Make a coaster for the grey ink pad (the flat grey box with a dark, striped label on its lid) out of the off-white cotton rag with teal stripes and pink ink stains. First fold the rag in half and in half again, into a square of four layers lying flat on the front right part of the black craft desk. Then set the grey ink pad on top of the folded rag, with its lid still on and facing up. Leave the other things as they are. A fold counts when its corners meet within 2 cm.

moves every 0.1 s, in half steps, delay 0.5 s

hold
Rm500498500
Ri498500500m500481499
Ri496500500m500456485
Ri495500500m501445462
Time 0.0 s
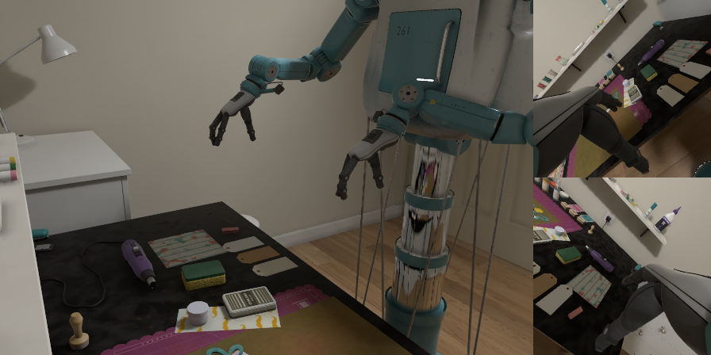C518 R479569553500600500414500449096t515488623i521606624m504606625e549519618 L555580480500600500586500551096t515512623i521394624m504394625e642541460

Rm502460457
Ri498500500m502483470
hold
Rm500499494
Ri500499500m500500495
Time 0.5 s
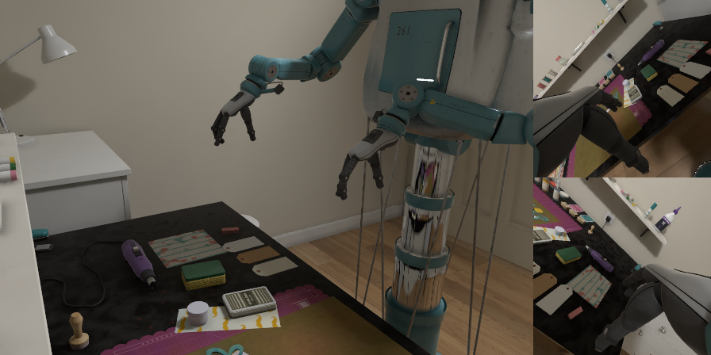C518 R479569553500600500414500449080t515488623i517606624m504560609e549519618 L555580480500600500586500551096t515512623i521394624m504394625e642541460

R484484482503500496500t500506501i500494501 L499484478
R460462454505500493500t500511501i500489501 L499460445
R443446434506500489500t500512501i500486501 L499444419
R437442427508500487500t500513500i500486500 L498440413
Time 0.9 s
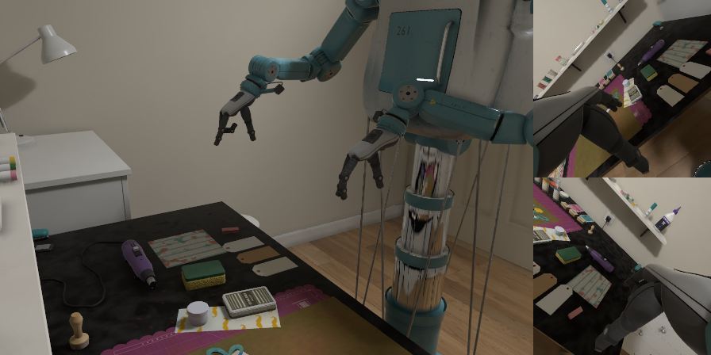C518 R479569553500600500414500449072t515488623i516605624m506543578e549519618 L555580480500600500586500551096t515512623i521394624m504394625e642541460

R437440429508498487500t500512500i500487500 L500438415
R437440431508498489500t500513500i500488500 L499438417e492484440
R437440429506500489500t500511500i500495500 L499438417
R437440427506500489500t500504500i500496500 L500440415
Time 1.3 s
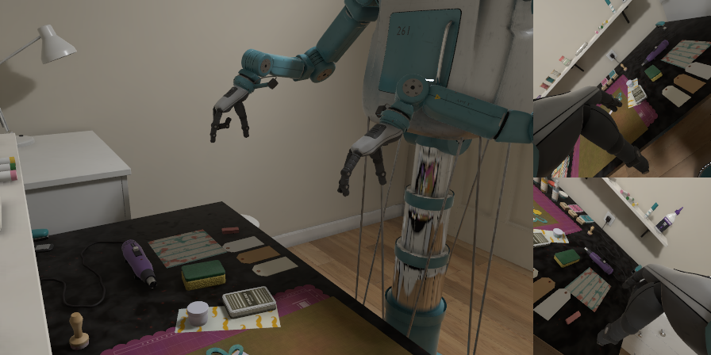C518 R472562545505600503414506449056t515498624i516593625m506544574e539519610 L555573470500600500586500551096t515512623i521394624m504394625e642540454

R455454445505500493500t500503500 L500440415
R479476475t500498500i499500500 L500438415
Rt500503500i500496500m500500499 L499438417
Rt500502500i500499500m500500499 L499438417
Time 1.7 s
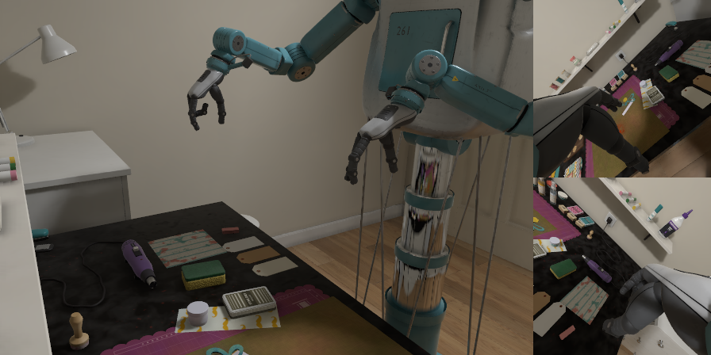C518 R459550530514599509416517449033t515513624i516579625m506544574e521515589 L555560453500600500586500551096t515512623i521394624m504394625e641537442

Rt500504500i500497500 L498440415
Rt500501500i500501500m500500501 L498440415
L499440417
L499440417
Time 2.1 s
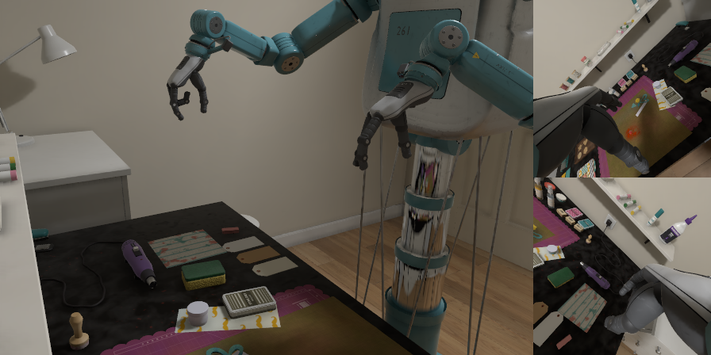C518 R453544523518598511416521450031t515514624i515578625m506544574e515510579 L555549437500600500586500551096t515512623i521394624m504394625e640533434

L501454437
L500478470
hold
hold
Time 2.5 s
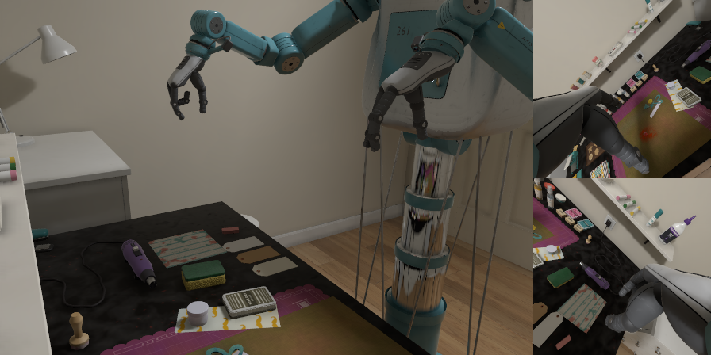C518 R453544523518598511416521450027t515517624i515576625m506543574e515510579 L555536419500600500586500551096t515512623i521394624m504394625e637527423

hold
R500500500
hold
R500502500 L500502500
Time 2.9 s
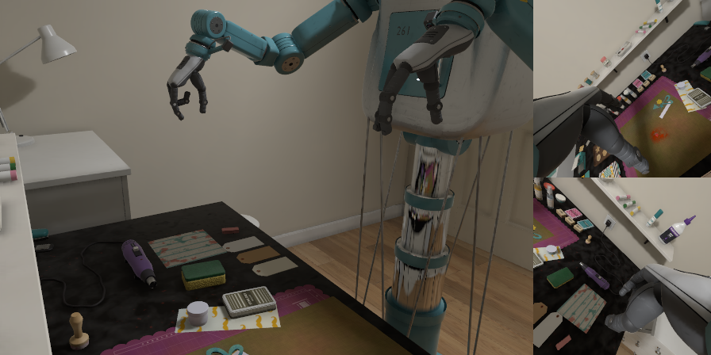C518 R453544523518598511416521450028t515517624i515576625m506544575e515510579 L555528409500600500586500551096t515512623i521394624m504394625e635521416

R500508500e500510498 L500510500e503504496
R500518500e500520498 L500518500e503514494
R500526500e500530498 L498526500e501524496
R500534500e498536498 L498532500e498534498
R500542500e498544498 L500540500e500540498
R500548500e500548500 L500548500e504544499
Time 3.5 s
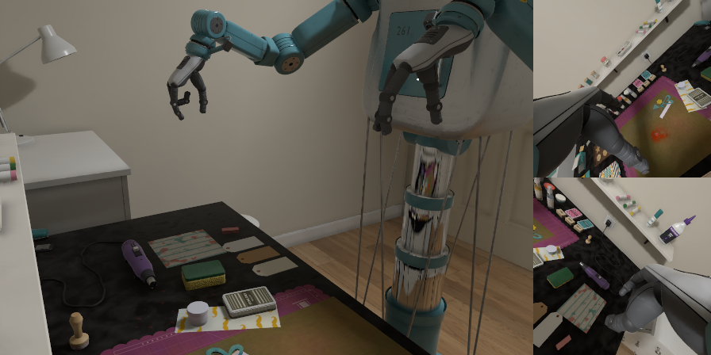C518 R453544523518598511416521450028t515517624i515576625m506544575e515511579 L555529409500600500586500551096t515512623i521394624m504394625e635522416

R500552500e500548498 L500552500e506544501
R500550500e500546500 L500550500e504544501
R500544500e498544500 L500544500e500542498
R500540500e498544500 L500542498e501542496
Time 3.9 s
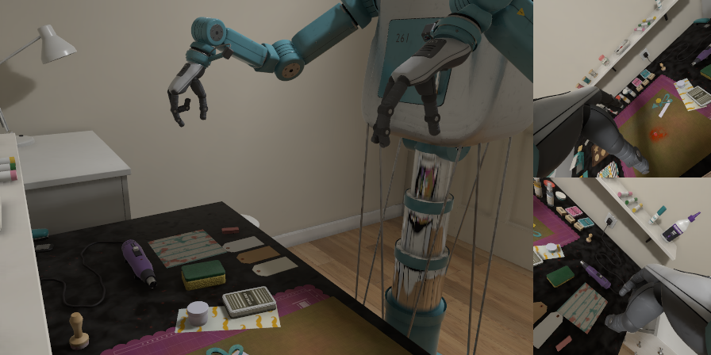C518 R453551523518598511416521450028t515517624i515576625m506544575e515519579 L554535409500600500586500551096t515512623i521394624m504394625e635529416

R500542500500500498500e498544500 L500542498e500542498
R500540500e496544499 L500540500e498542498
R498542500e498546500 L500540502e498542498
R498542502e498546502 L500540500e499542496
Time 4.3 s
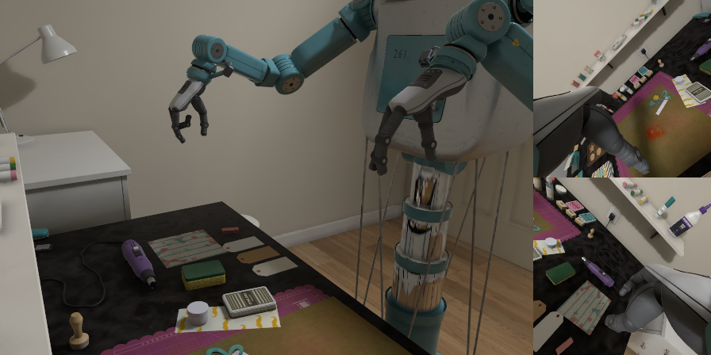C518 R453561523518598511416521450028t515517624i515576625m506544575e515528579 L554546409500600500586500551096t515512623i521394624m504394625e636538416

R500544500e498546502 L500544500e499544496
R500542500e498546502 L500544500e499544496
R500544500e498548502 L500544500e498544498
R500542500e498546502 L500542500e499544496
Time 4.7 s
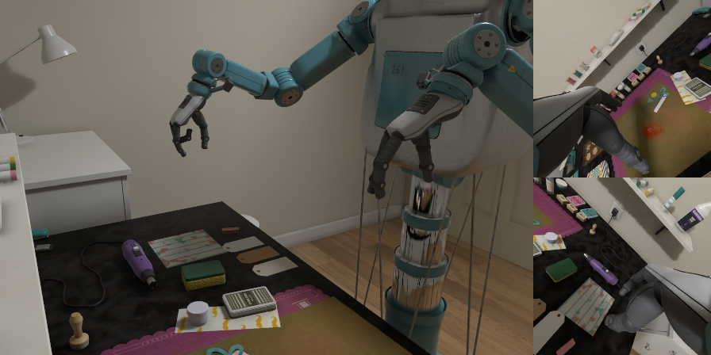C518 R453570523519598511416521450028t515517624i515576625m506544575e515538579 L554554409500600500586500551096t515512623i521394624m504394625e636547415

R500544500e498548502 L500544500e499544496
R500542500e496548501 L500544500e497544495
R500544500e496548501 L500544500e499546496
R500546500e496548501 L500544500e499544496
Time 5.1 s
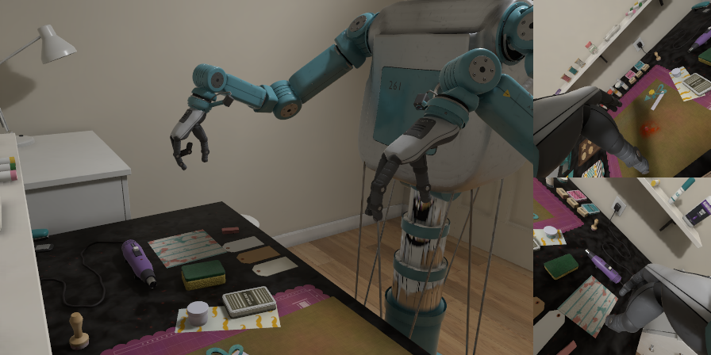C518 R453578523518598511416521450028t515517624i515576625m506544575e514545579 L554562409500600500586500551096t515512623i521394624m504394625e636554415

R500544500e496548501 L500542500e497544495
R500544500e496548501 L500546500e499544496
R500544500e496548501 L500546500e499544496
R500544500e496548501 L500544500e499544496
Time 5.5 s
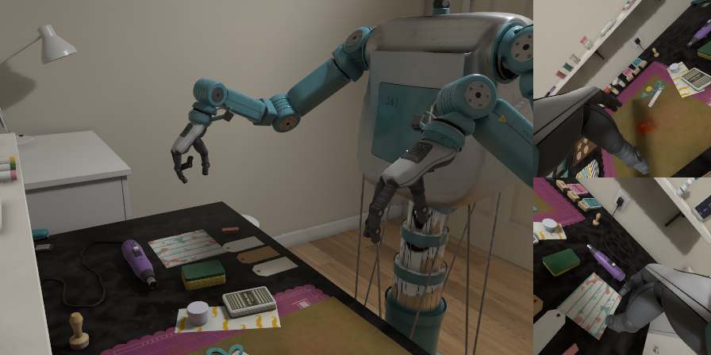C518 R453589523519598511416522450028t515517624i515576625m506544575e513558579 L554573409500600500586500551096t515512623i521394624m504394625e636566414

R500540500e496546501 L500540500e495542493
R500542500e496546501 L500540500e497542494
R500542500e495546503 L500540500e497542494
R500542500e495548503 L500542500e497544494
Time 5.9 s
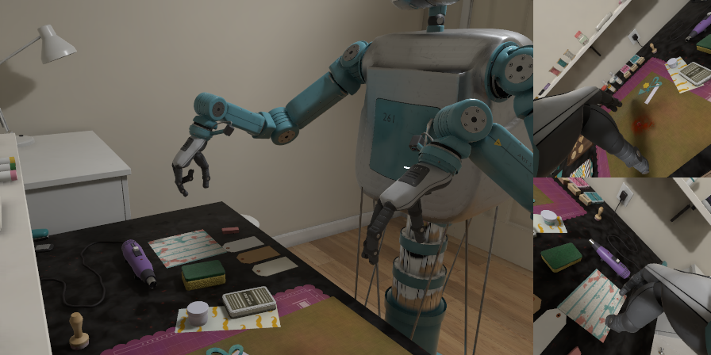C518 R453598523518598511416521450028t515517624i515576625m506544575e512568580 L554582409500600500586500551096t515512623i521394624m504394625e636575413

R500544500e495550503 L500544500e499544494
R500542500e495548503 L500542500e497544494
R500536500e494546503 L500536500e495542491
R500528500e492542503 L500528500e491538489
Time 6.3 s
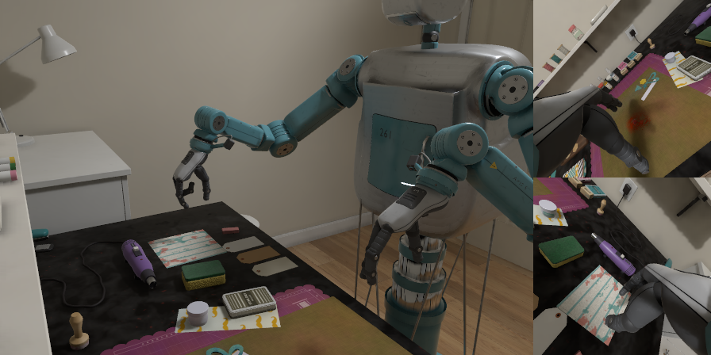C518 R453607523518598511416521450028t515517624i515576625m506544575e511578580 L554591409500600500586500551096t515512623i521394624m504394625e635584412

R500518500e494530501 L500520500e495526491
R500508500e498516502 L500512500e499512496
L502502500
R502502500500500500500
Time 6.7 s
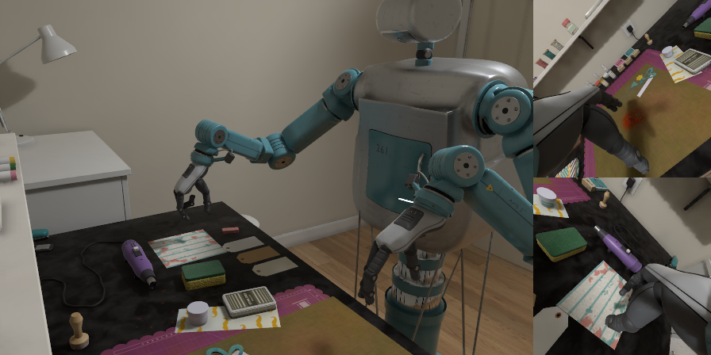C518 R453616523518598511416521450028t515517624i515576625m506544575e510588581 L554600409500600500586500551096t515512623i521394624m504394625e635593410

hold
hold
hold
Re505508493
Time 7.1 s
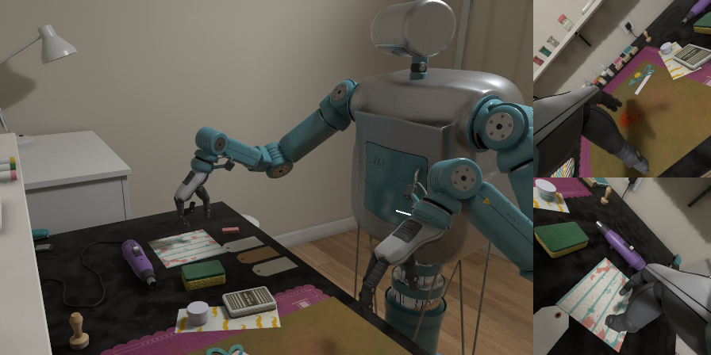C518 R453619523518598511416521450028t515517624i515576625m506544575e509592581 L554603409500600500586500551096t515512623i521394624m504394625e634597409

Re514522474
Re522532457
Re524534447
R498500500e524532443
Re524528441
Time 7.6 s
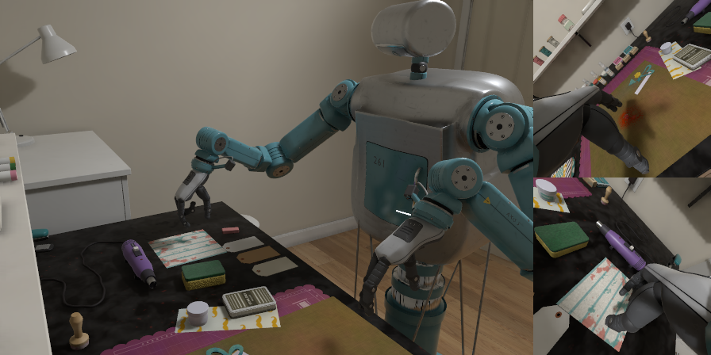C518 R453619523518598511416521450028t515517624i515576625m506544575e510593581 L555603409500600500586500551096t515512623i521394624m504394625e634597409

R500502500e521518452
Re511510475
L500502500
hold
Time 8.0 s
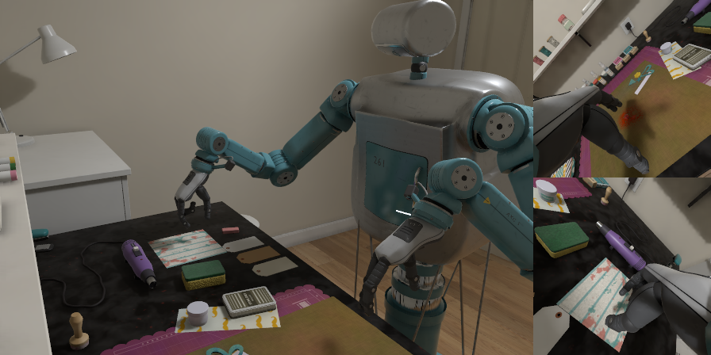C518 R453619523518598510416521449028t515517624i515576625m506544575e514600570 L555603409500600500586500551096t515512623i521394624m504394625e634597409

hold
R500504500
R498526500500500502500
R496548497
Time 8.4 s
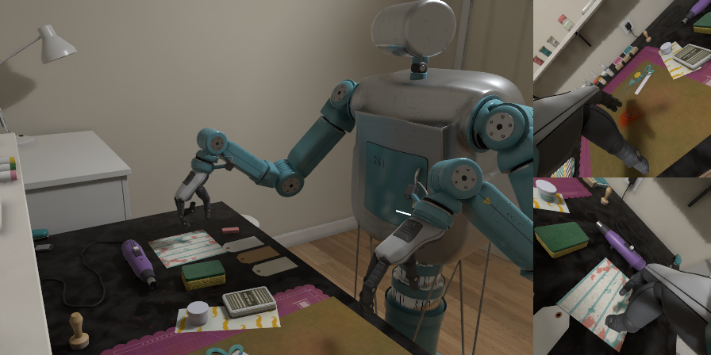C518 R453619523518598511416521450028t515517624i515576625m506544575e517602564 L555603409500600500586500551096t515512623i521394624m504394625e634597409

R496550497
R498542498
R500534500
R500528500
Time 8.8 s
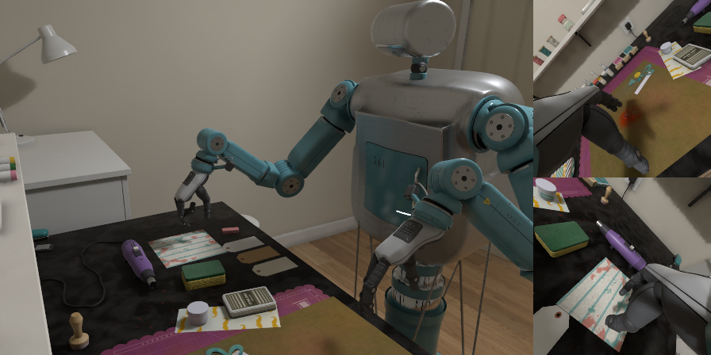C518 R453621523518598511416521450028t515517624i515576625m506544575e517603564 L555603409500600500586500551096t515512623i521394624m504394625e634597409

R500518500
hold
hold
hold
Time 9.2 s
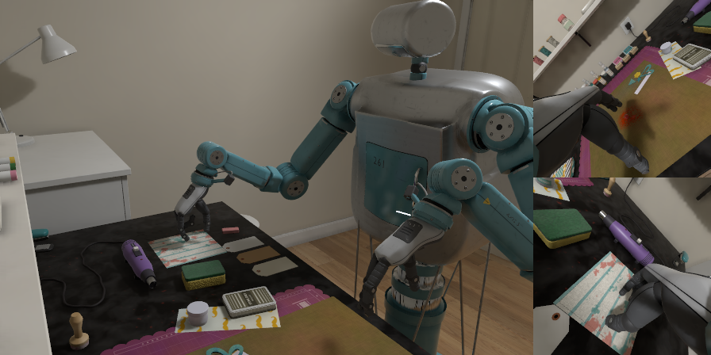C518 R453630523518598511416521449028t515517624i515577625m506544575e520605565 L555604409500600500586500551096t515512623i521394624m504394625e634597409

R500502500
R500504500
R500504500
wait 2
R500504500
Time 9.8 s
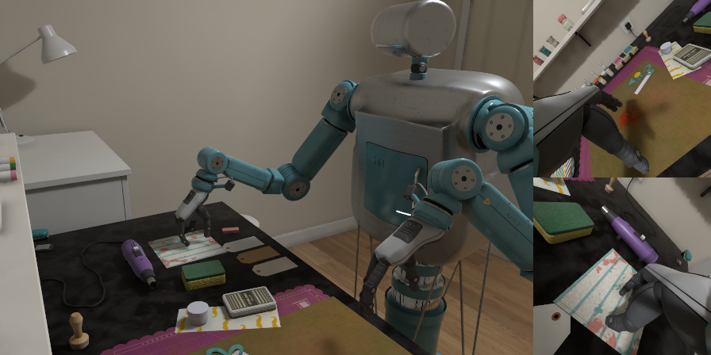C518 R453633523517598511416520450028t515517624i515577625m506544575e521605565 L555604409500600500586500551096t515512623i521394624m504394625e634597409

R500506500
hold
Ri499501500
Ri499502500
hold
R500506502
R492506517i500502501
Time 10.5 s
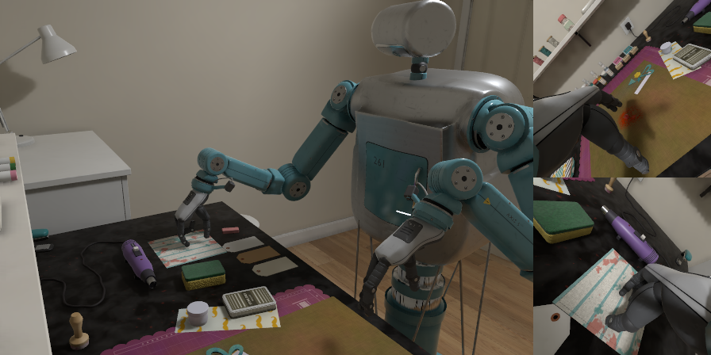C518 R452633523517598510416520449027t515517624i515575625m506544575e521605565 L555604409500600500586500551096t515512623i521394624m504394625e634597409

R476506543i500503501
R465506564
R460506571
R460506571i499504500
R460506571
R460506571
R462506569
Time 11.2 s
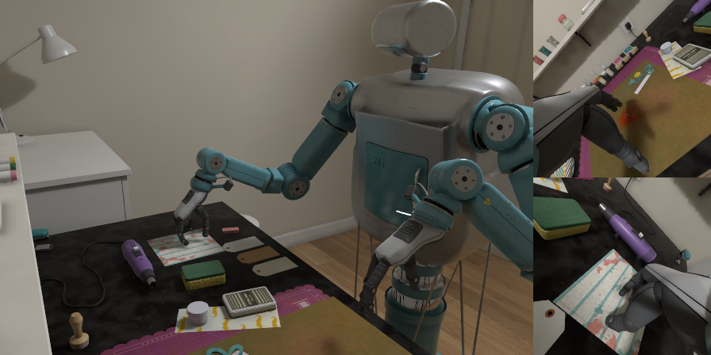C518 R449633528517598510416520449027t515517624i516575625m506544575e520604569 L555604409500600500586500551096t515512623i521394624m504394625e634597409

R475506567
R493506564
R518506557
R544506550502502498500
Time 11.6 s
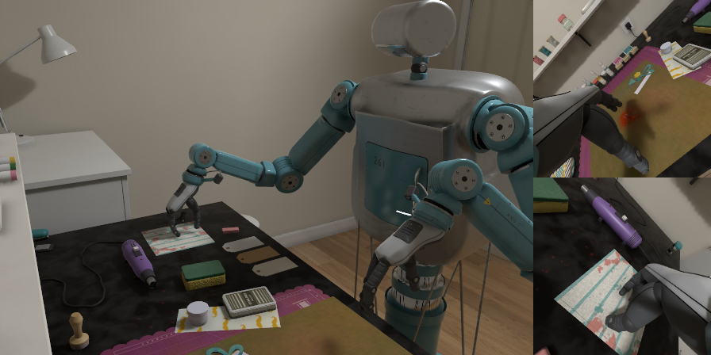C518 R441633542517598510416520449028t515517624i515577625m506544575e516600575 L555604409500600500586500551096t515512623i521394624m504394625e634597409

R560506545i499499500
R567508544e558526534
R569508542i500497500
R571508540i501496501
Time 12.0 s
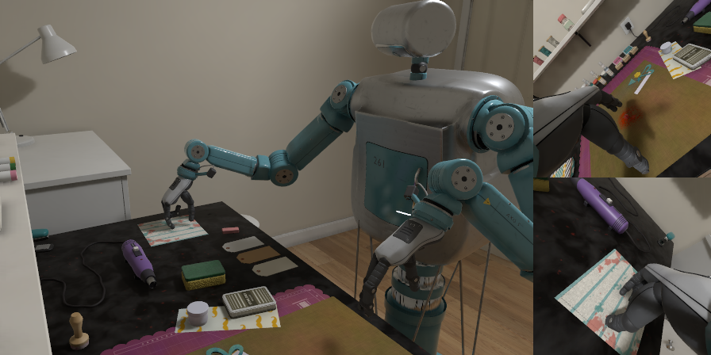C518 R437633555517598510416519449029t515517624i515579625m506544575e516599582 L555604409500600500586500551096t515512623i521394624m504394625e634597409

R571508542
R571508542i501496500
R571508542i501496500
R571508542i501496499
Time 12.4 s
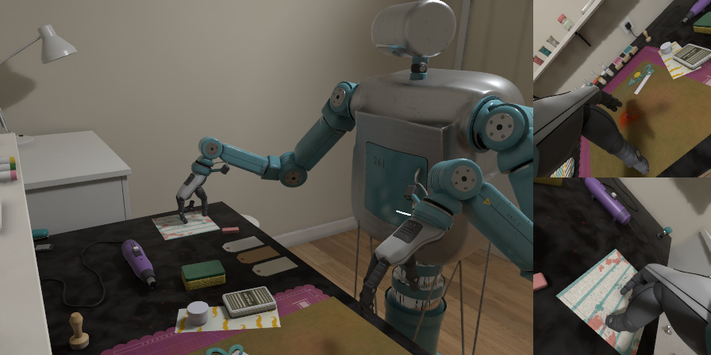C518 R449633564516598510415519450030t515517624i514580625m506544575e528604589 L555604409500600500586500551096t515512623i521394624m504394625e634597409

R556508534
R530506518
R509506505
hold
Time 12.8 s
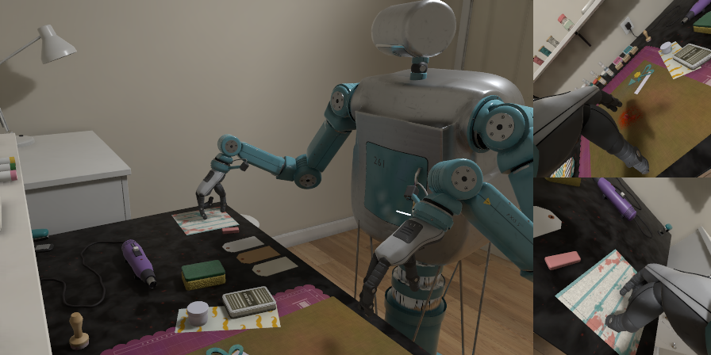C518 R463633572516598510415519450029t515517624i515578626m506544575e541607596 L555604409500600500586500551096t515512623i521394624m504394625e634597409

hold
Ri500500501
R504506501
R504502501500500500500i500501501
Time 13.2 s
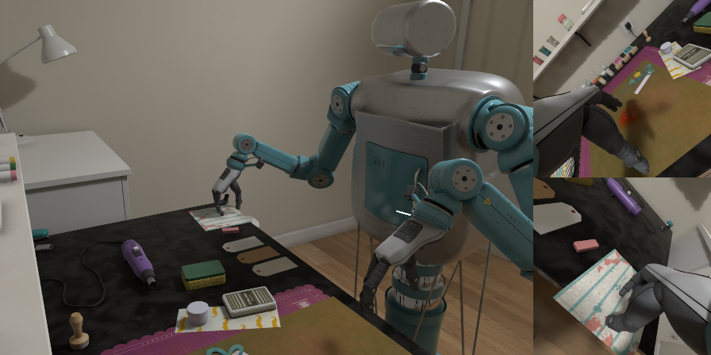C518 R472633577516598510416519450027t515517624i515575625m506544575e548607599 L555604409500600500586500551096t515512623i521394624m504394625e634597409

R511480506495500509500i500501500
R517458508487500520500e541510496
R523460509481502532500
R527480512479502537500i500501500
R528492514476502541500
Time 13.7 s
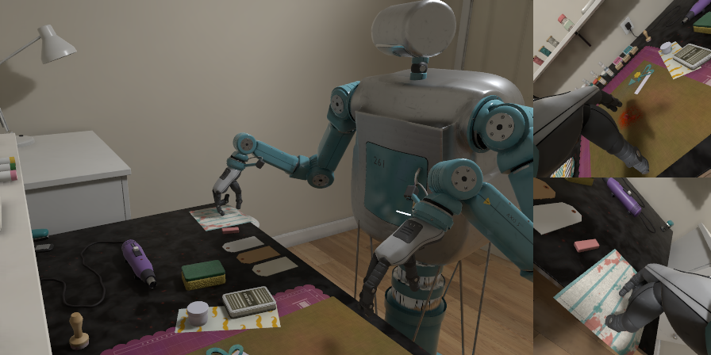C518 R472633577516598510416519450027t515517624i515575626m506544575e548607599 L555604409500600500586500551096t515512623i521394624m504394625e634597409

R528494516476502541500e605504472
R528496514476504541500e605488488
R528498514476504543500e603476500
R530500514476502543500e594470503
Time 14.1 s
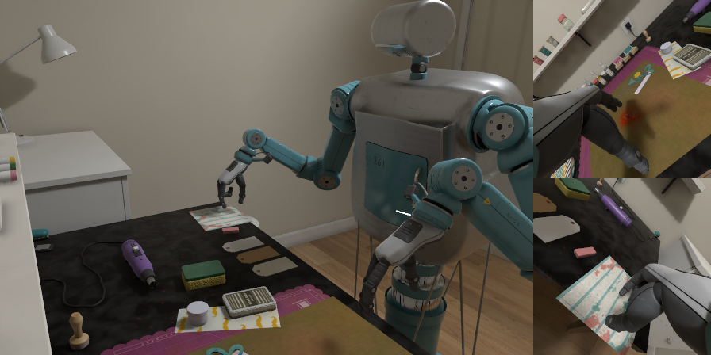C518 R475627578499600500414499450028t515517624i515576626m506544575e561610597 L555604409500600500586500551096t515512623i521394624m504394625e634597409

R530506514476502543500e579470497
R530520516476502541500e558484474
R530534518478502541500e533506448
R528544516478502543500e508518441
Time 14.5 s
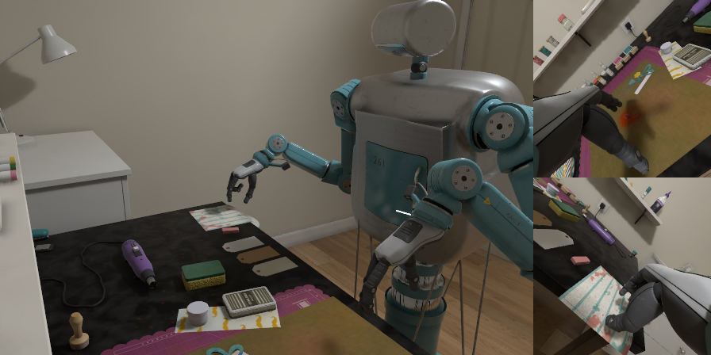C518 R480625581469594483418465454028t515517624i515577626m506544575e583608593 L555604409500600500586500551096t515512623i521394624m504394625e634597409

R523546511478502543500e490522452
R508536503483502534500e479518477
R489526494491500521500e474514496
R472518486496500512500e472508510
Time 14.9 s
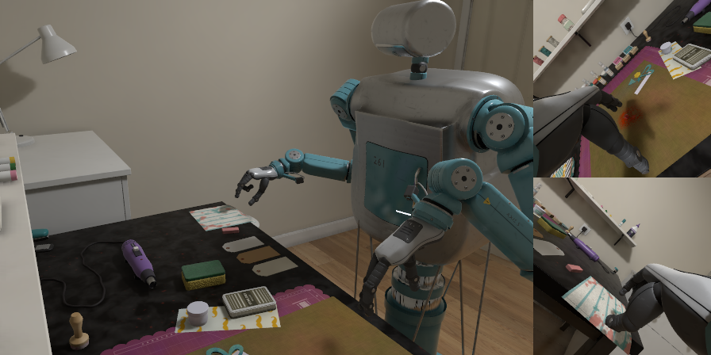C518 R485627584443576469433435464028t515517624i515577626m506544575e596605588 L555603409500600500586500551096t515512623i521394624m504394625e634597409

R466512483497500506500e474506513
R476508487e483504510
hold
hold
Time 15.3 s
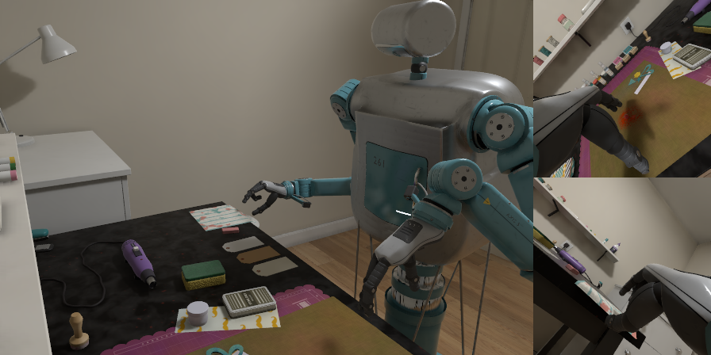C518 R488635585425553461453415476028t515517624i515577626m506544575e592609582 L555604409500600500586500551096t515512623i521394624m504394625e634597409

hold
hold
Rt500505500i500494500
hold
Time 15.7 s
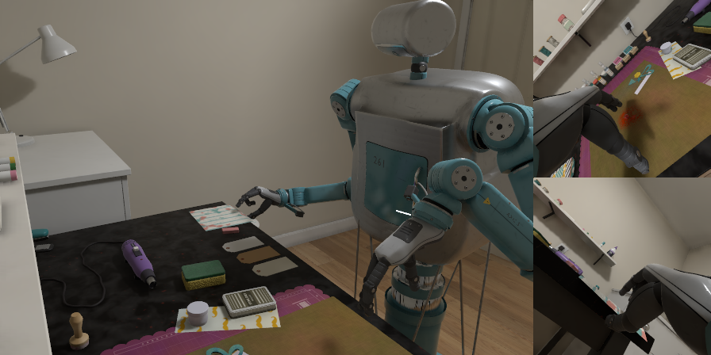C518 R482637582423550460456413477028t515517624i515577626m506544575e589610584 L555604409500600500586500551096t515512623i521394624m504394625e634597409

Rt500505500i500494500
Rt500504500i500494500
Rt500504500i500494500
Rt500504500i500494500
Rt500505500i500494500
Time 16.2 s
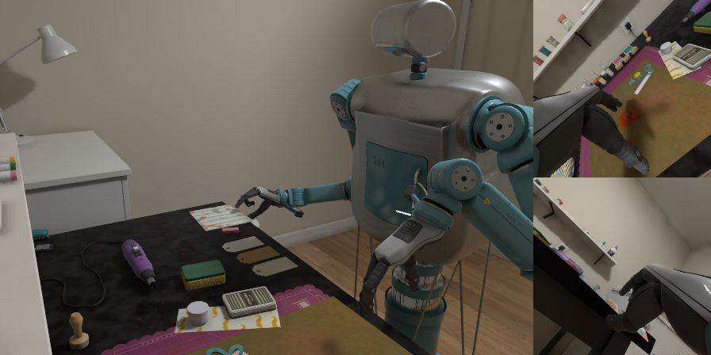C518 R482637582423550460456413477025t515519624i515574626m506544575e589610584 L555604409500600500586500551096t515512623i521394624m504394625e634597409

Rt499505500i500494500
Rt499505500i500493500
Rt500505500i501493500
Rt500505500i501493500
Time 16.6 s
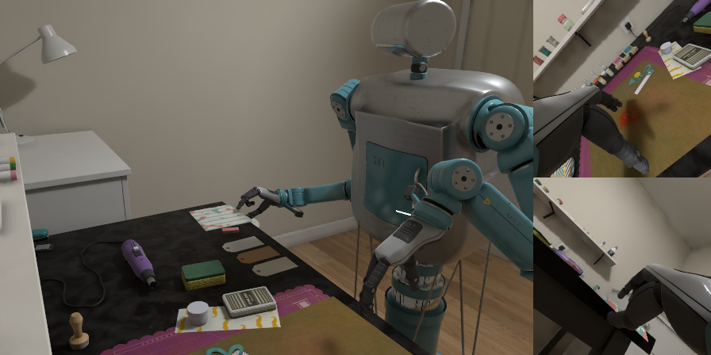C518 R482637582423550460456413477016t516524625i515567626m506544575e589610584 L555604409500600500586500551096t515512623i521394624m504394625e634597409

Rt500505500i501493500
Rt500505500
Rt500505500i500496499
Rt500506500i501495499
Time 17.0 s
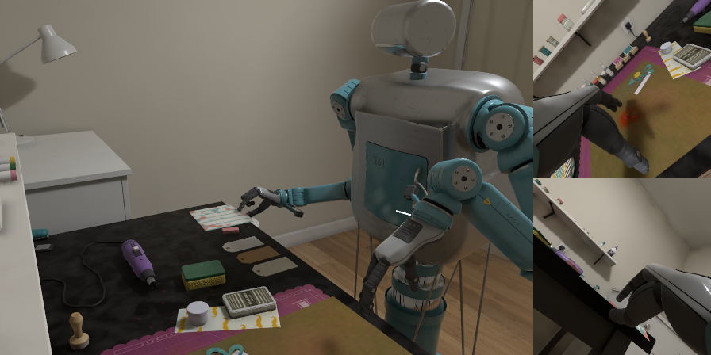C518 R482637582423550460456413477006t515530625i516559626m506544575e589610584 L555604409500600500586500551096t515512623i521394624m504394625e634597409

Rt500506500
Rt500507500
Rt500508499i500499499e495508481
Rt500507497i500495498m500500499e490512470
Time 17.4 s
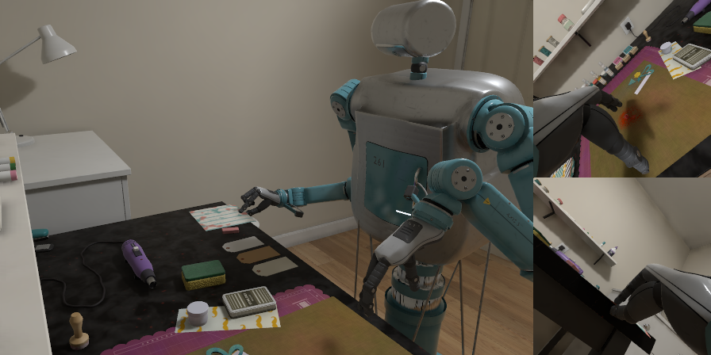C518 R482637582423550460456413477000t515536625i517551625m506544575e589610584 L555604409500600500586500551096t515512623i521394624m504394625e634597409

R498496500505500493500t501510496i501491497m500500497
R494490497511500477500
R494488497517500468500m500500497
R492486497519500464500t502509497m500500497e523468564
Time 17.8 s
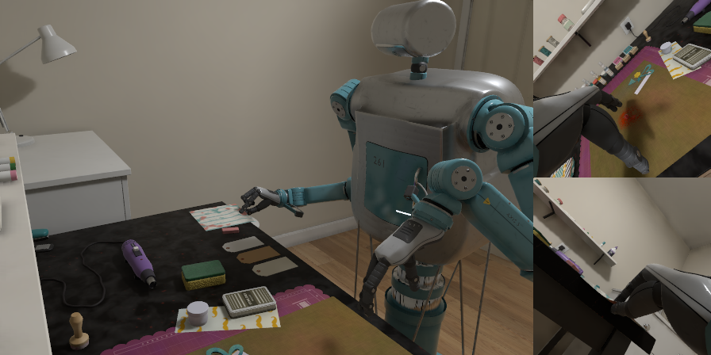C518 R482637582423550460456413477000t515539626i517552626m506544575e588610582 L555604409500600500586500551096t515512623i521394624m504394625e634597409

R490486497519500464500m500500497e513460581
R490486497517500466500m500500497e500446603
R493488495517500466500m500500497e484432617
R491486493517500466500m500500497e467434605
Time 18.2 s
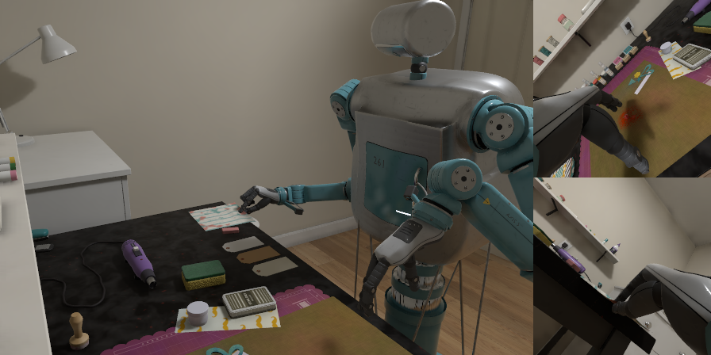C518 R482636582429560463447420473000t514540625i516552626m506544572e591608586 L555603409500600500586500551096t515512623i521394624m504394625e634597409

R489484490517500466500m500500497e456456573
R487484490517500466500m500501498e451488536
R483484494517502466500
R483484494517502466500
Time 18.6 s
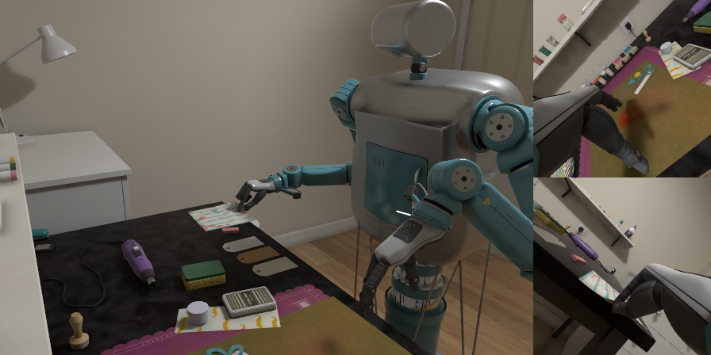C518 R481634582447580473429440463000t514540625i517553626m506544568e591597606 L555604409500600500586500551096t515512623i521394624m504394625e634597409

R481482493517502464500
R481482491519500464500
R479482489519500466500
R477482489517500466500
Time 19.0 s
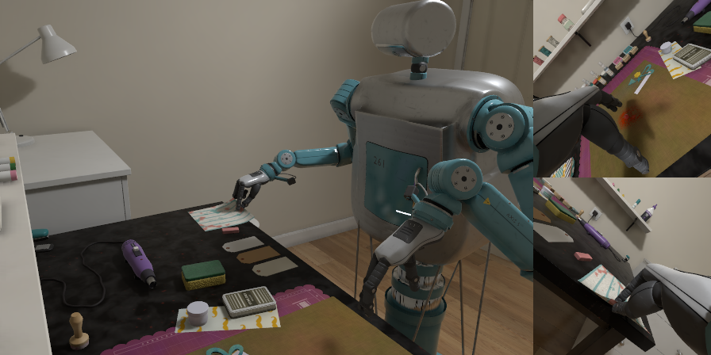C518 R479632580469593483418464456000t514540625i517553626m506544565e581593616 L555604409500600500586500551096t515512623i521394624m504394625e634597409

R473482488517500464500e390474509
R470484484519500464500e385470498
R465486479519500466500
R461486478517500466500
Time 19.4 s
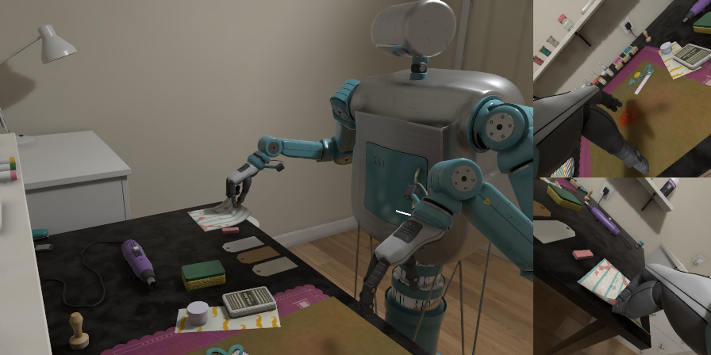C518 R476628579493600497412492454000t514540625i516553626m506545565e563591621 L555604409500600500586500551096t515512623i521394624m504394625e634597409

R457494478517500466500
R452502479517500466500
R451510477517500468500
R447518473517500468500
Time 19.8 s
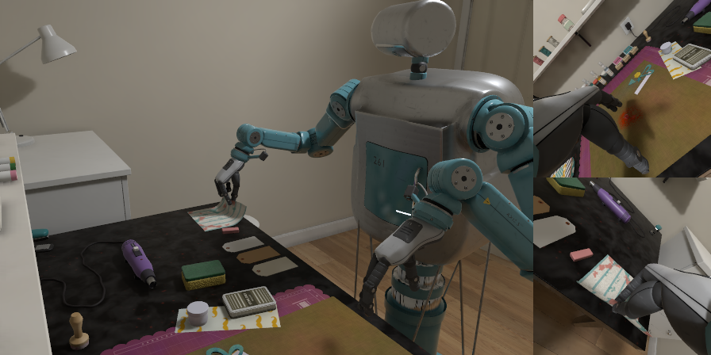C518 R471625576518598510413521455000t514540625i516553626m506545565e539584622 L555603409500600500586500551096t515512623i521394624m504394625e634597409

R457516474513500476500
R478506483
R495500495502498498500
hold
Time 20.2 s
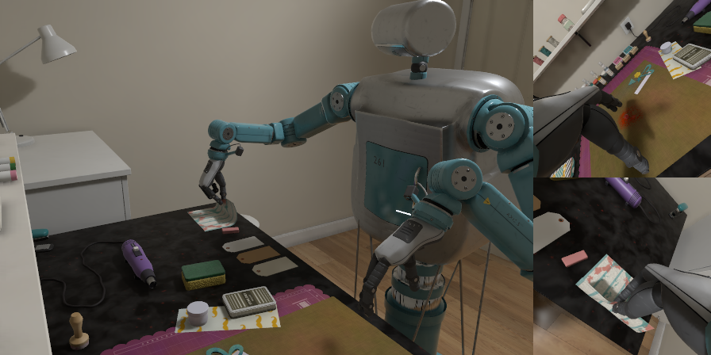C518 R463624573543588522422548460000t514540625i517553626m506545565e517577612 L555604409500600500586500551096t515512623i521394624m504394625e634597409

hold
hold
R500500500
hold
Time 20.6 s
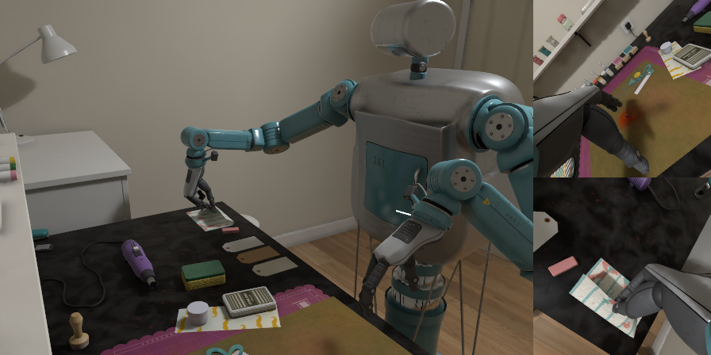C518 R457626569555579528430562464000t514540625i517553626m506545565e508579601 L554604409500600500586500551096t515512623i521394624m504394625e634597409

hold
hold
hold
hold
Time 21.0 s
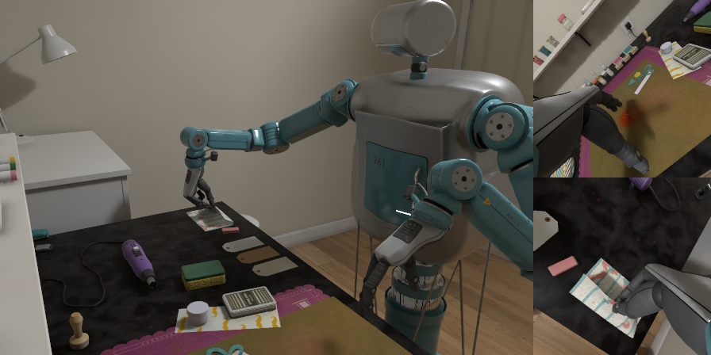C518 R457626569555579529430562464000t514540625i517553626m506545565e508579601 L555604409500600500586500551096t515512623i521394624m504394625e634597409

R498500498
R483506490501498496500
R468514481503494490500
R463518479506492489500
R468520481507494491500
R476524485507496493500
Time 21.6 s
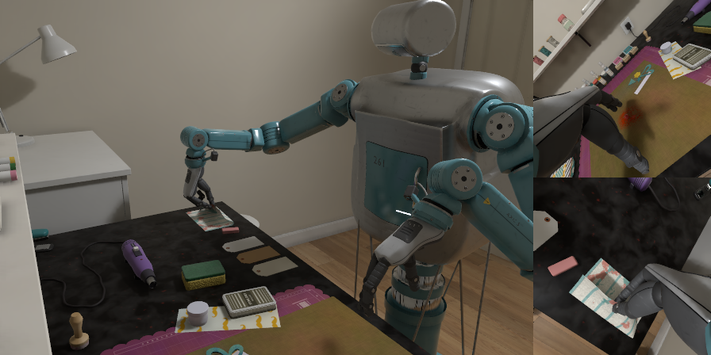C518 R456626569554579529430561464000t514540625i517553626m506545565e508579600 L555604409500600500586500551096t515512623i521394624m504394625e634597409

R481526489505498495500
R489518494503500496500
hold
R500500500
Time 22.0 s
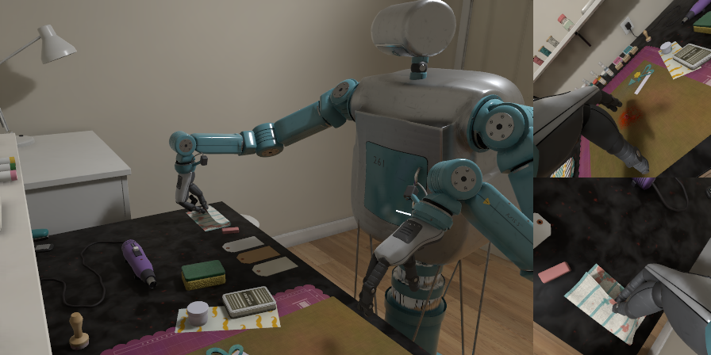C518 R450629565559574533436568463000t514540625i517553626m506545565e501578588 L555604409500600500586500551096t515512623i521394624m504394625e634597409

hold
hold
hold
hold
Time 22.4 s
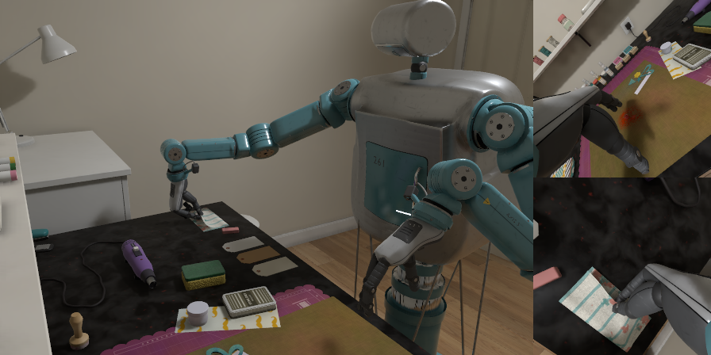C518 R448633564561571535439571464000t514540625i517553626m506545565e498577581 L555604409500600500586500551096t515512623i521394624m504394625e634597409

Rt502507498i501493498
Rt502500499i500500499m500499504
Rt502491500i499509500m500498508
Rt501490500i498515501m500499508
Rt501490500i499513499m500500506
Rt500495500i499506499m500500502
Ri499505500m500500501
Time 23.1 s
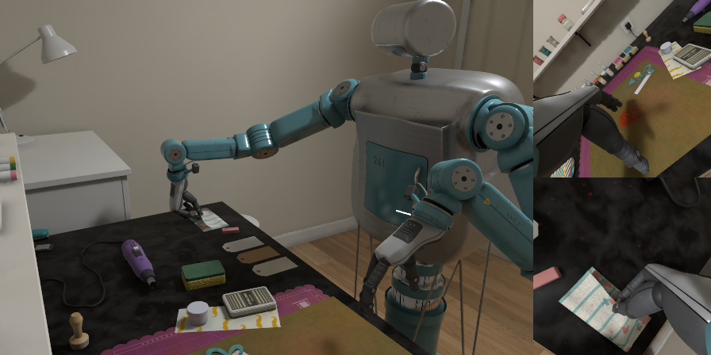C518 R448633564561571535439570464000t514540625i517553626m506545565e498577582 L555604409500600500586500551096t515512623i521394624m504394625e634597409

hold
R494496497500500502500i499505501
R485486492497500506500
R478476487492500511500
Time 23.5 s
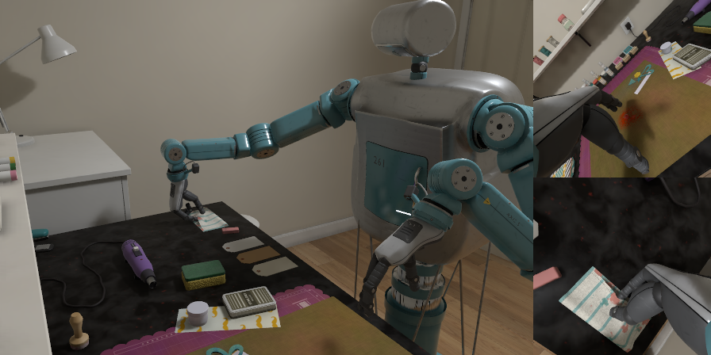C518 R448633564561571535439570464008t515530625i516562625m506543574e498577582 L555604409500600500586500551096t515512623i521394624m504394625e634597409

R474470484490500517500i500500499
R480468487487500522500i500499500
R489464492484500526500i500499500
R502460502484500528500i500499500
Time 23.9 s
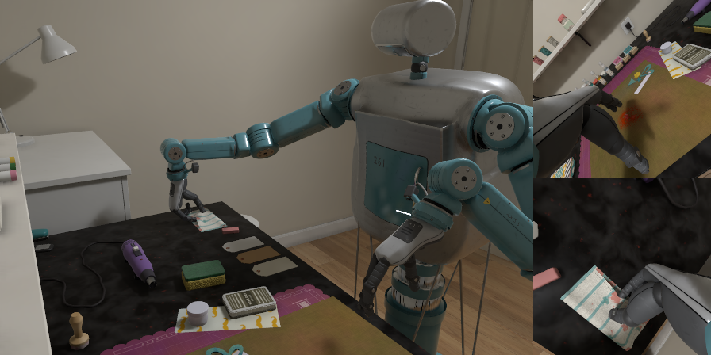C518 R446632563560572535437569464011t515529625i515566626m506543574e498576581 L555604409500600500586500551096t515512623i521394624m504394625e634597409

R515462510482500530500
R522466513481500532500
R526470516481500532500e556492591
R523476511485500522500
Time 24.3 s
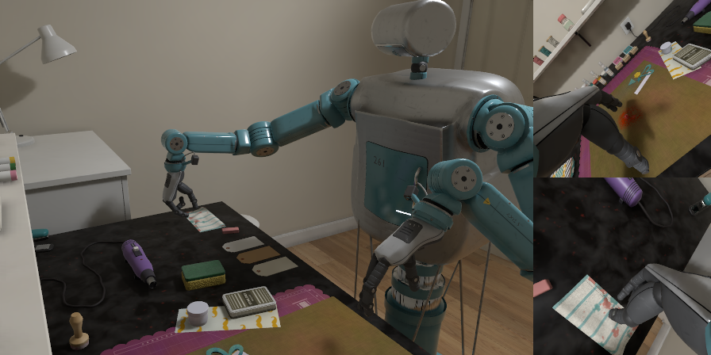C518 R441625560547584528428555458011t515529625i515566625m506543574e500577587 L554604409500600500586500551096t515512623i521394624m504394625e634597409

R512488504492500511500
R502498500498500502500
hold
hold
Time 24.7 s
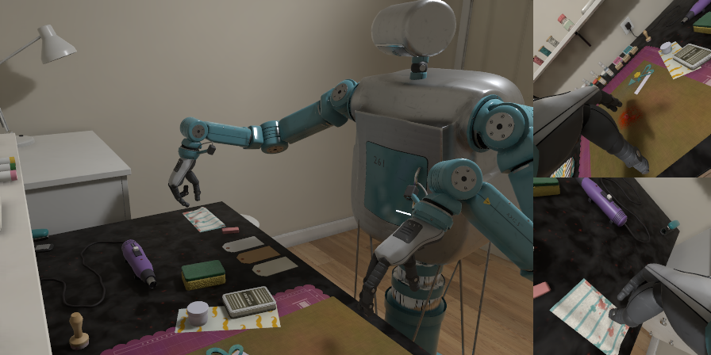C518 R444618562526595516418531452011t515529625i515565625m506543574e510577605 L555604409500600500586500551096t515512623i521394624m504394625e634597409

R506504503501522504500t500497500i500503500
R511508508503546508500t500492500i500508500
R513510510503558510500t500489500i500511500
R513508510503558510500
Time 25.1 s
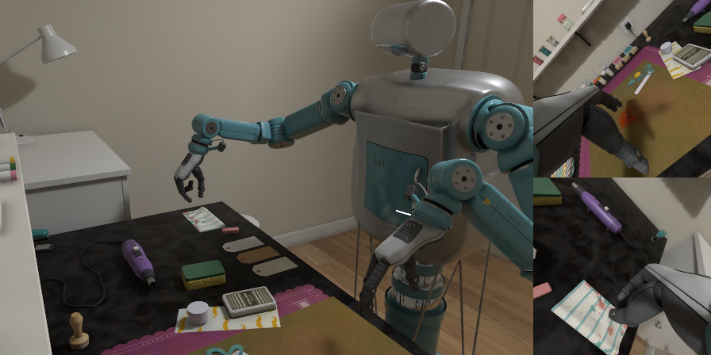C518 R446617563522597513416525451011t515529625i515565625m506543574e513576609 L554604409500600500586500551096t515512623i521394624m504394625e634597409

R513510508503558510500
R513510508503558510500
R513510508503558508500
R513510508503558508500
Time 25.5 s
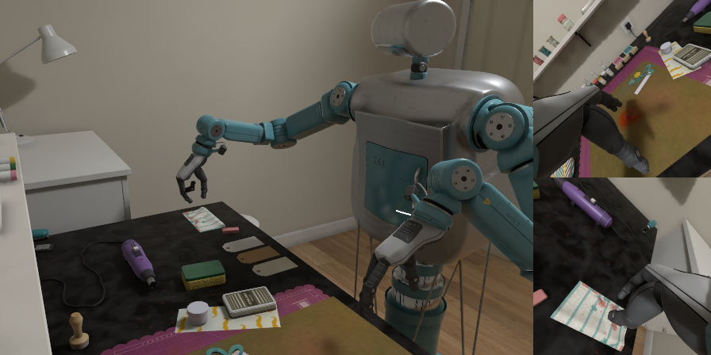C518 R447618564521597510407523470018t515524625i515570625m506543574e515577611 L555604409500600500586500551096t515512623i521394624m504394625e634597409

R513508508503558510500
R515508508503558510500
R515510508503558510500
R513510508503556508500
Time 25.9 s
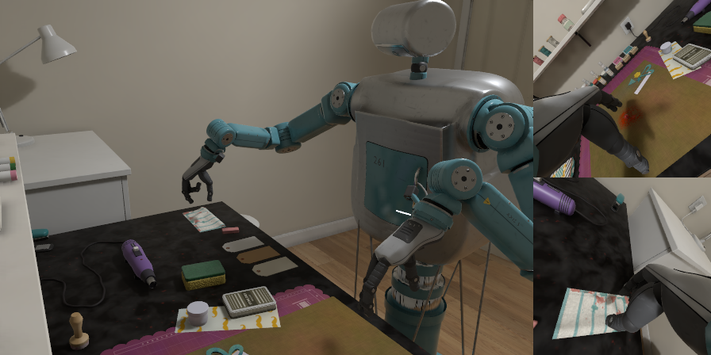C518 R450620565515599503403515517027t515517625i515576625m506543574e519582610 L555604409500600500586500551096t515512623i521394624m504394625e634597409

R513510506503556508500
R513512506503556508500e494522467
R511516506503546508500e488500486
R507524505503532506500e483478508
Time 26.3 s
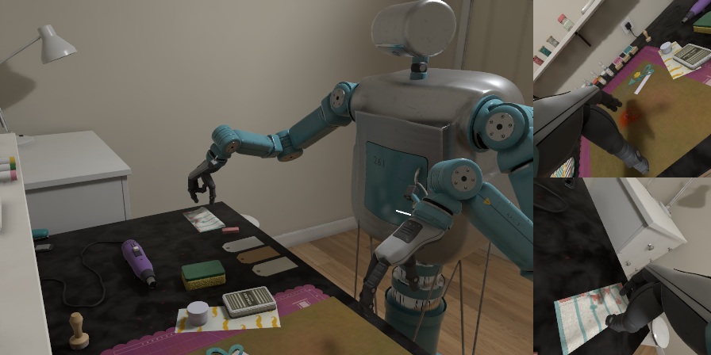C518 R452622567509600500415508552028t515517625i515576625m506543574e519587606 L555604409500600500586500551096t515512623i521394624m504394625e634597409

R503532505502518502500e490482511
R502540502e502500502
R500542498e508510497
R500540498
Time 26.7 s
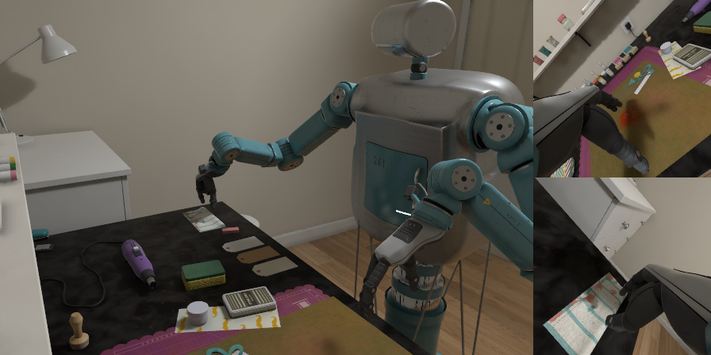C518 R455625568501600499444502583028t515517625i515576625m506543574e518592599 L555604409500600500586500551096t515512623i521394624m504394625e634597409

R500524500
R502510502500496502500
R503506505500480500500
R507506509500462500500
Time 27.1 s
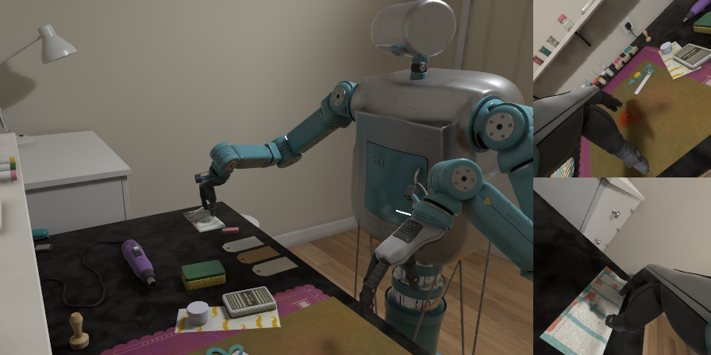C518 R456632569500600500451500587028t515517625i515576625m506543574e518591600 L555604409500600500586500551096t515512623i521394624m504394625e634597409

R509506511500452500500
R511506512502450498500
R510506514502450498500i500501501
R510506514502450500500t498500500
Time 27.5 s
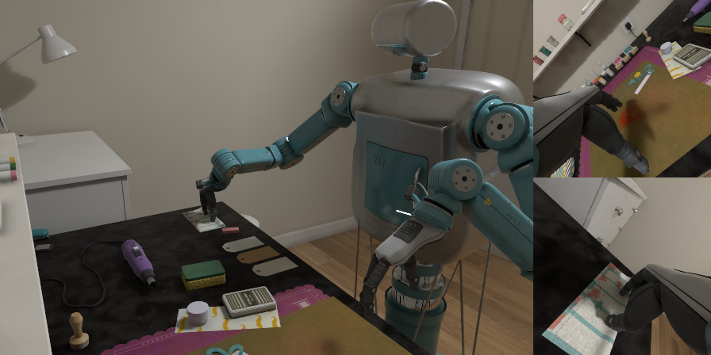C518 R456635569500600499447500585028t516517625i515576625m506543574e519591602 L555604409500600500586500551096t515512623i521394624m504394625e634597409

R510508514500450500500e516438557
R511508512500450498500t498500499e511430552
R511508512500450498500i500501500e506424543
R511508512500450498500t498499500e501418536
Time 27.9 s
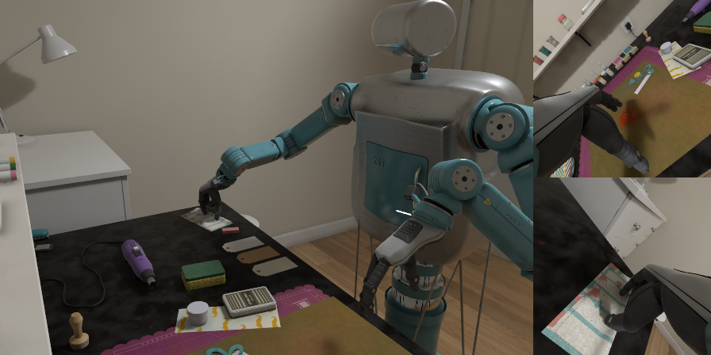C518 R457635571500600499421500562028t517517625i515576625m506543574e523583613 L555604409500600500586500551096t515512623i521394624m504394625e634597409

R511506512500452498500
R511506510500456498500e495424520
R513508508500454498500i500499499e514464516
R513508508500452498500e532494519
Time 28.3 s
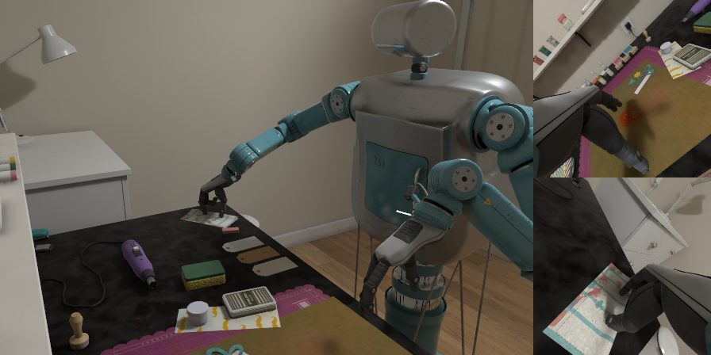C518 R459635574499600500405499531028t515518624i515577626m506543574e526569624 L555604409500600500586500551096t515512623i521394624m504394625e634597409

R513508512500450498500i500498499
R510508516500450498500t499497500i500499500
R510506516502450500500
R510506516502452500500t499497501e521496511
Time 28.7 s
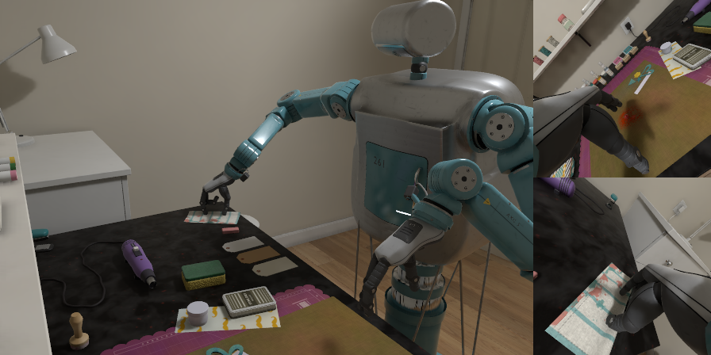C518 R460635575499600500400499498027t515518624i515578626m506543574e526555628 L555604409500600500586500551096t515512623i521394624m504394625e634597409

R509506511500464500500e513502506
Ri501498501e506500503
Rt499497500
hold
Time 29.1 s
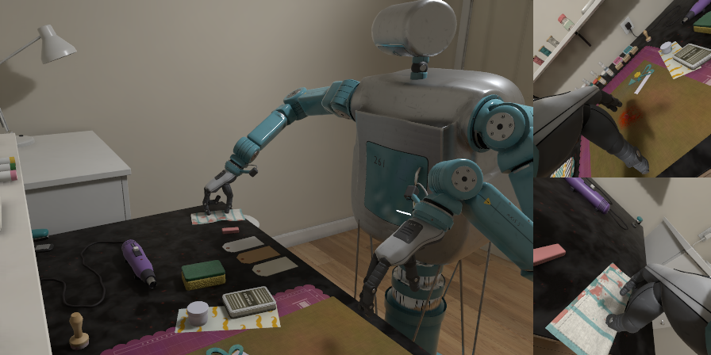C518 R462635577500600500407500463028t515517624i515578625m506543574e532554631 L555604409500600500586500551096t515512623i521394624m504394625e634597409

Rt499497500
Rt499498500i500500499
hold
hold
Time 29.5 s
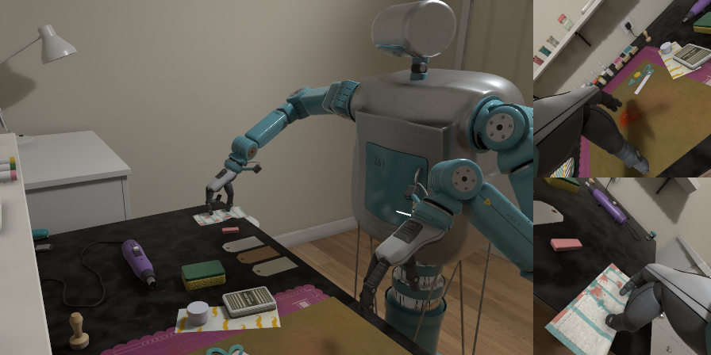C518 R463635579500600500414500449027t515517625i515576626m506543574e533554632 L555604409500600500586500551096t515512623i521394624m504394625e634597409

Re514520502
R501506504e528544502
Re535558499
Re535566493
Re536572487
R502506500e535576481
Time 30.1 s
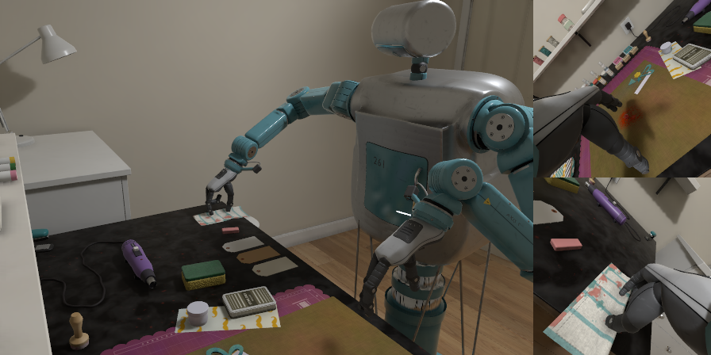C518 R463635579500600500414500449028t515517624i516576625m506543574e534555632 L555604409500600500586500551096t515512623i521394624m504394625e634597409

Ri499501501e534578474
Re533580466
Re530578460
Ri500501500e521558465
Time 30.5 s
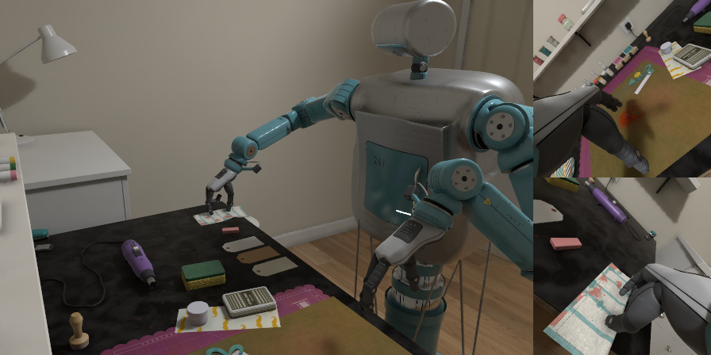C518 R463635579501600500414501449028t515517624i516576625m506543574e541568631 L555604409500600500586500551096t515512623i521394624m504394625e634597409

Rt499499500
hold
hold
hold
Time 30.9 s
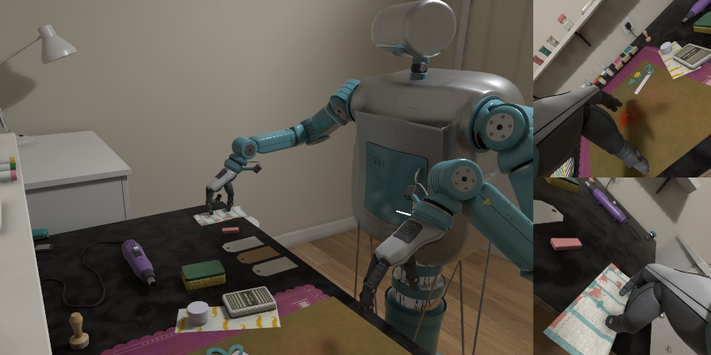C518 R463635579500600500414500449028t515516624i515576626m506543574e547584625 L555604409500600500586500551096t515512623i521394624m504394625e634597409

Ri500502500
R504496501499500504500t500500501
R516472504492500515500
R527454508484500526500i500500501
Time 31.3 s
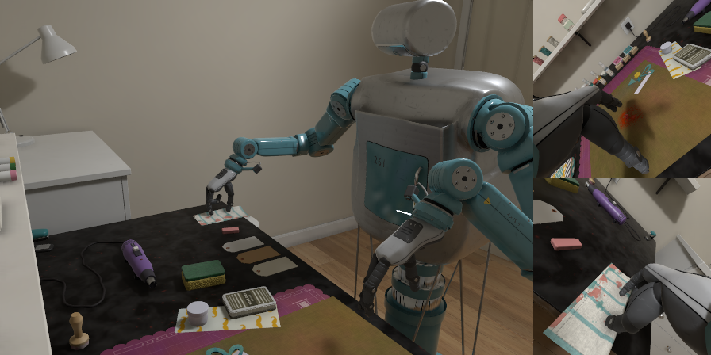C518 R463635579500600500414500449028t515516624i515576625m506543574e548587622 L555604409500600500586500551096t515512623i521394624m504394625e634596409

R545462512479500533500t501501499i500499500
R555478514478500539500
R561488514478500541500
R559490514476502541500e618494476
R554494516476502539500e604498466
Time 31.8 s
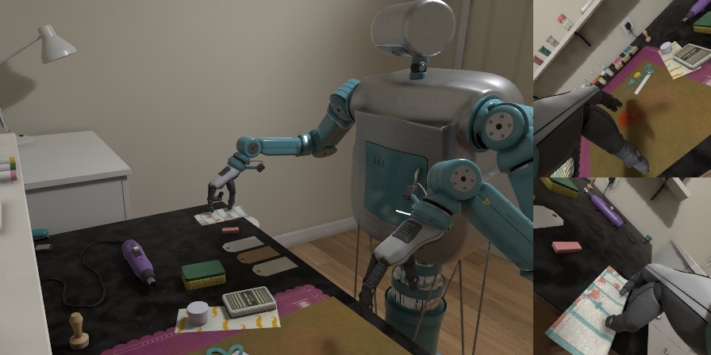C518 R466630579491599494414489450030t514516625i515578626m506543574e556588623 L555604409500600500586500551096t515512623i521394624m504394625e634597409

R548504519478504539500e591534424
R544522520478502539500e569572378
R538534517478500541500
R531542512476500543500
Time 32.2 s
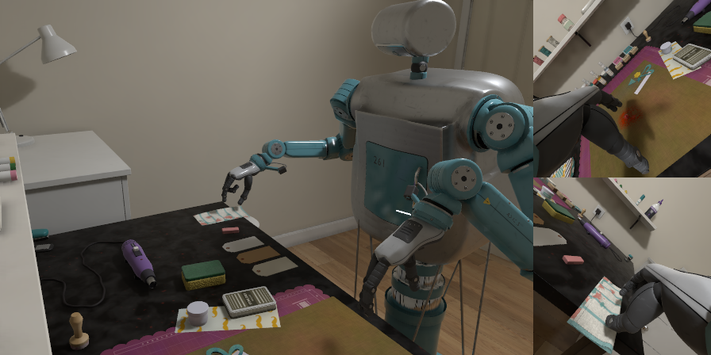C518 R475626581467592481420462453028t515517624i515577625m506543574e576589621 L555604409500600500586500551096t515512623i521394624m504394625e634597409

R521544509478500541500e480550412
R504536501486500530500
R487526494492500517500
R472518484495500507500
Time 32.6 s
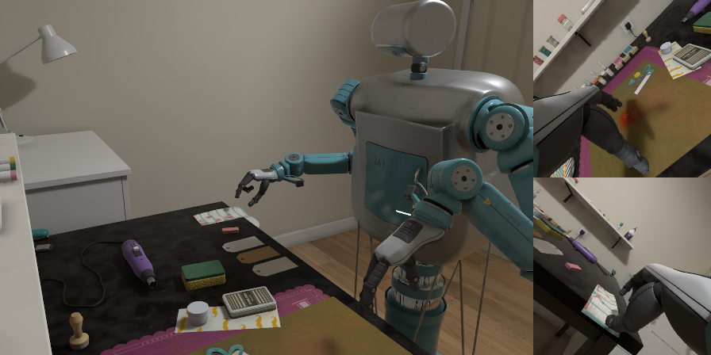C518 R485629585440572466437431465028t515517624i515577625m506543574e596600598 L555604409500600500586500551096t515512623i521394624m504394625e634597409

R466512481497500504500
R477506489500500502500
R492504497
hold
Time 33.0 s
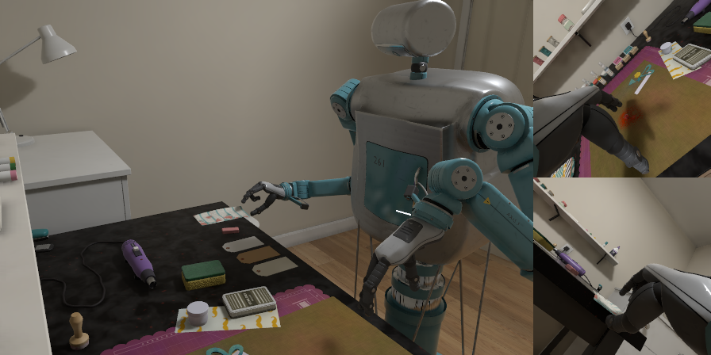C518 R487635586426553459454415474028t515517624i515577625m506543574e593608585 L555603409500600500586500551096t515512623i521394624m504394625e634597409

hold
hold
Rt500504500i500495500
hold
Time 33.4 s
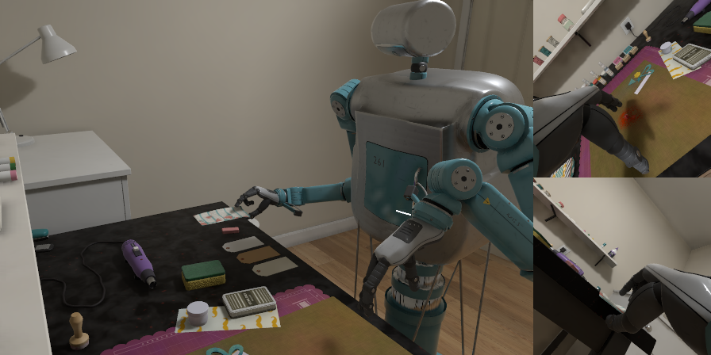C518 R482637583424550458457413476028t515517624i515577625m506543574e586611583 L555604409500600500586500551096t515512623i521394624m504394625e634597409

Rt500504500i500495500
Rt500504500i500495500
Ri500495500
Rt500503500i500495500
Rt500503500i500495500
Rt500504500i500495500
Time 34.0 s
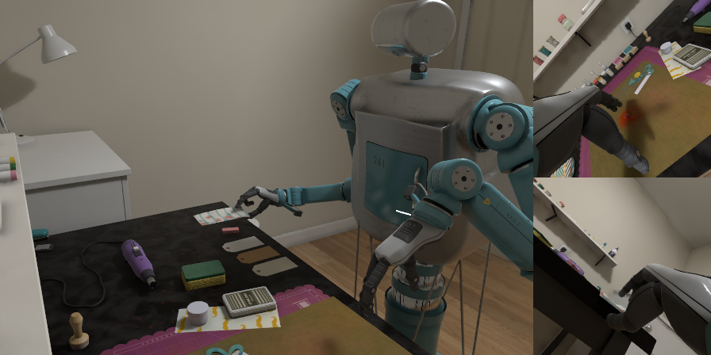C518 R482637583424550458456413476022t515520624i515572625m506543574e586611583 L555604409500600500586500551096t515512623i521394624m504394625e634597409

Rt500504500i500495500
Rt499504500i500495500
Rt500504500i501495500
Rt500504500i501495500
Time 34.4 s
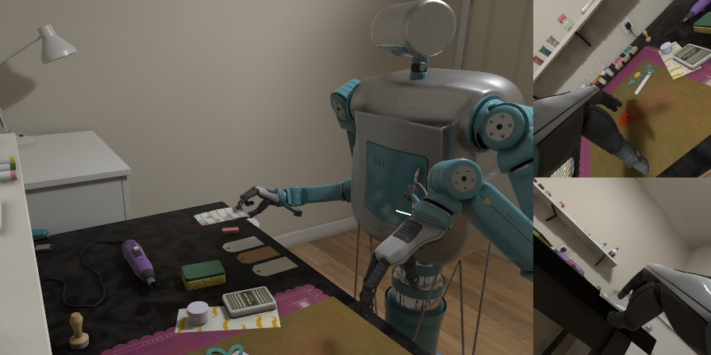C518 R482637583424550458456413476016t515524624i515566625m506543574e586611583 L555604409500600500586500551096t515512623i521394624m504394625e634597409

Rt500504500i501495500
Rt500504500i500495500
Rt500504500i500494500
Rt500504500
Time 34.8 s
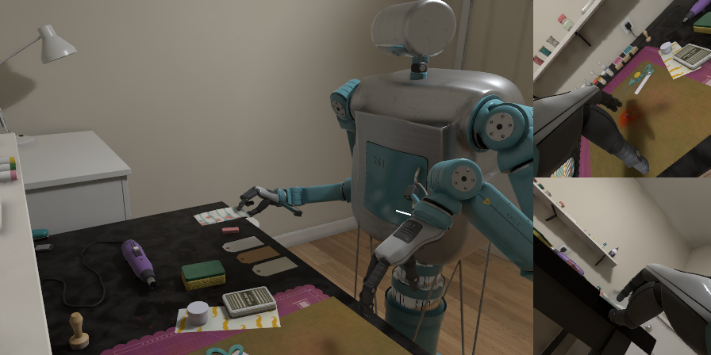C518 R482637583424550458456413476008t515529624i516560626m506543574e586611583 L555604409500600500586500551096t515512623i521394624m504394625e634597409

Rt500504500i501495499
Rt500504500i501494498
Rt500504500
Rt500505500
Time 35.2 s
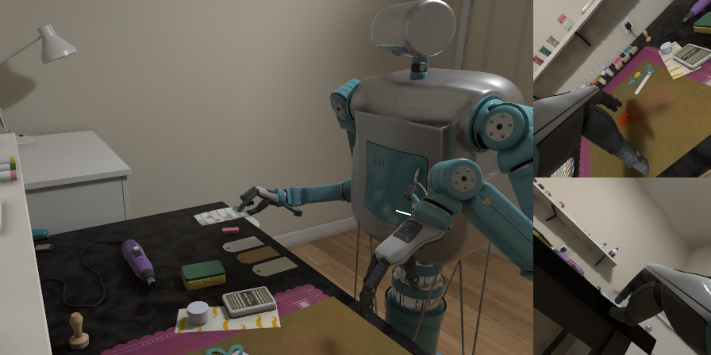C518 R482637583424550458456413476000t515534624i516554626m506543574e586611583 L555604409500600500586500551096t515512623i521394624m504394625e634597409

Rt500506500
Rt500505499i500500501
Rt500507498i501495499m500500499
Rt501510497i502491497m500500497
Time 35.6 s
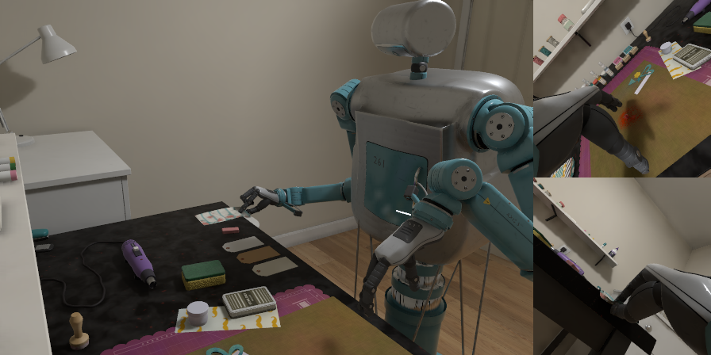C518 R482637583424550458456413476000t515536625i517550625m506543574e586611583 L555604409500600500586500551096t515512623i521394624m504394625e634597409

hold
Ri501491497m500500497
R498496500505500493500m500500497
R494490497511500477500m500500497
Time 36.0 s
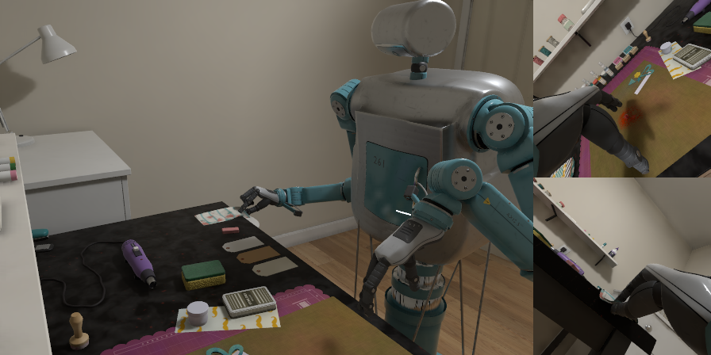C518 R482637583424550458456413476000t515538625i517552626m506543574e586611583 L555604409500600500586500551096t515512623i521394624m504394625e634597409

R493486495517500468500m500500497
R493486495519500466500m500500497e524458578
R492486497519500466500m500500497e512440607
R492488497519500466500m500501498e493422626
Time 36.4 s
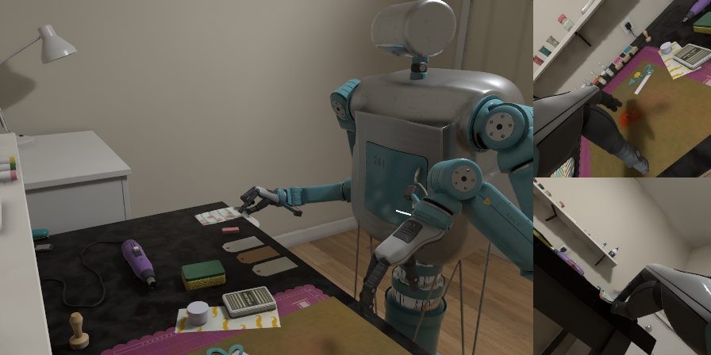C518 R482637583425552459455415475000t515538625i517551626m506543570e587610584 L555604409500600500586500551096t515512623i521394624m504394625e634597409

R493488495516500470500m500501498
R492490497513500478500
R493492495509500481500e449414592
R495492493508500483500e457438561
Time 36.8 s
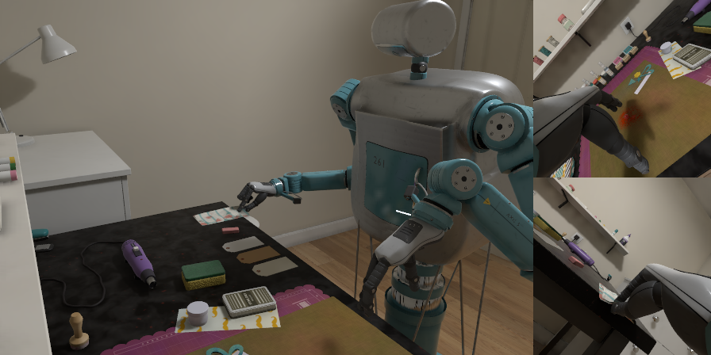C518 R481635582438571466438429466000t515538625i517551626m506543567e591605593 L555604409500600500586500551096t515512623i521394624m504394625e634597409

R491488491511500477500e474494513
R487486492516500470500
R482484496519502466500
R482484496519502466500
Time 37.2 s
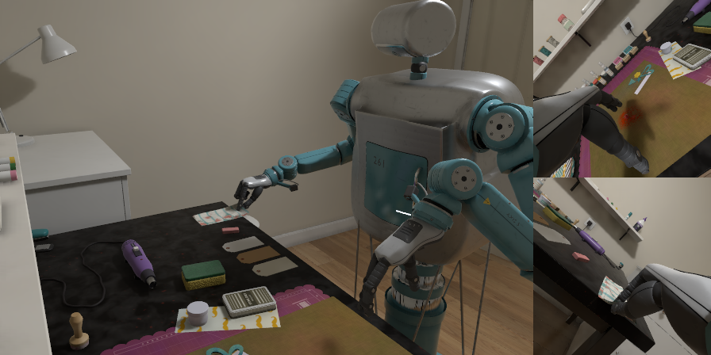C518 R480634582454585475426447458000t515538625i517551626m506544565e587588618 L555604409500600500586500551096t515512623i521394624m504394625e634597409

R483482494519502466500
R481482491519502464500
R479482489519500464500
R478482487519500466500
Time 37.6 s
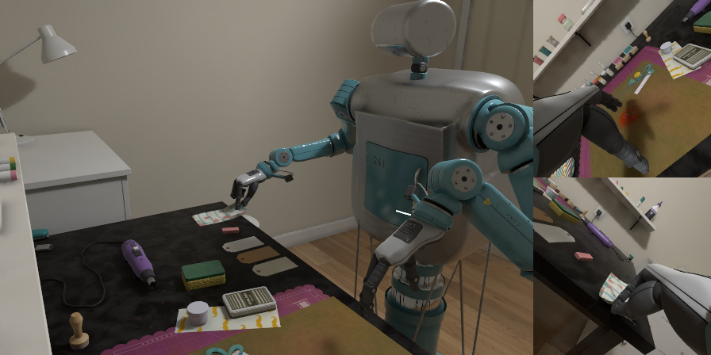C518 R478631580473595485417469453000t515538625i517551626m506544564e577585624 L555604409500600500586500551096t515512623i521394624m504394625e634597409

R474482484519500466500
R470484482519500466500
R467486479519500468500
R467490479516500470500
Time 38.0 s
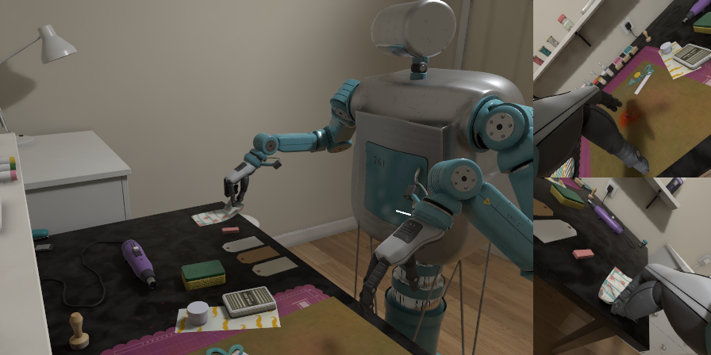C518 R475628579498600498413497451000t515538625i517551626m506544564e559582627 L555604409500600500586500551096t515512623i521394624m504394625e634597409

R468492483514500474500
R469496490511500479500e432472468
R473502490510500483500e455524459
R476506485508500483500e462552450
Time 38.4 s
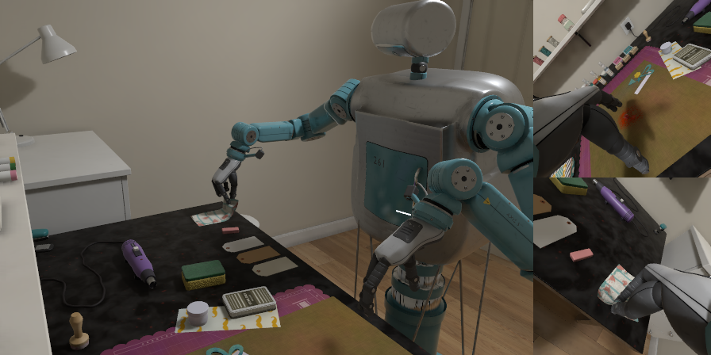C518 R470624576522597512415525453000t515538625i517551626m506544564e535571628 L555604409500600500586500551096t515512623i521394624m504394625e634597409

R470508482511500481500e456558435
R459516476513500476500e439550413
R457516472513498476500e438532409
R472508480508498485500
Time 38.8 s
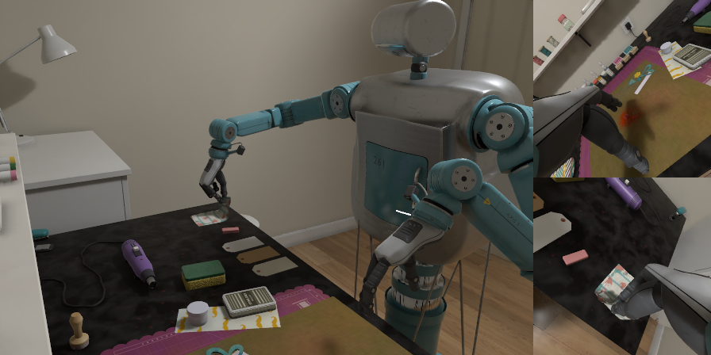C518 R465623574536591520420542456000t515538625i517551626m506544564e521562624 L555604409500600500586500551096t515512623i521394624m504394625e634597409

hold
hold
hold
R481506489503502496500
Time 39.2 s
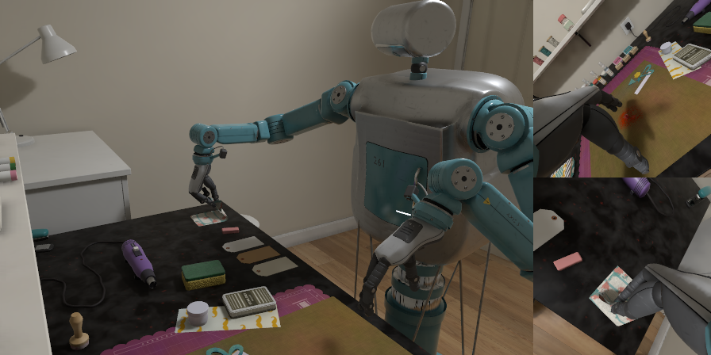C518 R457626569552580528430560461000t515538625i517551626m506544564e508574605 L554604409500600500586500551096t515512623i521394624m504394625e634597409

R465512479505504493500
R461518476505504491500
R466520481505502491500
R476524487505500491500
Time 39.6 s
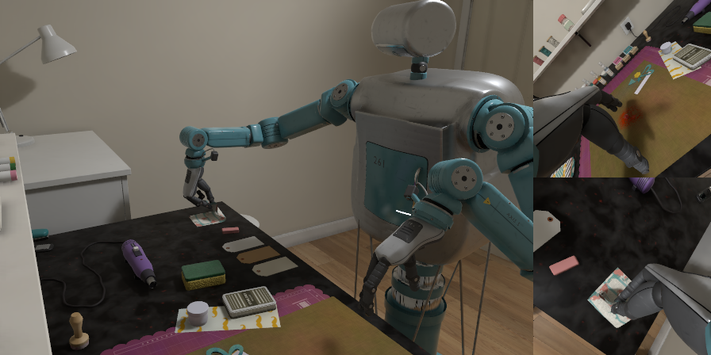C518 R456626569554579530431562462000t515538625i517551626m506544564e507575602 L555604409500600500586500551096t515512623i521394624m504394625e634597409

R481526489505500493500
R489518494
R496508497
hold
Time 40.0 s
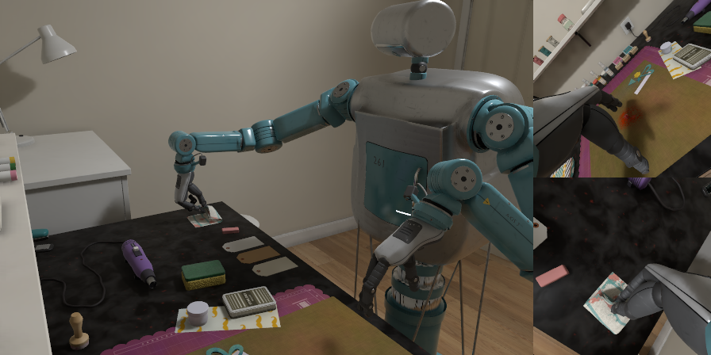C518 R449629565560574531435567466000t515538625i517551626m506544564e500576589 L555604409500600500586500551096t515512623i521394624m504394625e634597409

R500500500
hold
hold
Rt501509497
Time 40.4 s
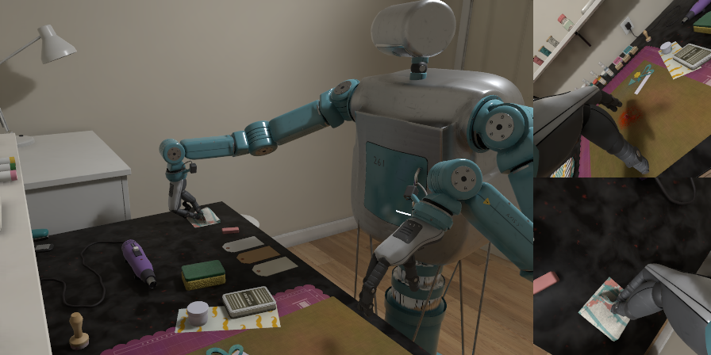C518 R447633563563571532437570467000t515538625i517551626m506544564e497575582 L555604409500600500586500551096t515512623i521394624m504394625e634597409

Rt501505498i501497499m500500502
Rt500497499i499506500m500500506
Rt500492499i498515501m500499509
Rt500491499i497518501
Rt500493500i499510499m500500504
Rt500497500
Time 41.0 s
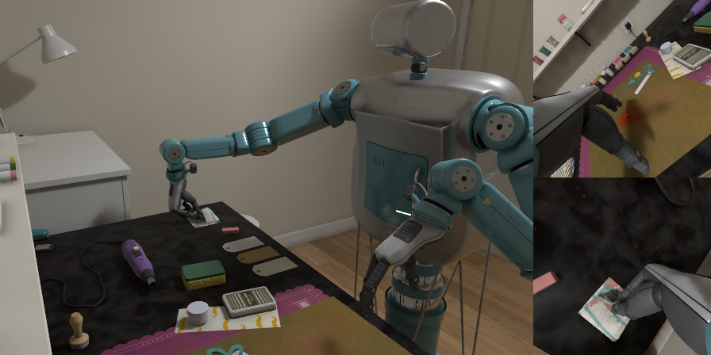C518 R447633563562571532437570467000t515538625i517551626m506544564e497575582 L555604409500600500586500551096t515512623i521394624m504394625e634597409

Ri500505499
R498500500
R491490495499500504500i499505500
R481480489497500508500
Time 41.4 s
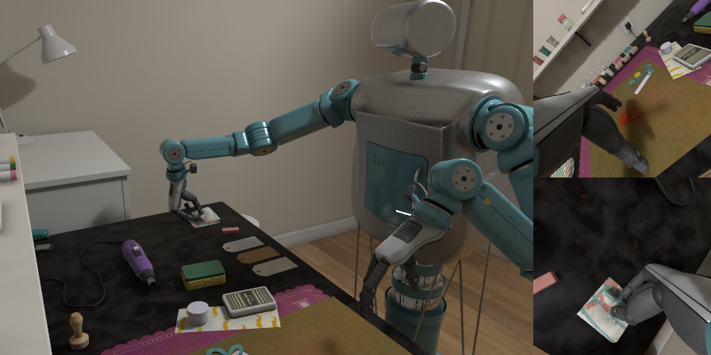C518 R447633563562571532437570467007t515530624i515561626m506543573e497575582 L555604409500600500586500551096t515512623i521394624m504394625e634597409

R474474486492500515500i499501501
R474470486489500521500i500498501
R483464492487500524500
R496462497484500528500
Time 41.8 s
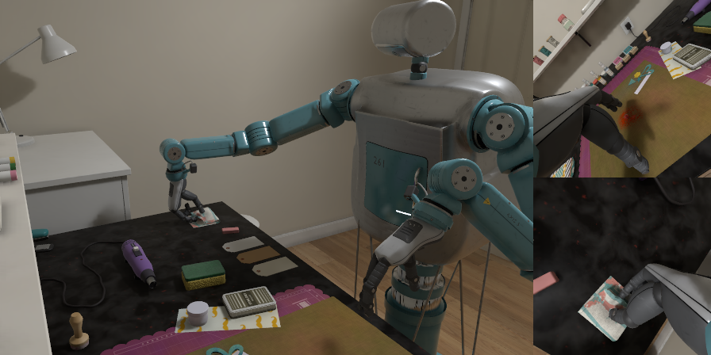C518 R446632563562571532437570467010t515529624i516564624m506544574e497575582 L555604409500600500586500551096t515512623i521394624m504394625e634597409

R509462507483500532500
R519464511483500532500
R524468513484500530500
R527472512484500528500
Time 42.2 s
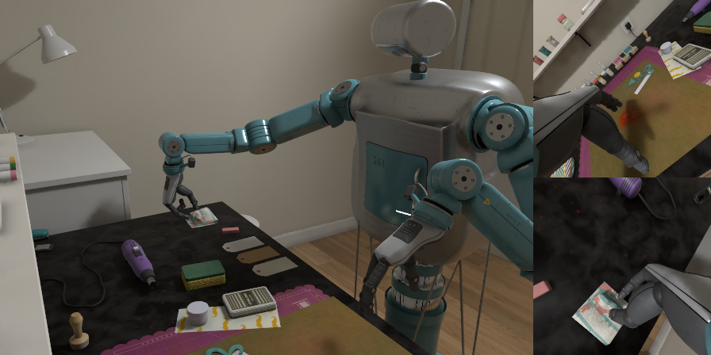C518 R441627560553580528429560463011t515529624i515566626m506544574e498574586 L555604409500600500586500551096t515512623i521394624m504394625e634597409

R517482506489500519500
R506492501
hold
hold
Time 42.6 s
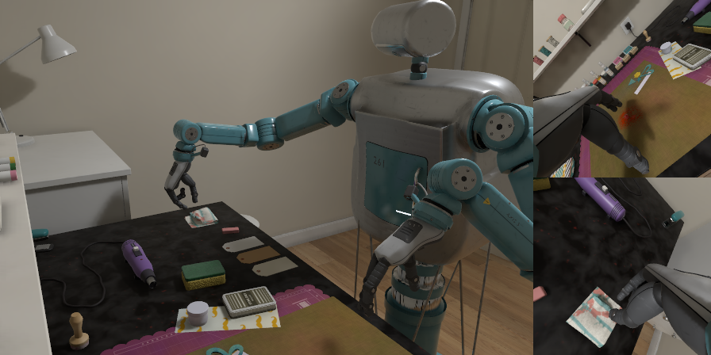C518 R442620561533593518418537457011t515529624i515565626m506544574e507574604 L555604409500600500586500551096t515512623i521394624m504394625e634597409

hold
R504504501496476501500t500495500i500506500
R506508503492452501500t500489500i500511500
R507510505490442503500t500489500i500511500
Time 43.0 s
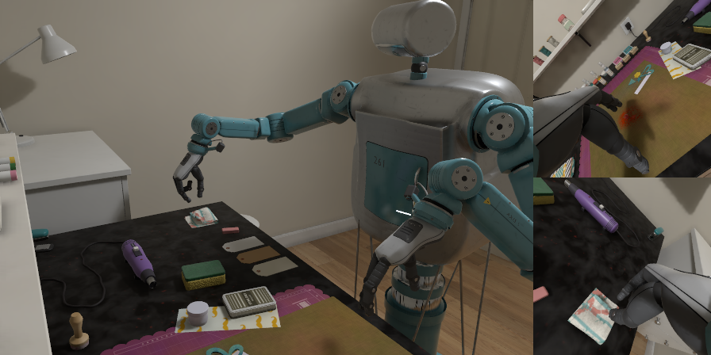C518 R445617562522597512414525456011t515529624i515565626m506544574e512572611 L555604409500600500586500551096t515512623i521394624m504394625e634597409

R508510503490440503500
R508510501489440505500
R506510501489440505500
R508510503490440503500
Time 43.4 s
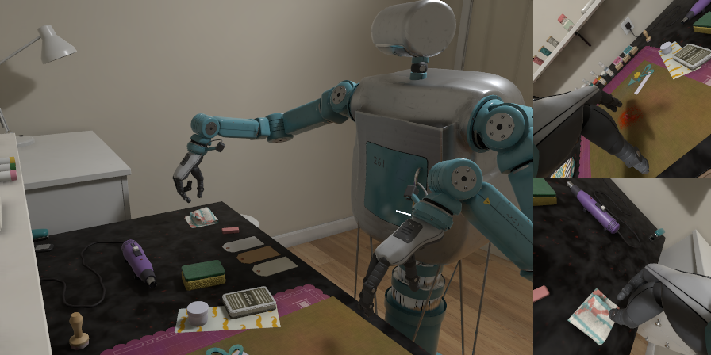C518 R445617562520597513420524445015t515526624i515568626m506544574e512572612 L555604409500600500586500551096t515512623i521394624m504394625e634597409

R508510503490440503500
R508512503492440503500
R505510505491442505500
R506510503489442505500
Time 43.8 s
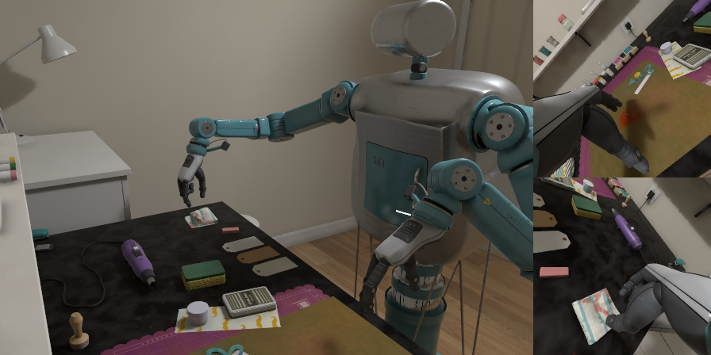C518 R447619563512598512450517415028t515517624i515577626m506544574e513572612 L555604409500600500586500551096t515512623i521394624m504394625e634597409

R506510503490440503500
R508510503492440503500
R506514503492444503500
R502524502494462503500
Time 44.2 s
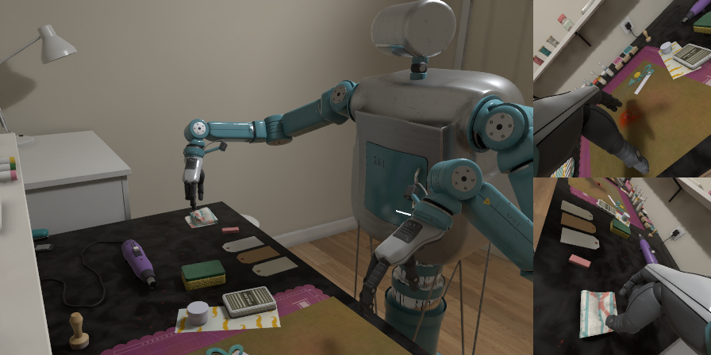C518 R448621563506599509490509401028t515517624i515577626m506544574e510574607 L555604409500600500586500551096t515512623i521394624m504394625e634597409

R498534500498480502500
R494532499
R490522497
R489514494
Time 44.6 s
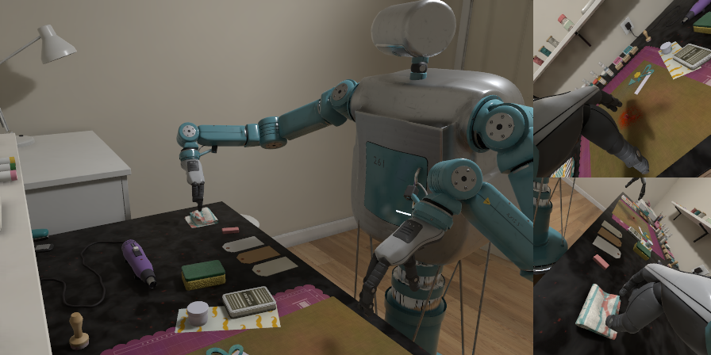C518 R449624564501600503532502405028t515517624i515577626m506544574e505575599 L555604409500600500586500551096t515512623i521394624m504394625e634597409

R487510492
R487510492
R487510494
R490514497
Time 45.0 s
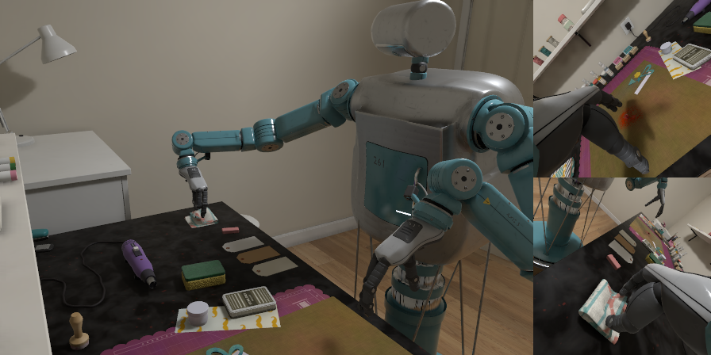C518 R448630564500600500545500411028t515517624i515577626m506544574e502576594 L555604409500600500586500551096t515512623i521394624m504394625e634597409

R494516497
hold
R498500500
R498486500
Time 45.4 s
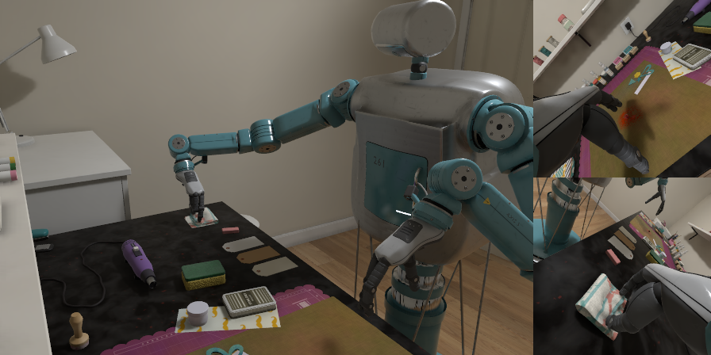C518 R446632562500600501545501411028t515517624i515577626m506544574e500575590 L555604409500600500586500551096t515512623i521394624m504394625e634597409

R500472498
R503456496
R507446493
R510436489
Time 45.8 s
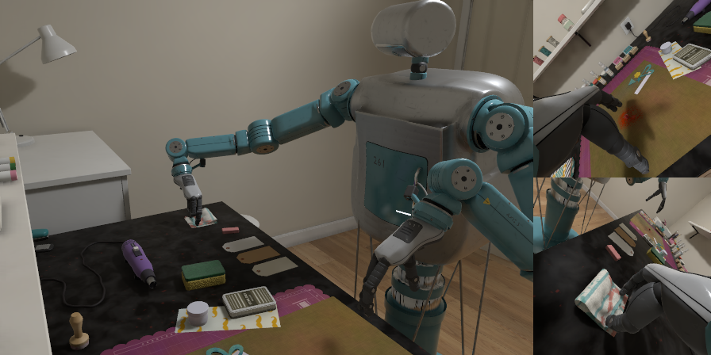C518 R445634562500600501545501410028t515517624i515577626m506544574e499575588 L555604409500600500586500551096t515512623i521394624m504394625e634597409

R510438489
R507460493
hold
hold
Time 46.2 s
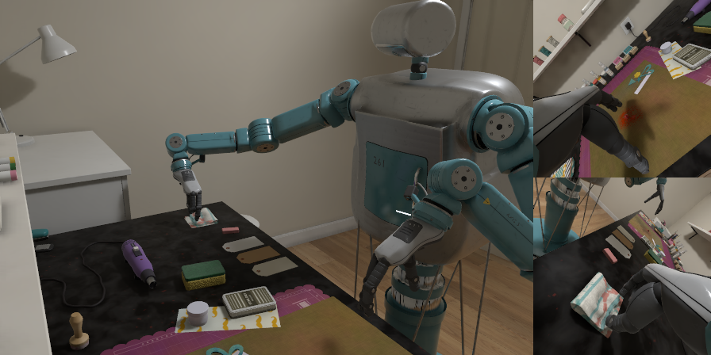C518 R445629561500600501545501410028t515517624i515577626m506544574e499574590 L555604409500600500586500551096t515512623i521394624m504394625e634597409

hold
R518502460t500495500i500505500
R536502418500502500500t500489500i500510500e514524502
R544504399500504500500t500485500i500515500e514528498
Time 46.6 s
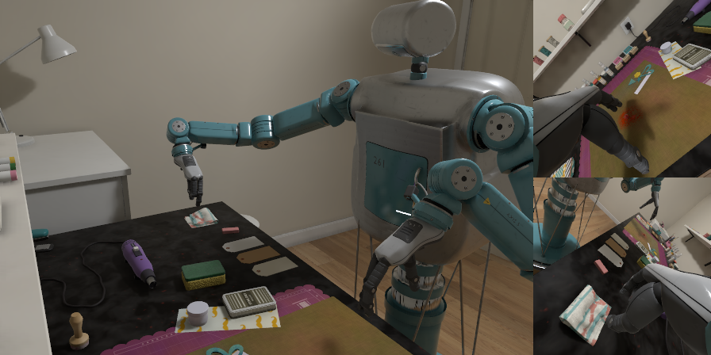C518 R446617559499600501545501410028t515517624i515577626m506544574e500572594 L555604409500600500586500551096t515512623i521394624m504394625e634597409

R544504401498504500500t500483500i500517500
R544504401498504500500t500484500i500515499
R544504401498504500500
R544502401498504500500
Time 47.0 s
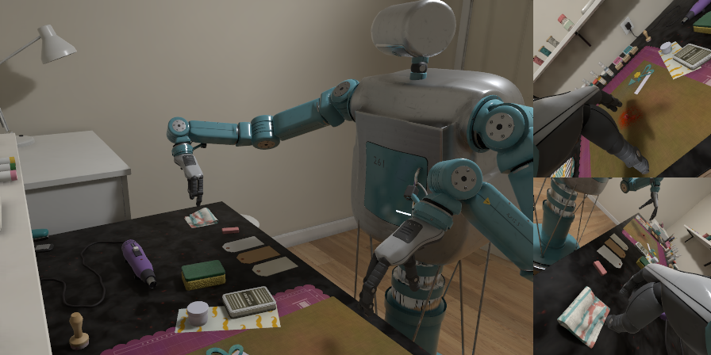C518 R449617554500600501545501410032t515514624i515580626m506544574e502575594 L555604409500600500586500551096t515512623i521394624m504394625e634597409

R544502401498504500500
R544504401500504500500
R544504401500504500500
R544502401498504500500
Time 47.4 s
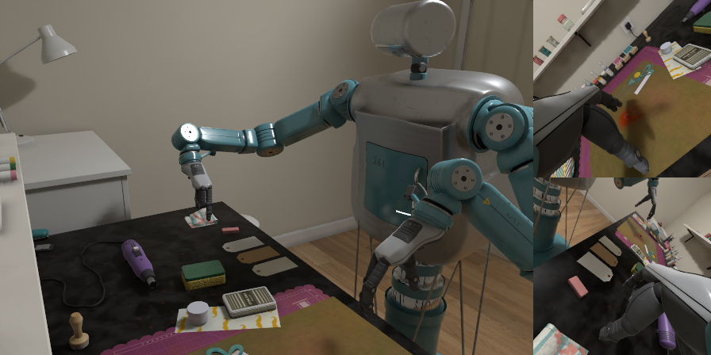C518 R458618533499600501542501409064t515493624i515600625m506544574e503581590 L555604409500600500586500551096t515512623i521394624m504394625e634597409

R544502401498504500500
R544504403
R544504401500504500500
R544504401
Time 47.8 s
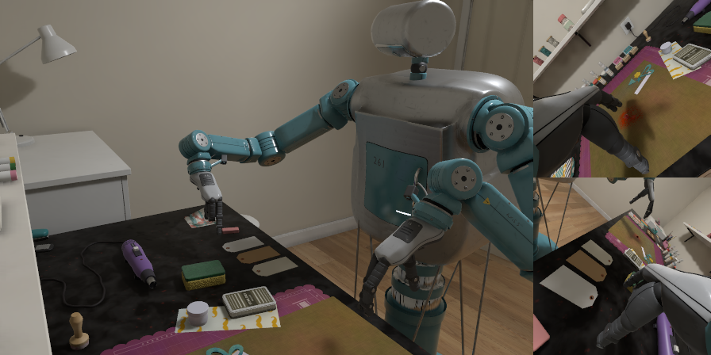C518 R466619515500600501539501408066t515491624i515602625m506544574e503584583 L555604409500600500586500551096t515512623i521394624m504394625e634597409

R544502401498504500500
R544504403498504500500
R544504403498504502500
R544504403500504502500
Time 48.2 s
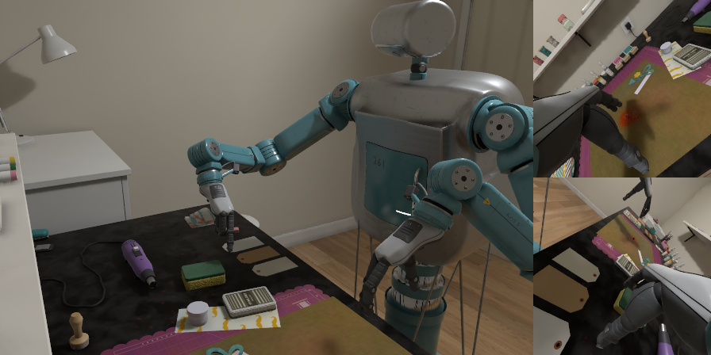C518 R477620491500600501537501407066t515491624i515602625m506544574e503589567 L555604409500600500586500551096t515512623i521394624m504394625e634597409

R541502409500504500500
R526500441
hold
hold
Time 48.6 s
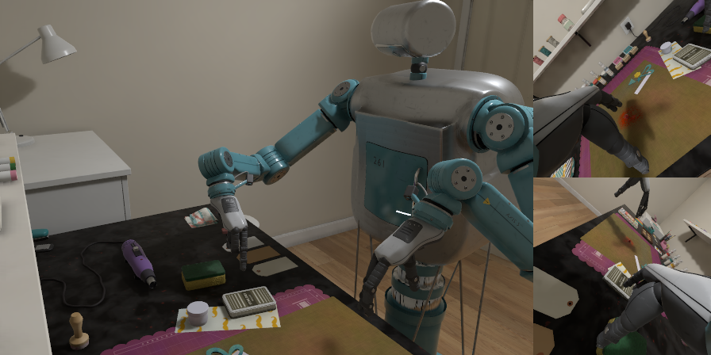C518 R486620470500600500534500406066t515491624i515602625m506544574e505590551 L555604409500600500586500551096t515512623i521394624m504394625e634597409

hold
hold
R500520488500498500500
R499538478500496500500
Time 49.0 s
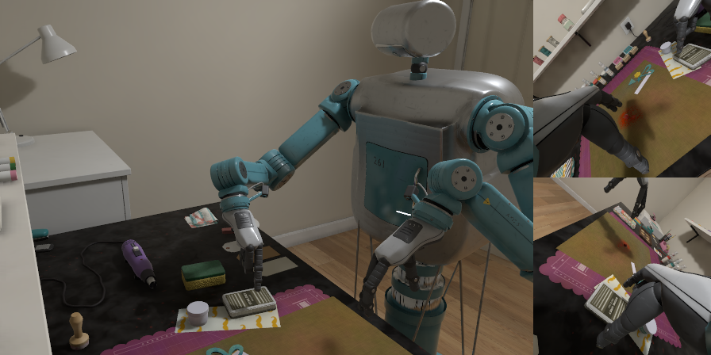C518 R493621455500600501532501405066t515491624i515602625m506544574e507588541 L555604409500600500586500551096t515512623i521394624m504394625e634597409

R501544478500494500500
R500542488
R499540496
R500536498
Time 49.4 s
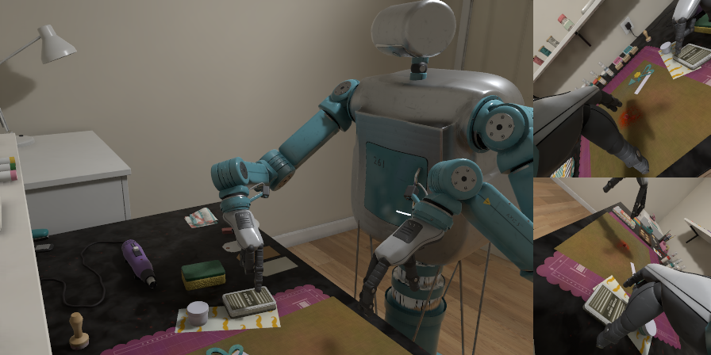C518 R493621455500600500532500405066t515491624i515602625m506544574e508589540 L555604409500600500586500551096t515512623i521394624m504394625e634597409

R500522498
R500508500
hold
hold
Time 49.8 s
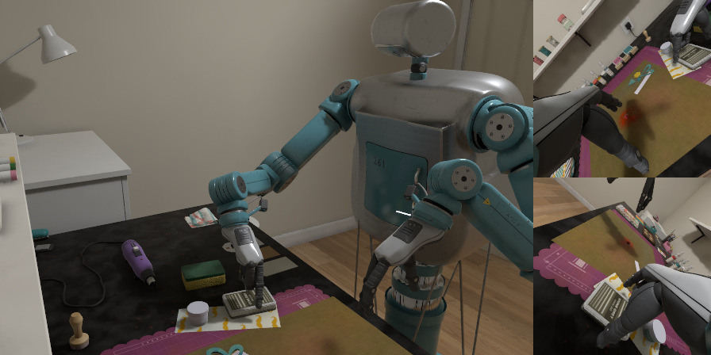C518 R493629451500600501535500406066t515491624i515602625m506544574e509589537 L555604409500600500586500551096t515512623i521394624m504394625e634597409

Rt500506500i500493500
Rt500512500i500488500
Rt500512500i500488500
Rt500510500i500495500
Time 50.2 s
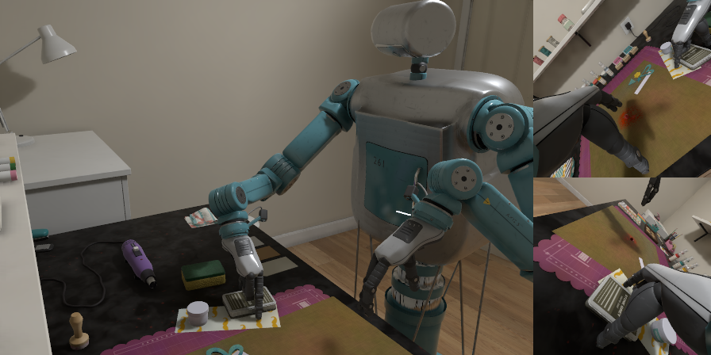C518 R493634451500600500535500406066t515491624i515602625m506544574e511590536 L555604409500600500586500551096t515512623i521394624m504394625e634597409

Ri500495500
Rt500504500i500495500
Rt501509500i501488500m500500497
Rt501516500i501483500
R500488500t501517500m500500497
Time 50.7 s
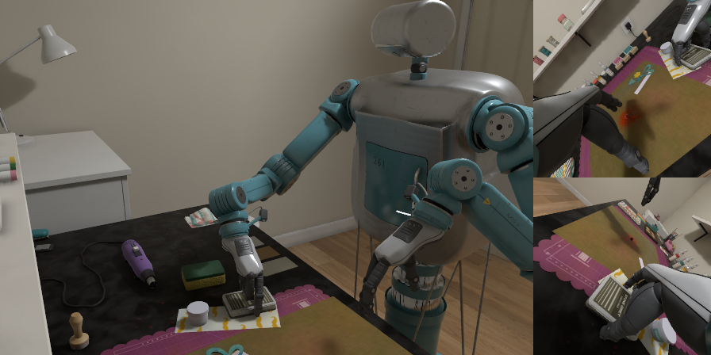C518 R493634451500600500535500406048t515503624i515589625m506544574e511590537 L555604409500600500586500551096t515512623i521394624m504394625e634597409

R500472500t500518499i501483499m500500497
R497456508m500500497
R493452519m500500497
R490448531t501517499m500500497
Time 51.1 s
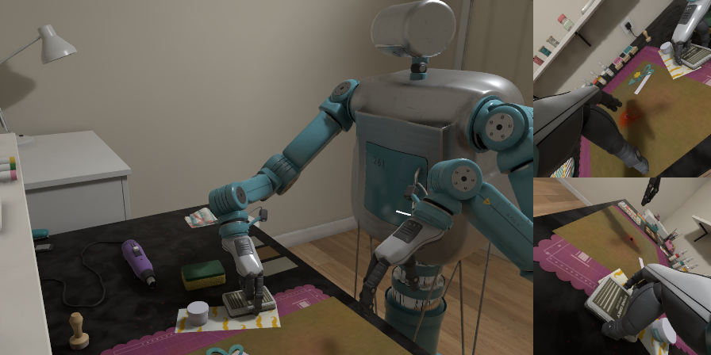C518 R493634451500600500535500406045t515506624i515587625m506544572e511590537 L555604409500600500586500551096t515512623i521394624m504394625e634597409

R484446544
R484456540m500500497
R491478523
Rm500500497
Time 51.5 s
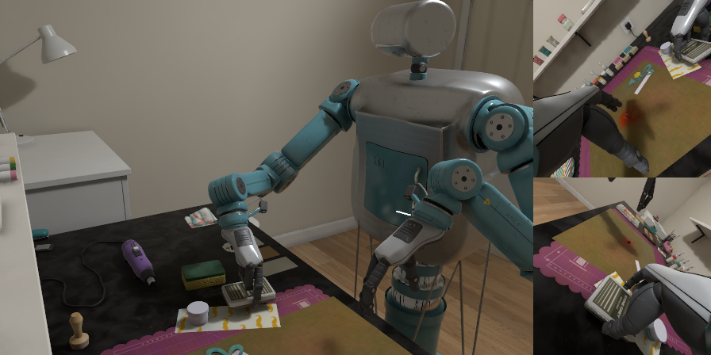C518 R492626453500600500535500406044t515506625i515587625m506544568e508589538 L555604409500600500586500551096t515512623i521394624m504394625e634597409

hold
hold
R484500542500498500500
R470498585500496500500
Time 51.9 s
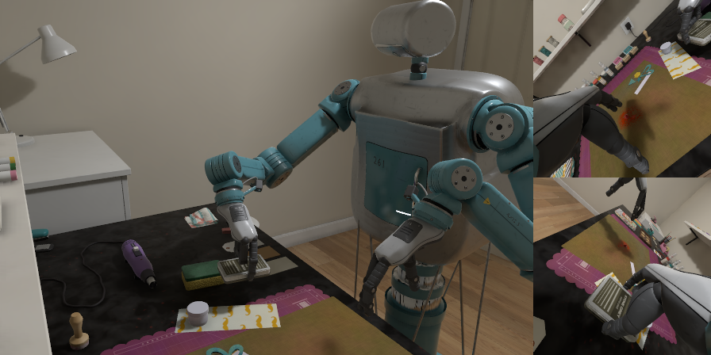C518 R489618460500600500535500406044t515506625i515587625m507544565e505588544 L555604409500600500586500551096t515512623i521394624m504394625e634597409

R461500606500496500500
R463500604500496500500
R464500602500496500500
R461498604500496500500
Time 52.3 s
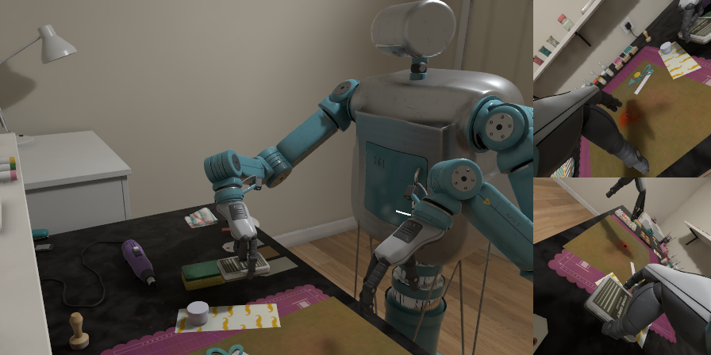C518 R488618463500600500536500407044t515506625i515587625m507544563e505588547 L555604409500600500586500551096t515512623i521394624m504394625e634597409

R461498604500496498500
R463498604502496498500
R464498602502496500500
R463498604500496500500
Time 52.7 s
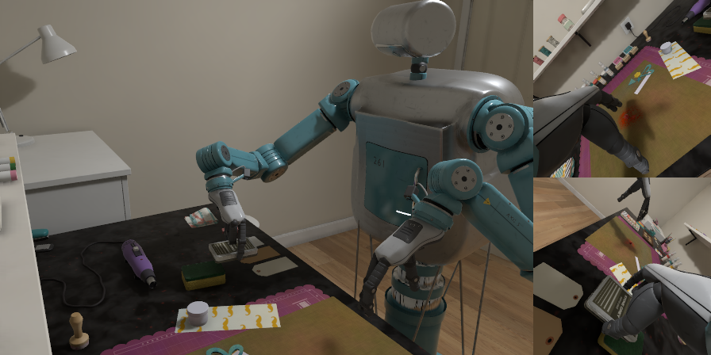C518 R480618485499600500538500408044t515506625i515587625m507544563e503589564 L555604409500600500586500551096t515512623i521394624m504394625e634597409

R463500604500496500500
R461500604502496500500
R462498602502496500500
R462498602500496500500
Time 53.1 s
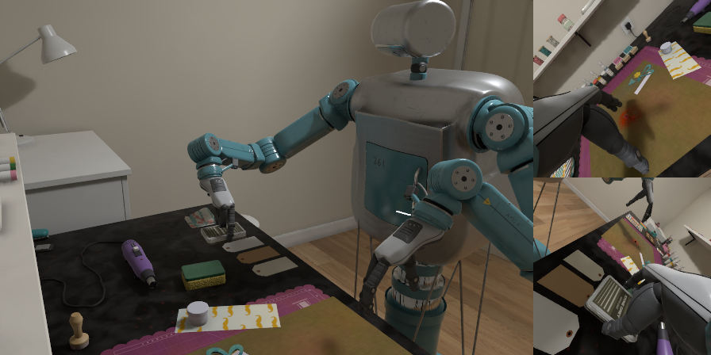C518 R472617507500600500541500409044t515506625i515587625m507544563e503586580 L555604409500600500586500551096t515512623i521394624m504394625e634597409

R464500602500496500500
R464502602502496500500
R467508596502496500500
R468514588
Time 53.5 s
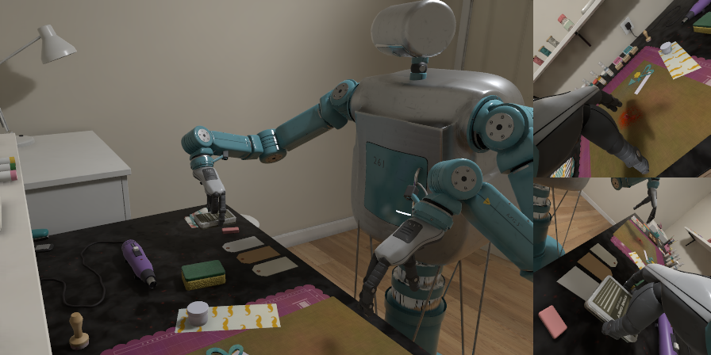C518 R465617529499600500543500410044t515506625i515587625m507544563e505582592 L555604409500600500586500551096t515512623i521394624m504394625e634597409

R470520583
R471520577
R483514548
hold
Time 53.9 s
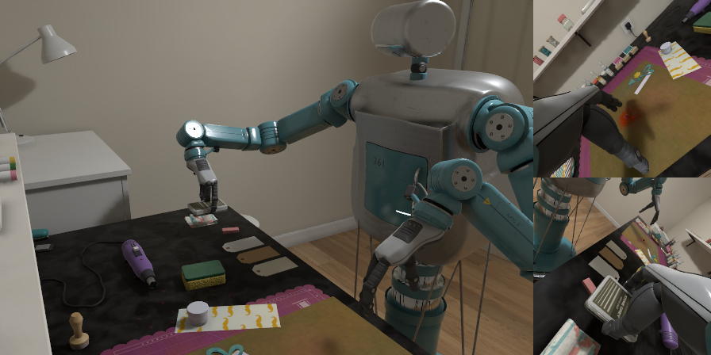C518 R457617550499600499546500411044t515506625i515587625m507544563e506577599 L555604409500600500586500551096t515512623i521394624m504394625e634597409

hold
hold
R500522500
R498544500
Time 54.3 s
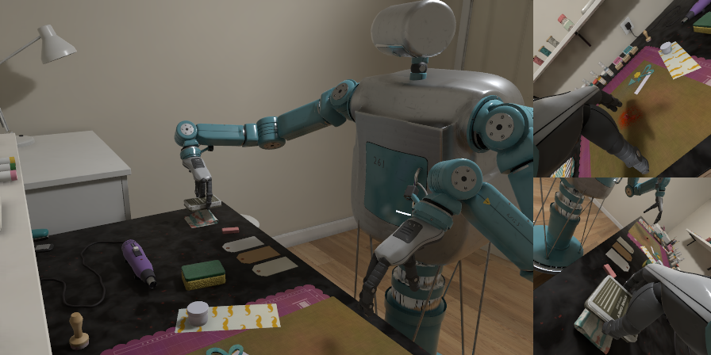C518 R452621565500600499546500411044t515506625i515587625m507544563e505574601 L555604409500600500586500551096t515512623i521394624m504394625e634597409

R496544497
R495528495
R495520493
R495518493
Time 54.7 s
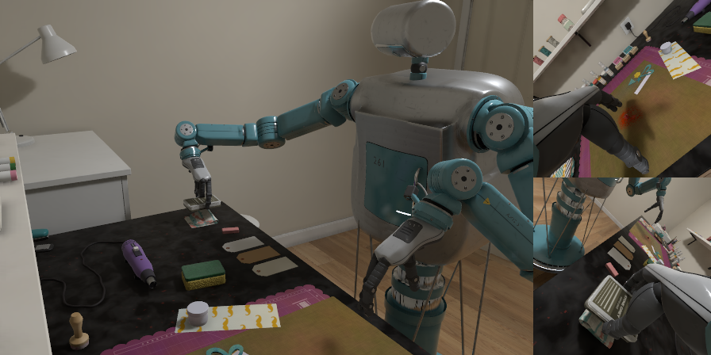C518 R452622565499600500546500411044t515506625i515587625m507544563e505574601 L555604409500600500586500551096t515512623i521394624m504394625e634597409

R493518495
R494516497
hold
R500502500
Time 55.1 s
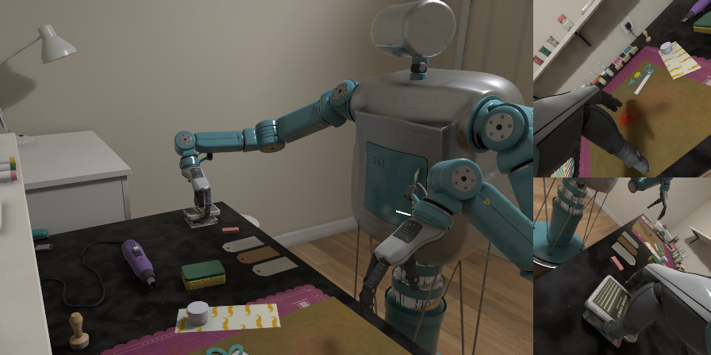C518 R451630564500600500546500411044t515506625i515587625m507544563e504577597 L555604409500600500586500551096t515512623i521394624m504394625e634597409

hold
hold
R500500500t501515500i501485500m500501501
Rt500505501i500496501m500500505
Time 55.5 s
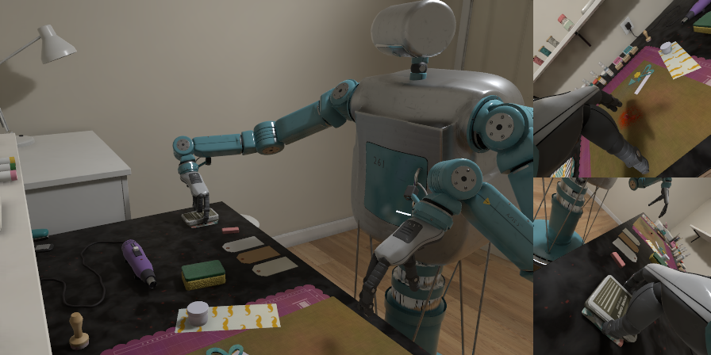C518 R450633564499600500546500411044t515506625i515587625m507544563e504577595 L555604409500600500586500551096t515512623i521394624m504394625e634597409

Rt500493500i500507500m500500506
Rt500490500i500511500m500500506
Rt500489499i500511499m500500506
Rt500494499i500505499m500500505
R500486500
R500462500i500499500
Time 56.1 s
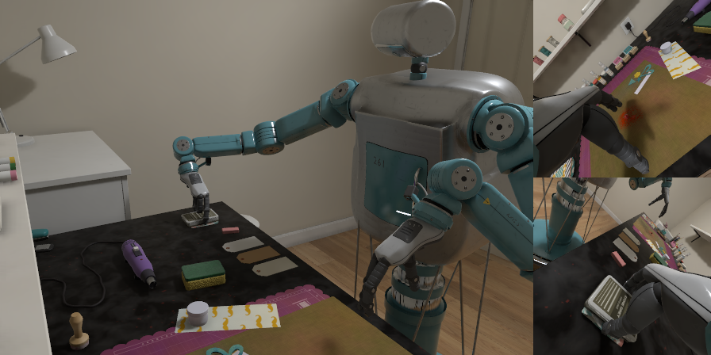C518 R450633564499600500546500411047t515505625i515589626m507544567e503578595 L555604409500600500586500551096t515512623i521394624m504394625e634597409

R500442502
R497434504t500501500
R494432511
R487428520
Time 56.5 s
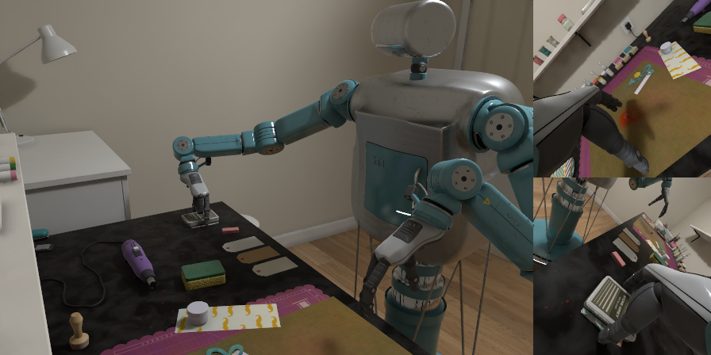C518 R450633563499600500546500411061t515495624i515598625m507544573e503578595 L555604409500600500586500551096t515512623i521394624m504394625e634597409

R481422532
R476420539e478448499
R481438534e480452499
R489468519
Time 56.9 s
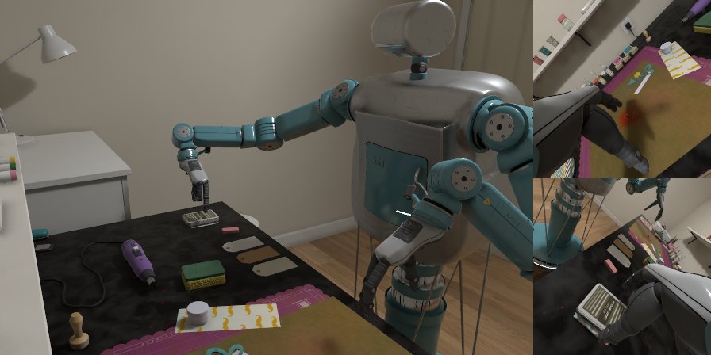C518 R449619565499600500546501411060t515496624i515598625m507544574e503573598 L555604409500600500586500551096t515512623i521394624m504394625e634597409

hold
hold
hold
hold
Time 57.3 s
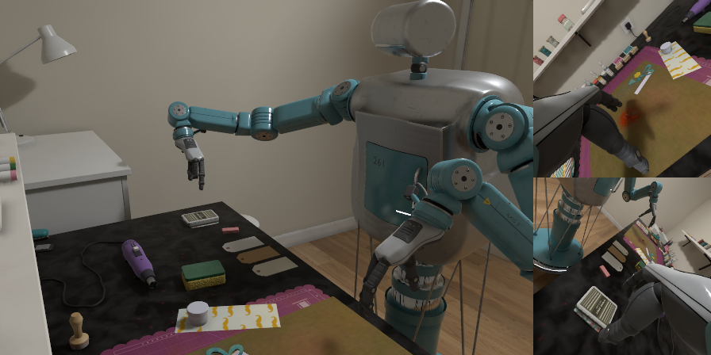C518 R445604572499600500546500411060t515496624i515598625m507544574e499564598 L555603409500600500586500551096t515512623i521394624m504394625e634597409

hold
hold
hold
hold
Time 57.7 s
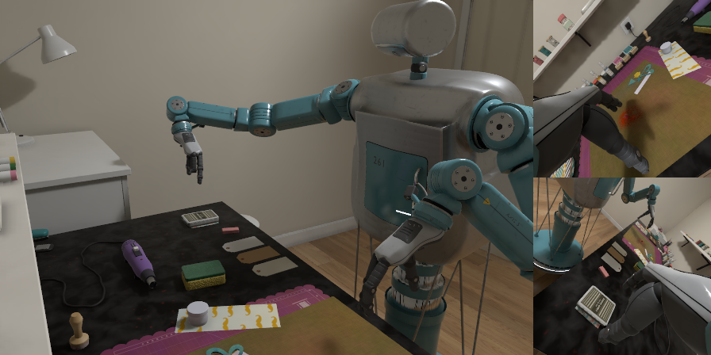C518 R445603572499600500546500411060t515496624i515598625m507544574e499563598 L555604409500600500586500551096t515512623i521394624m504394625e634597409

hold
hold
hold
hold
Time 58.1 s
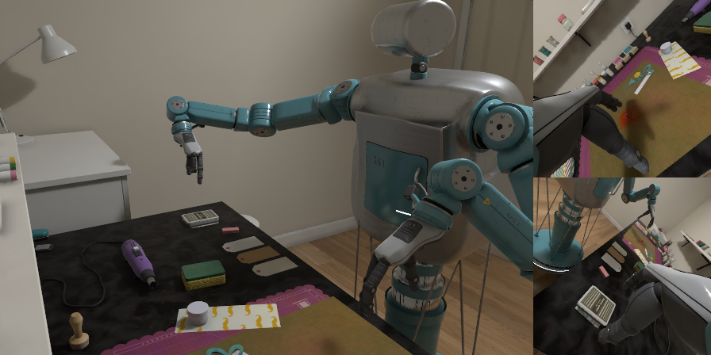C518 R445603572499600500546500411060t515496624i515598625m507544574e499563598 L555604409500600500586500551096t515512623i521394624m504394625e634597409

hold
hold
hold
hold
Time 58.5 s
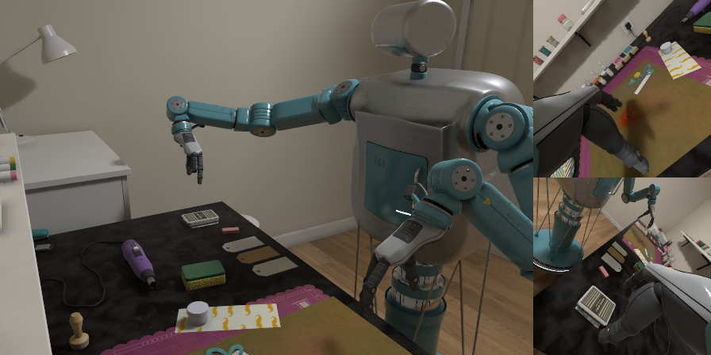C518 R445603572499600500546500411060t515496624i515598625m507544574e499563598 L555604409500600500586500551096t515512623i521394624m504394625e634597409

done
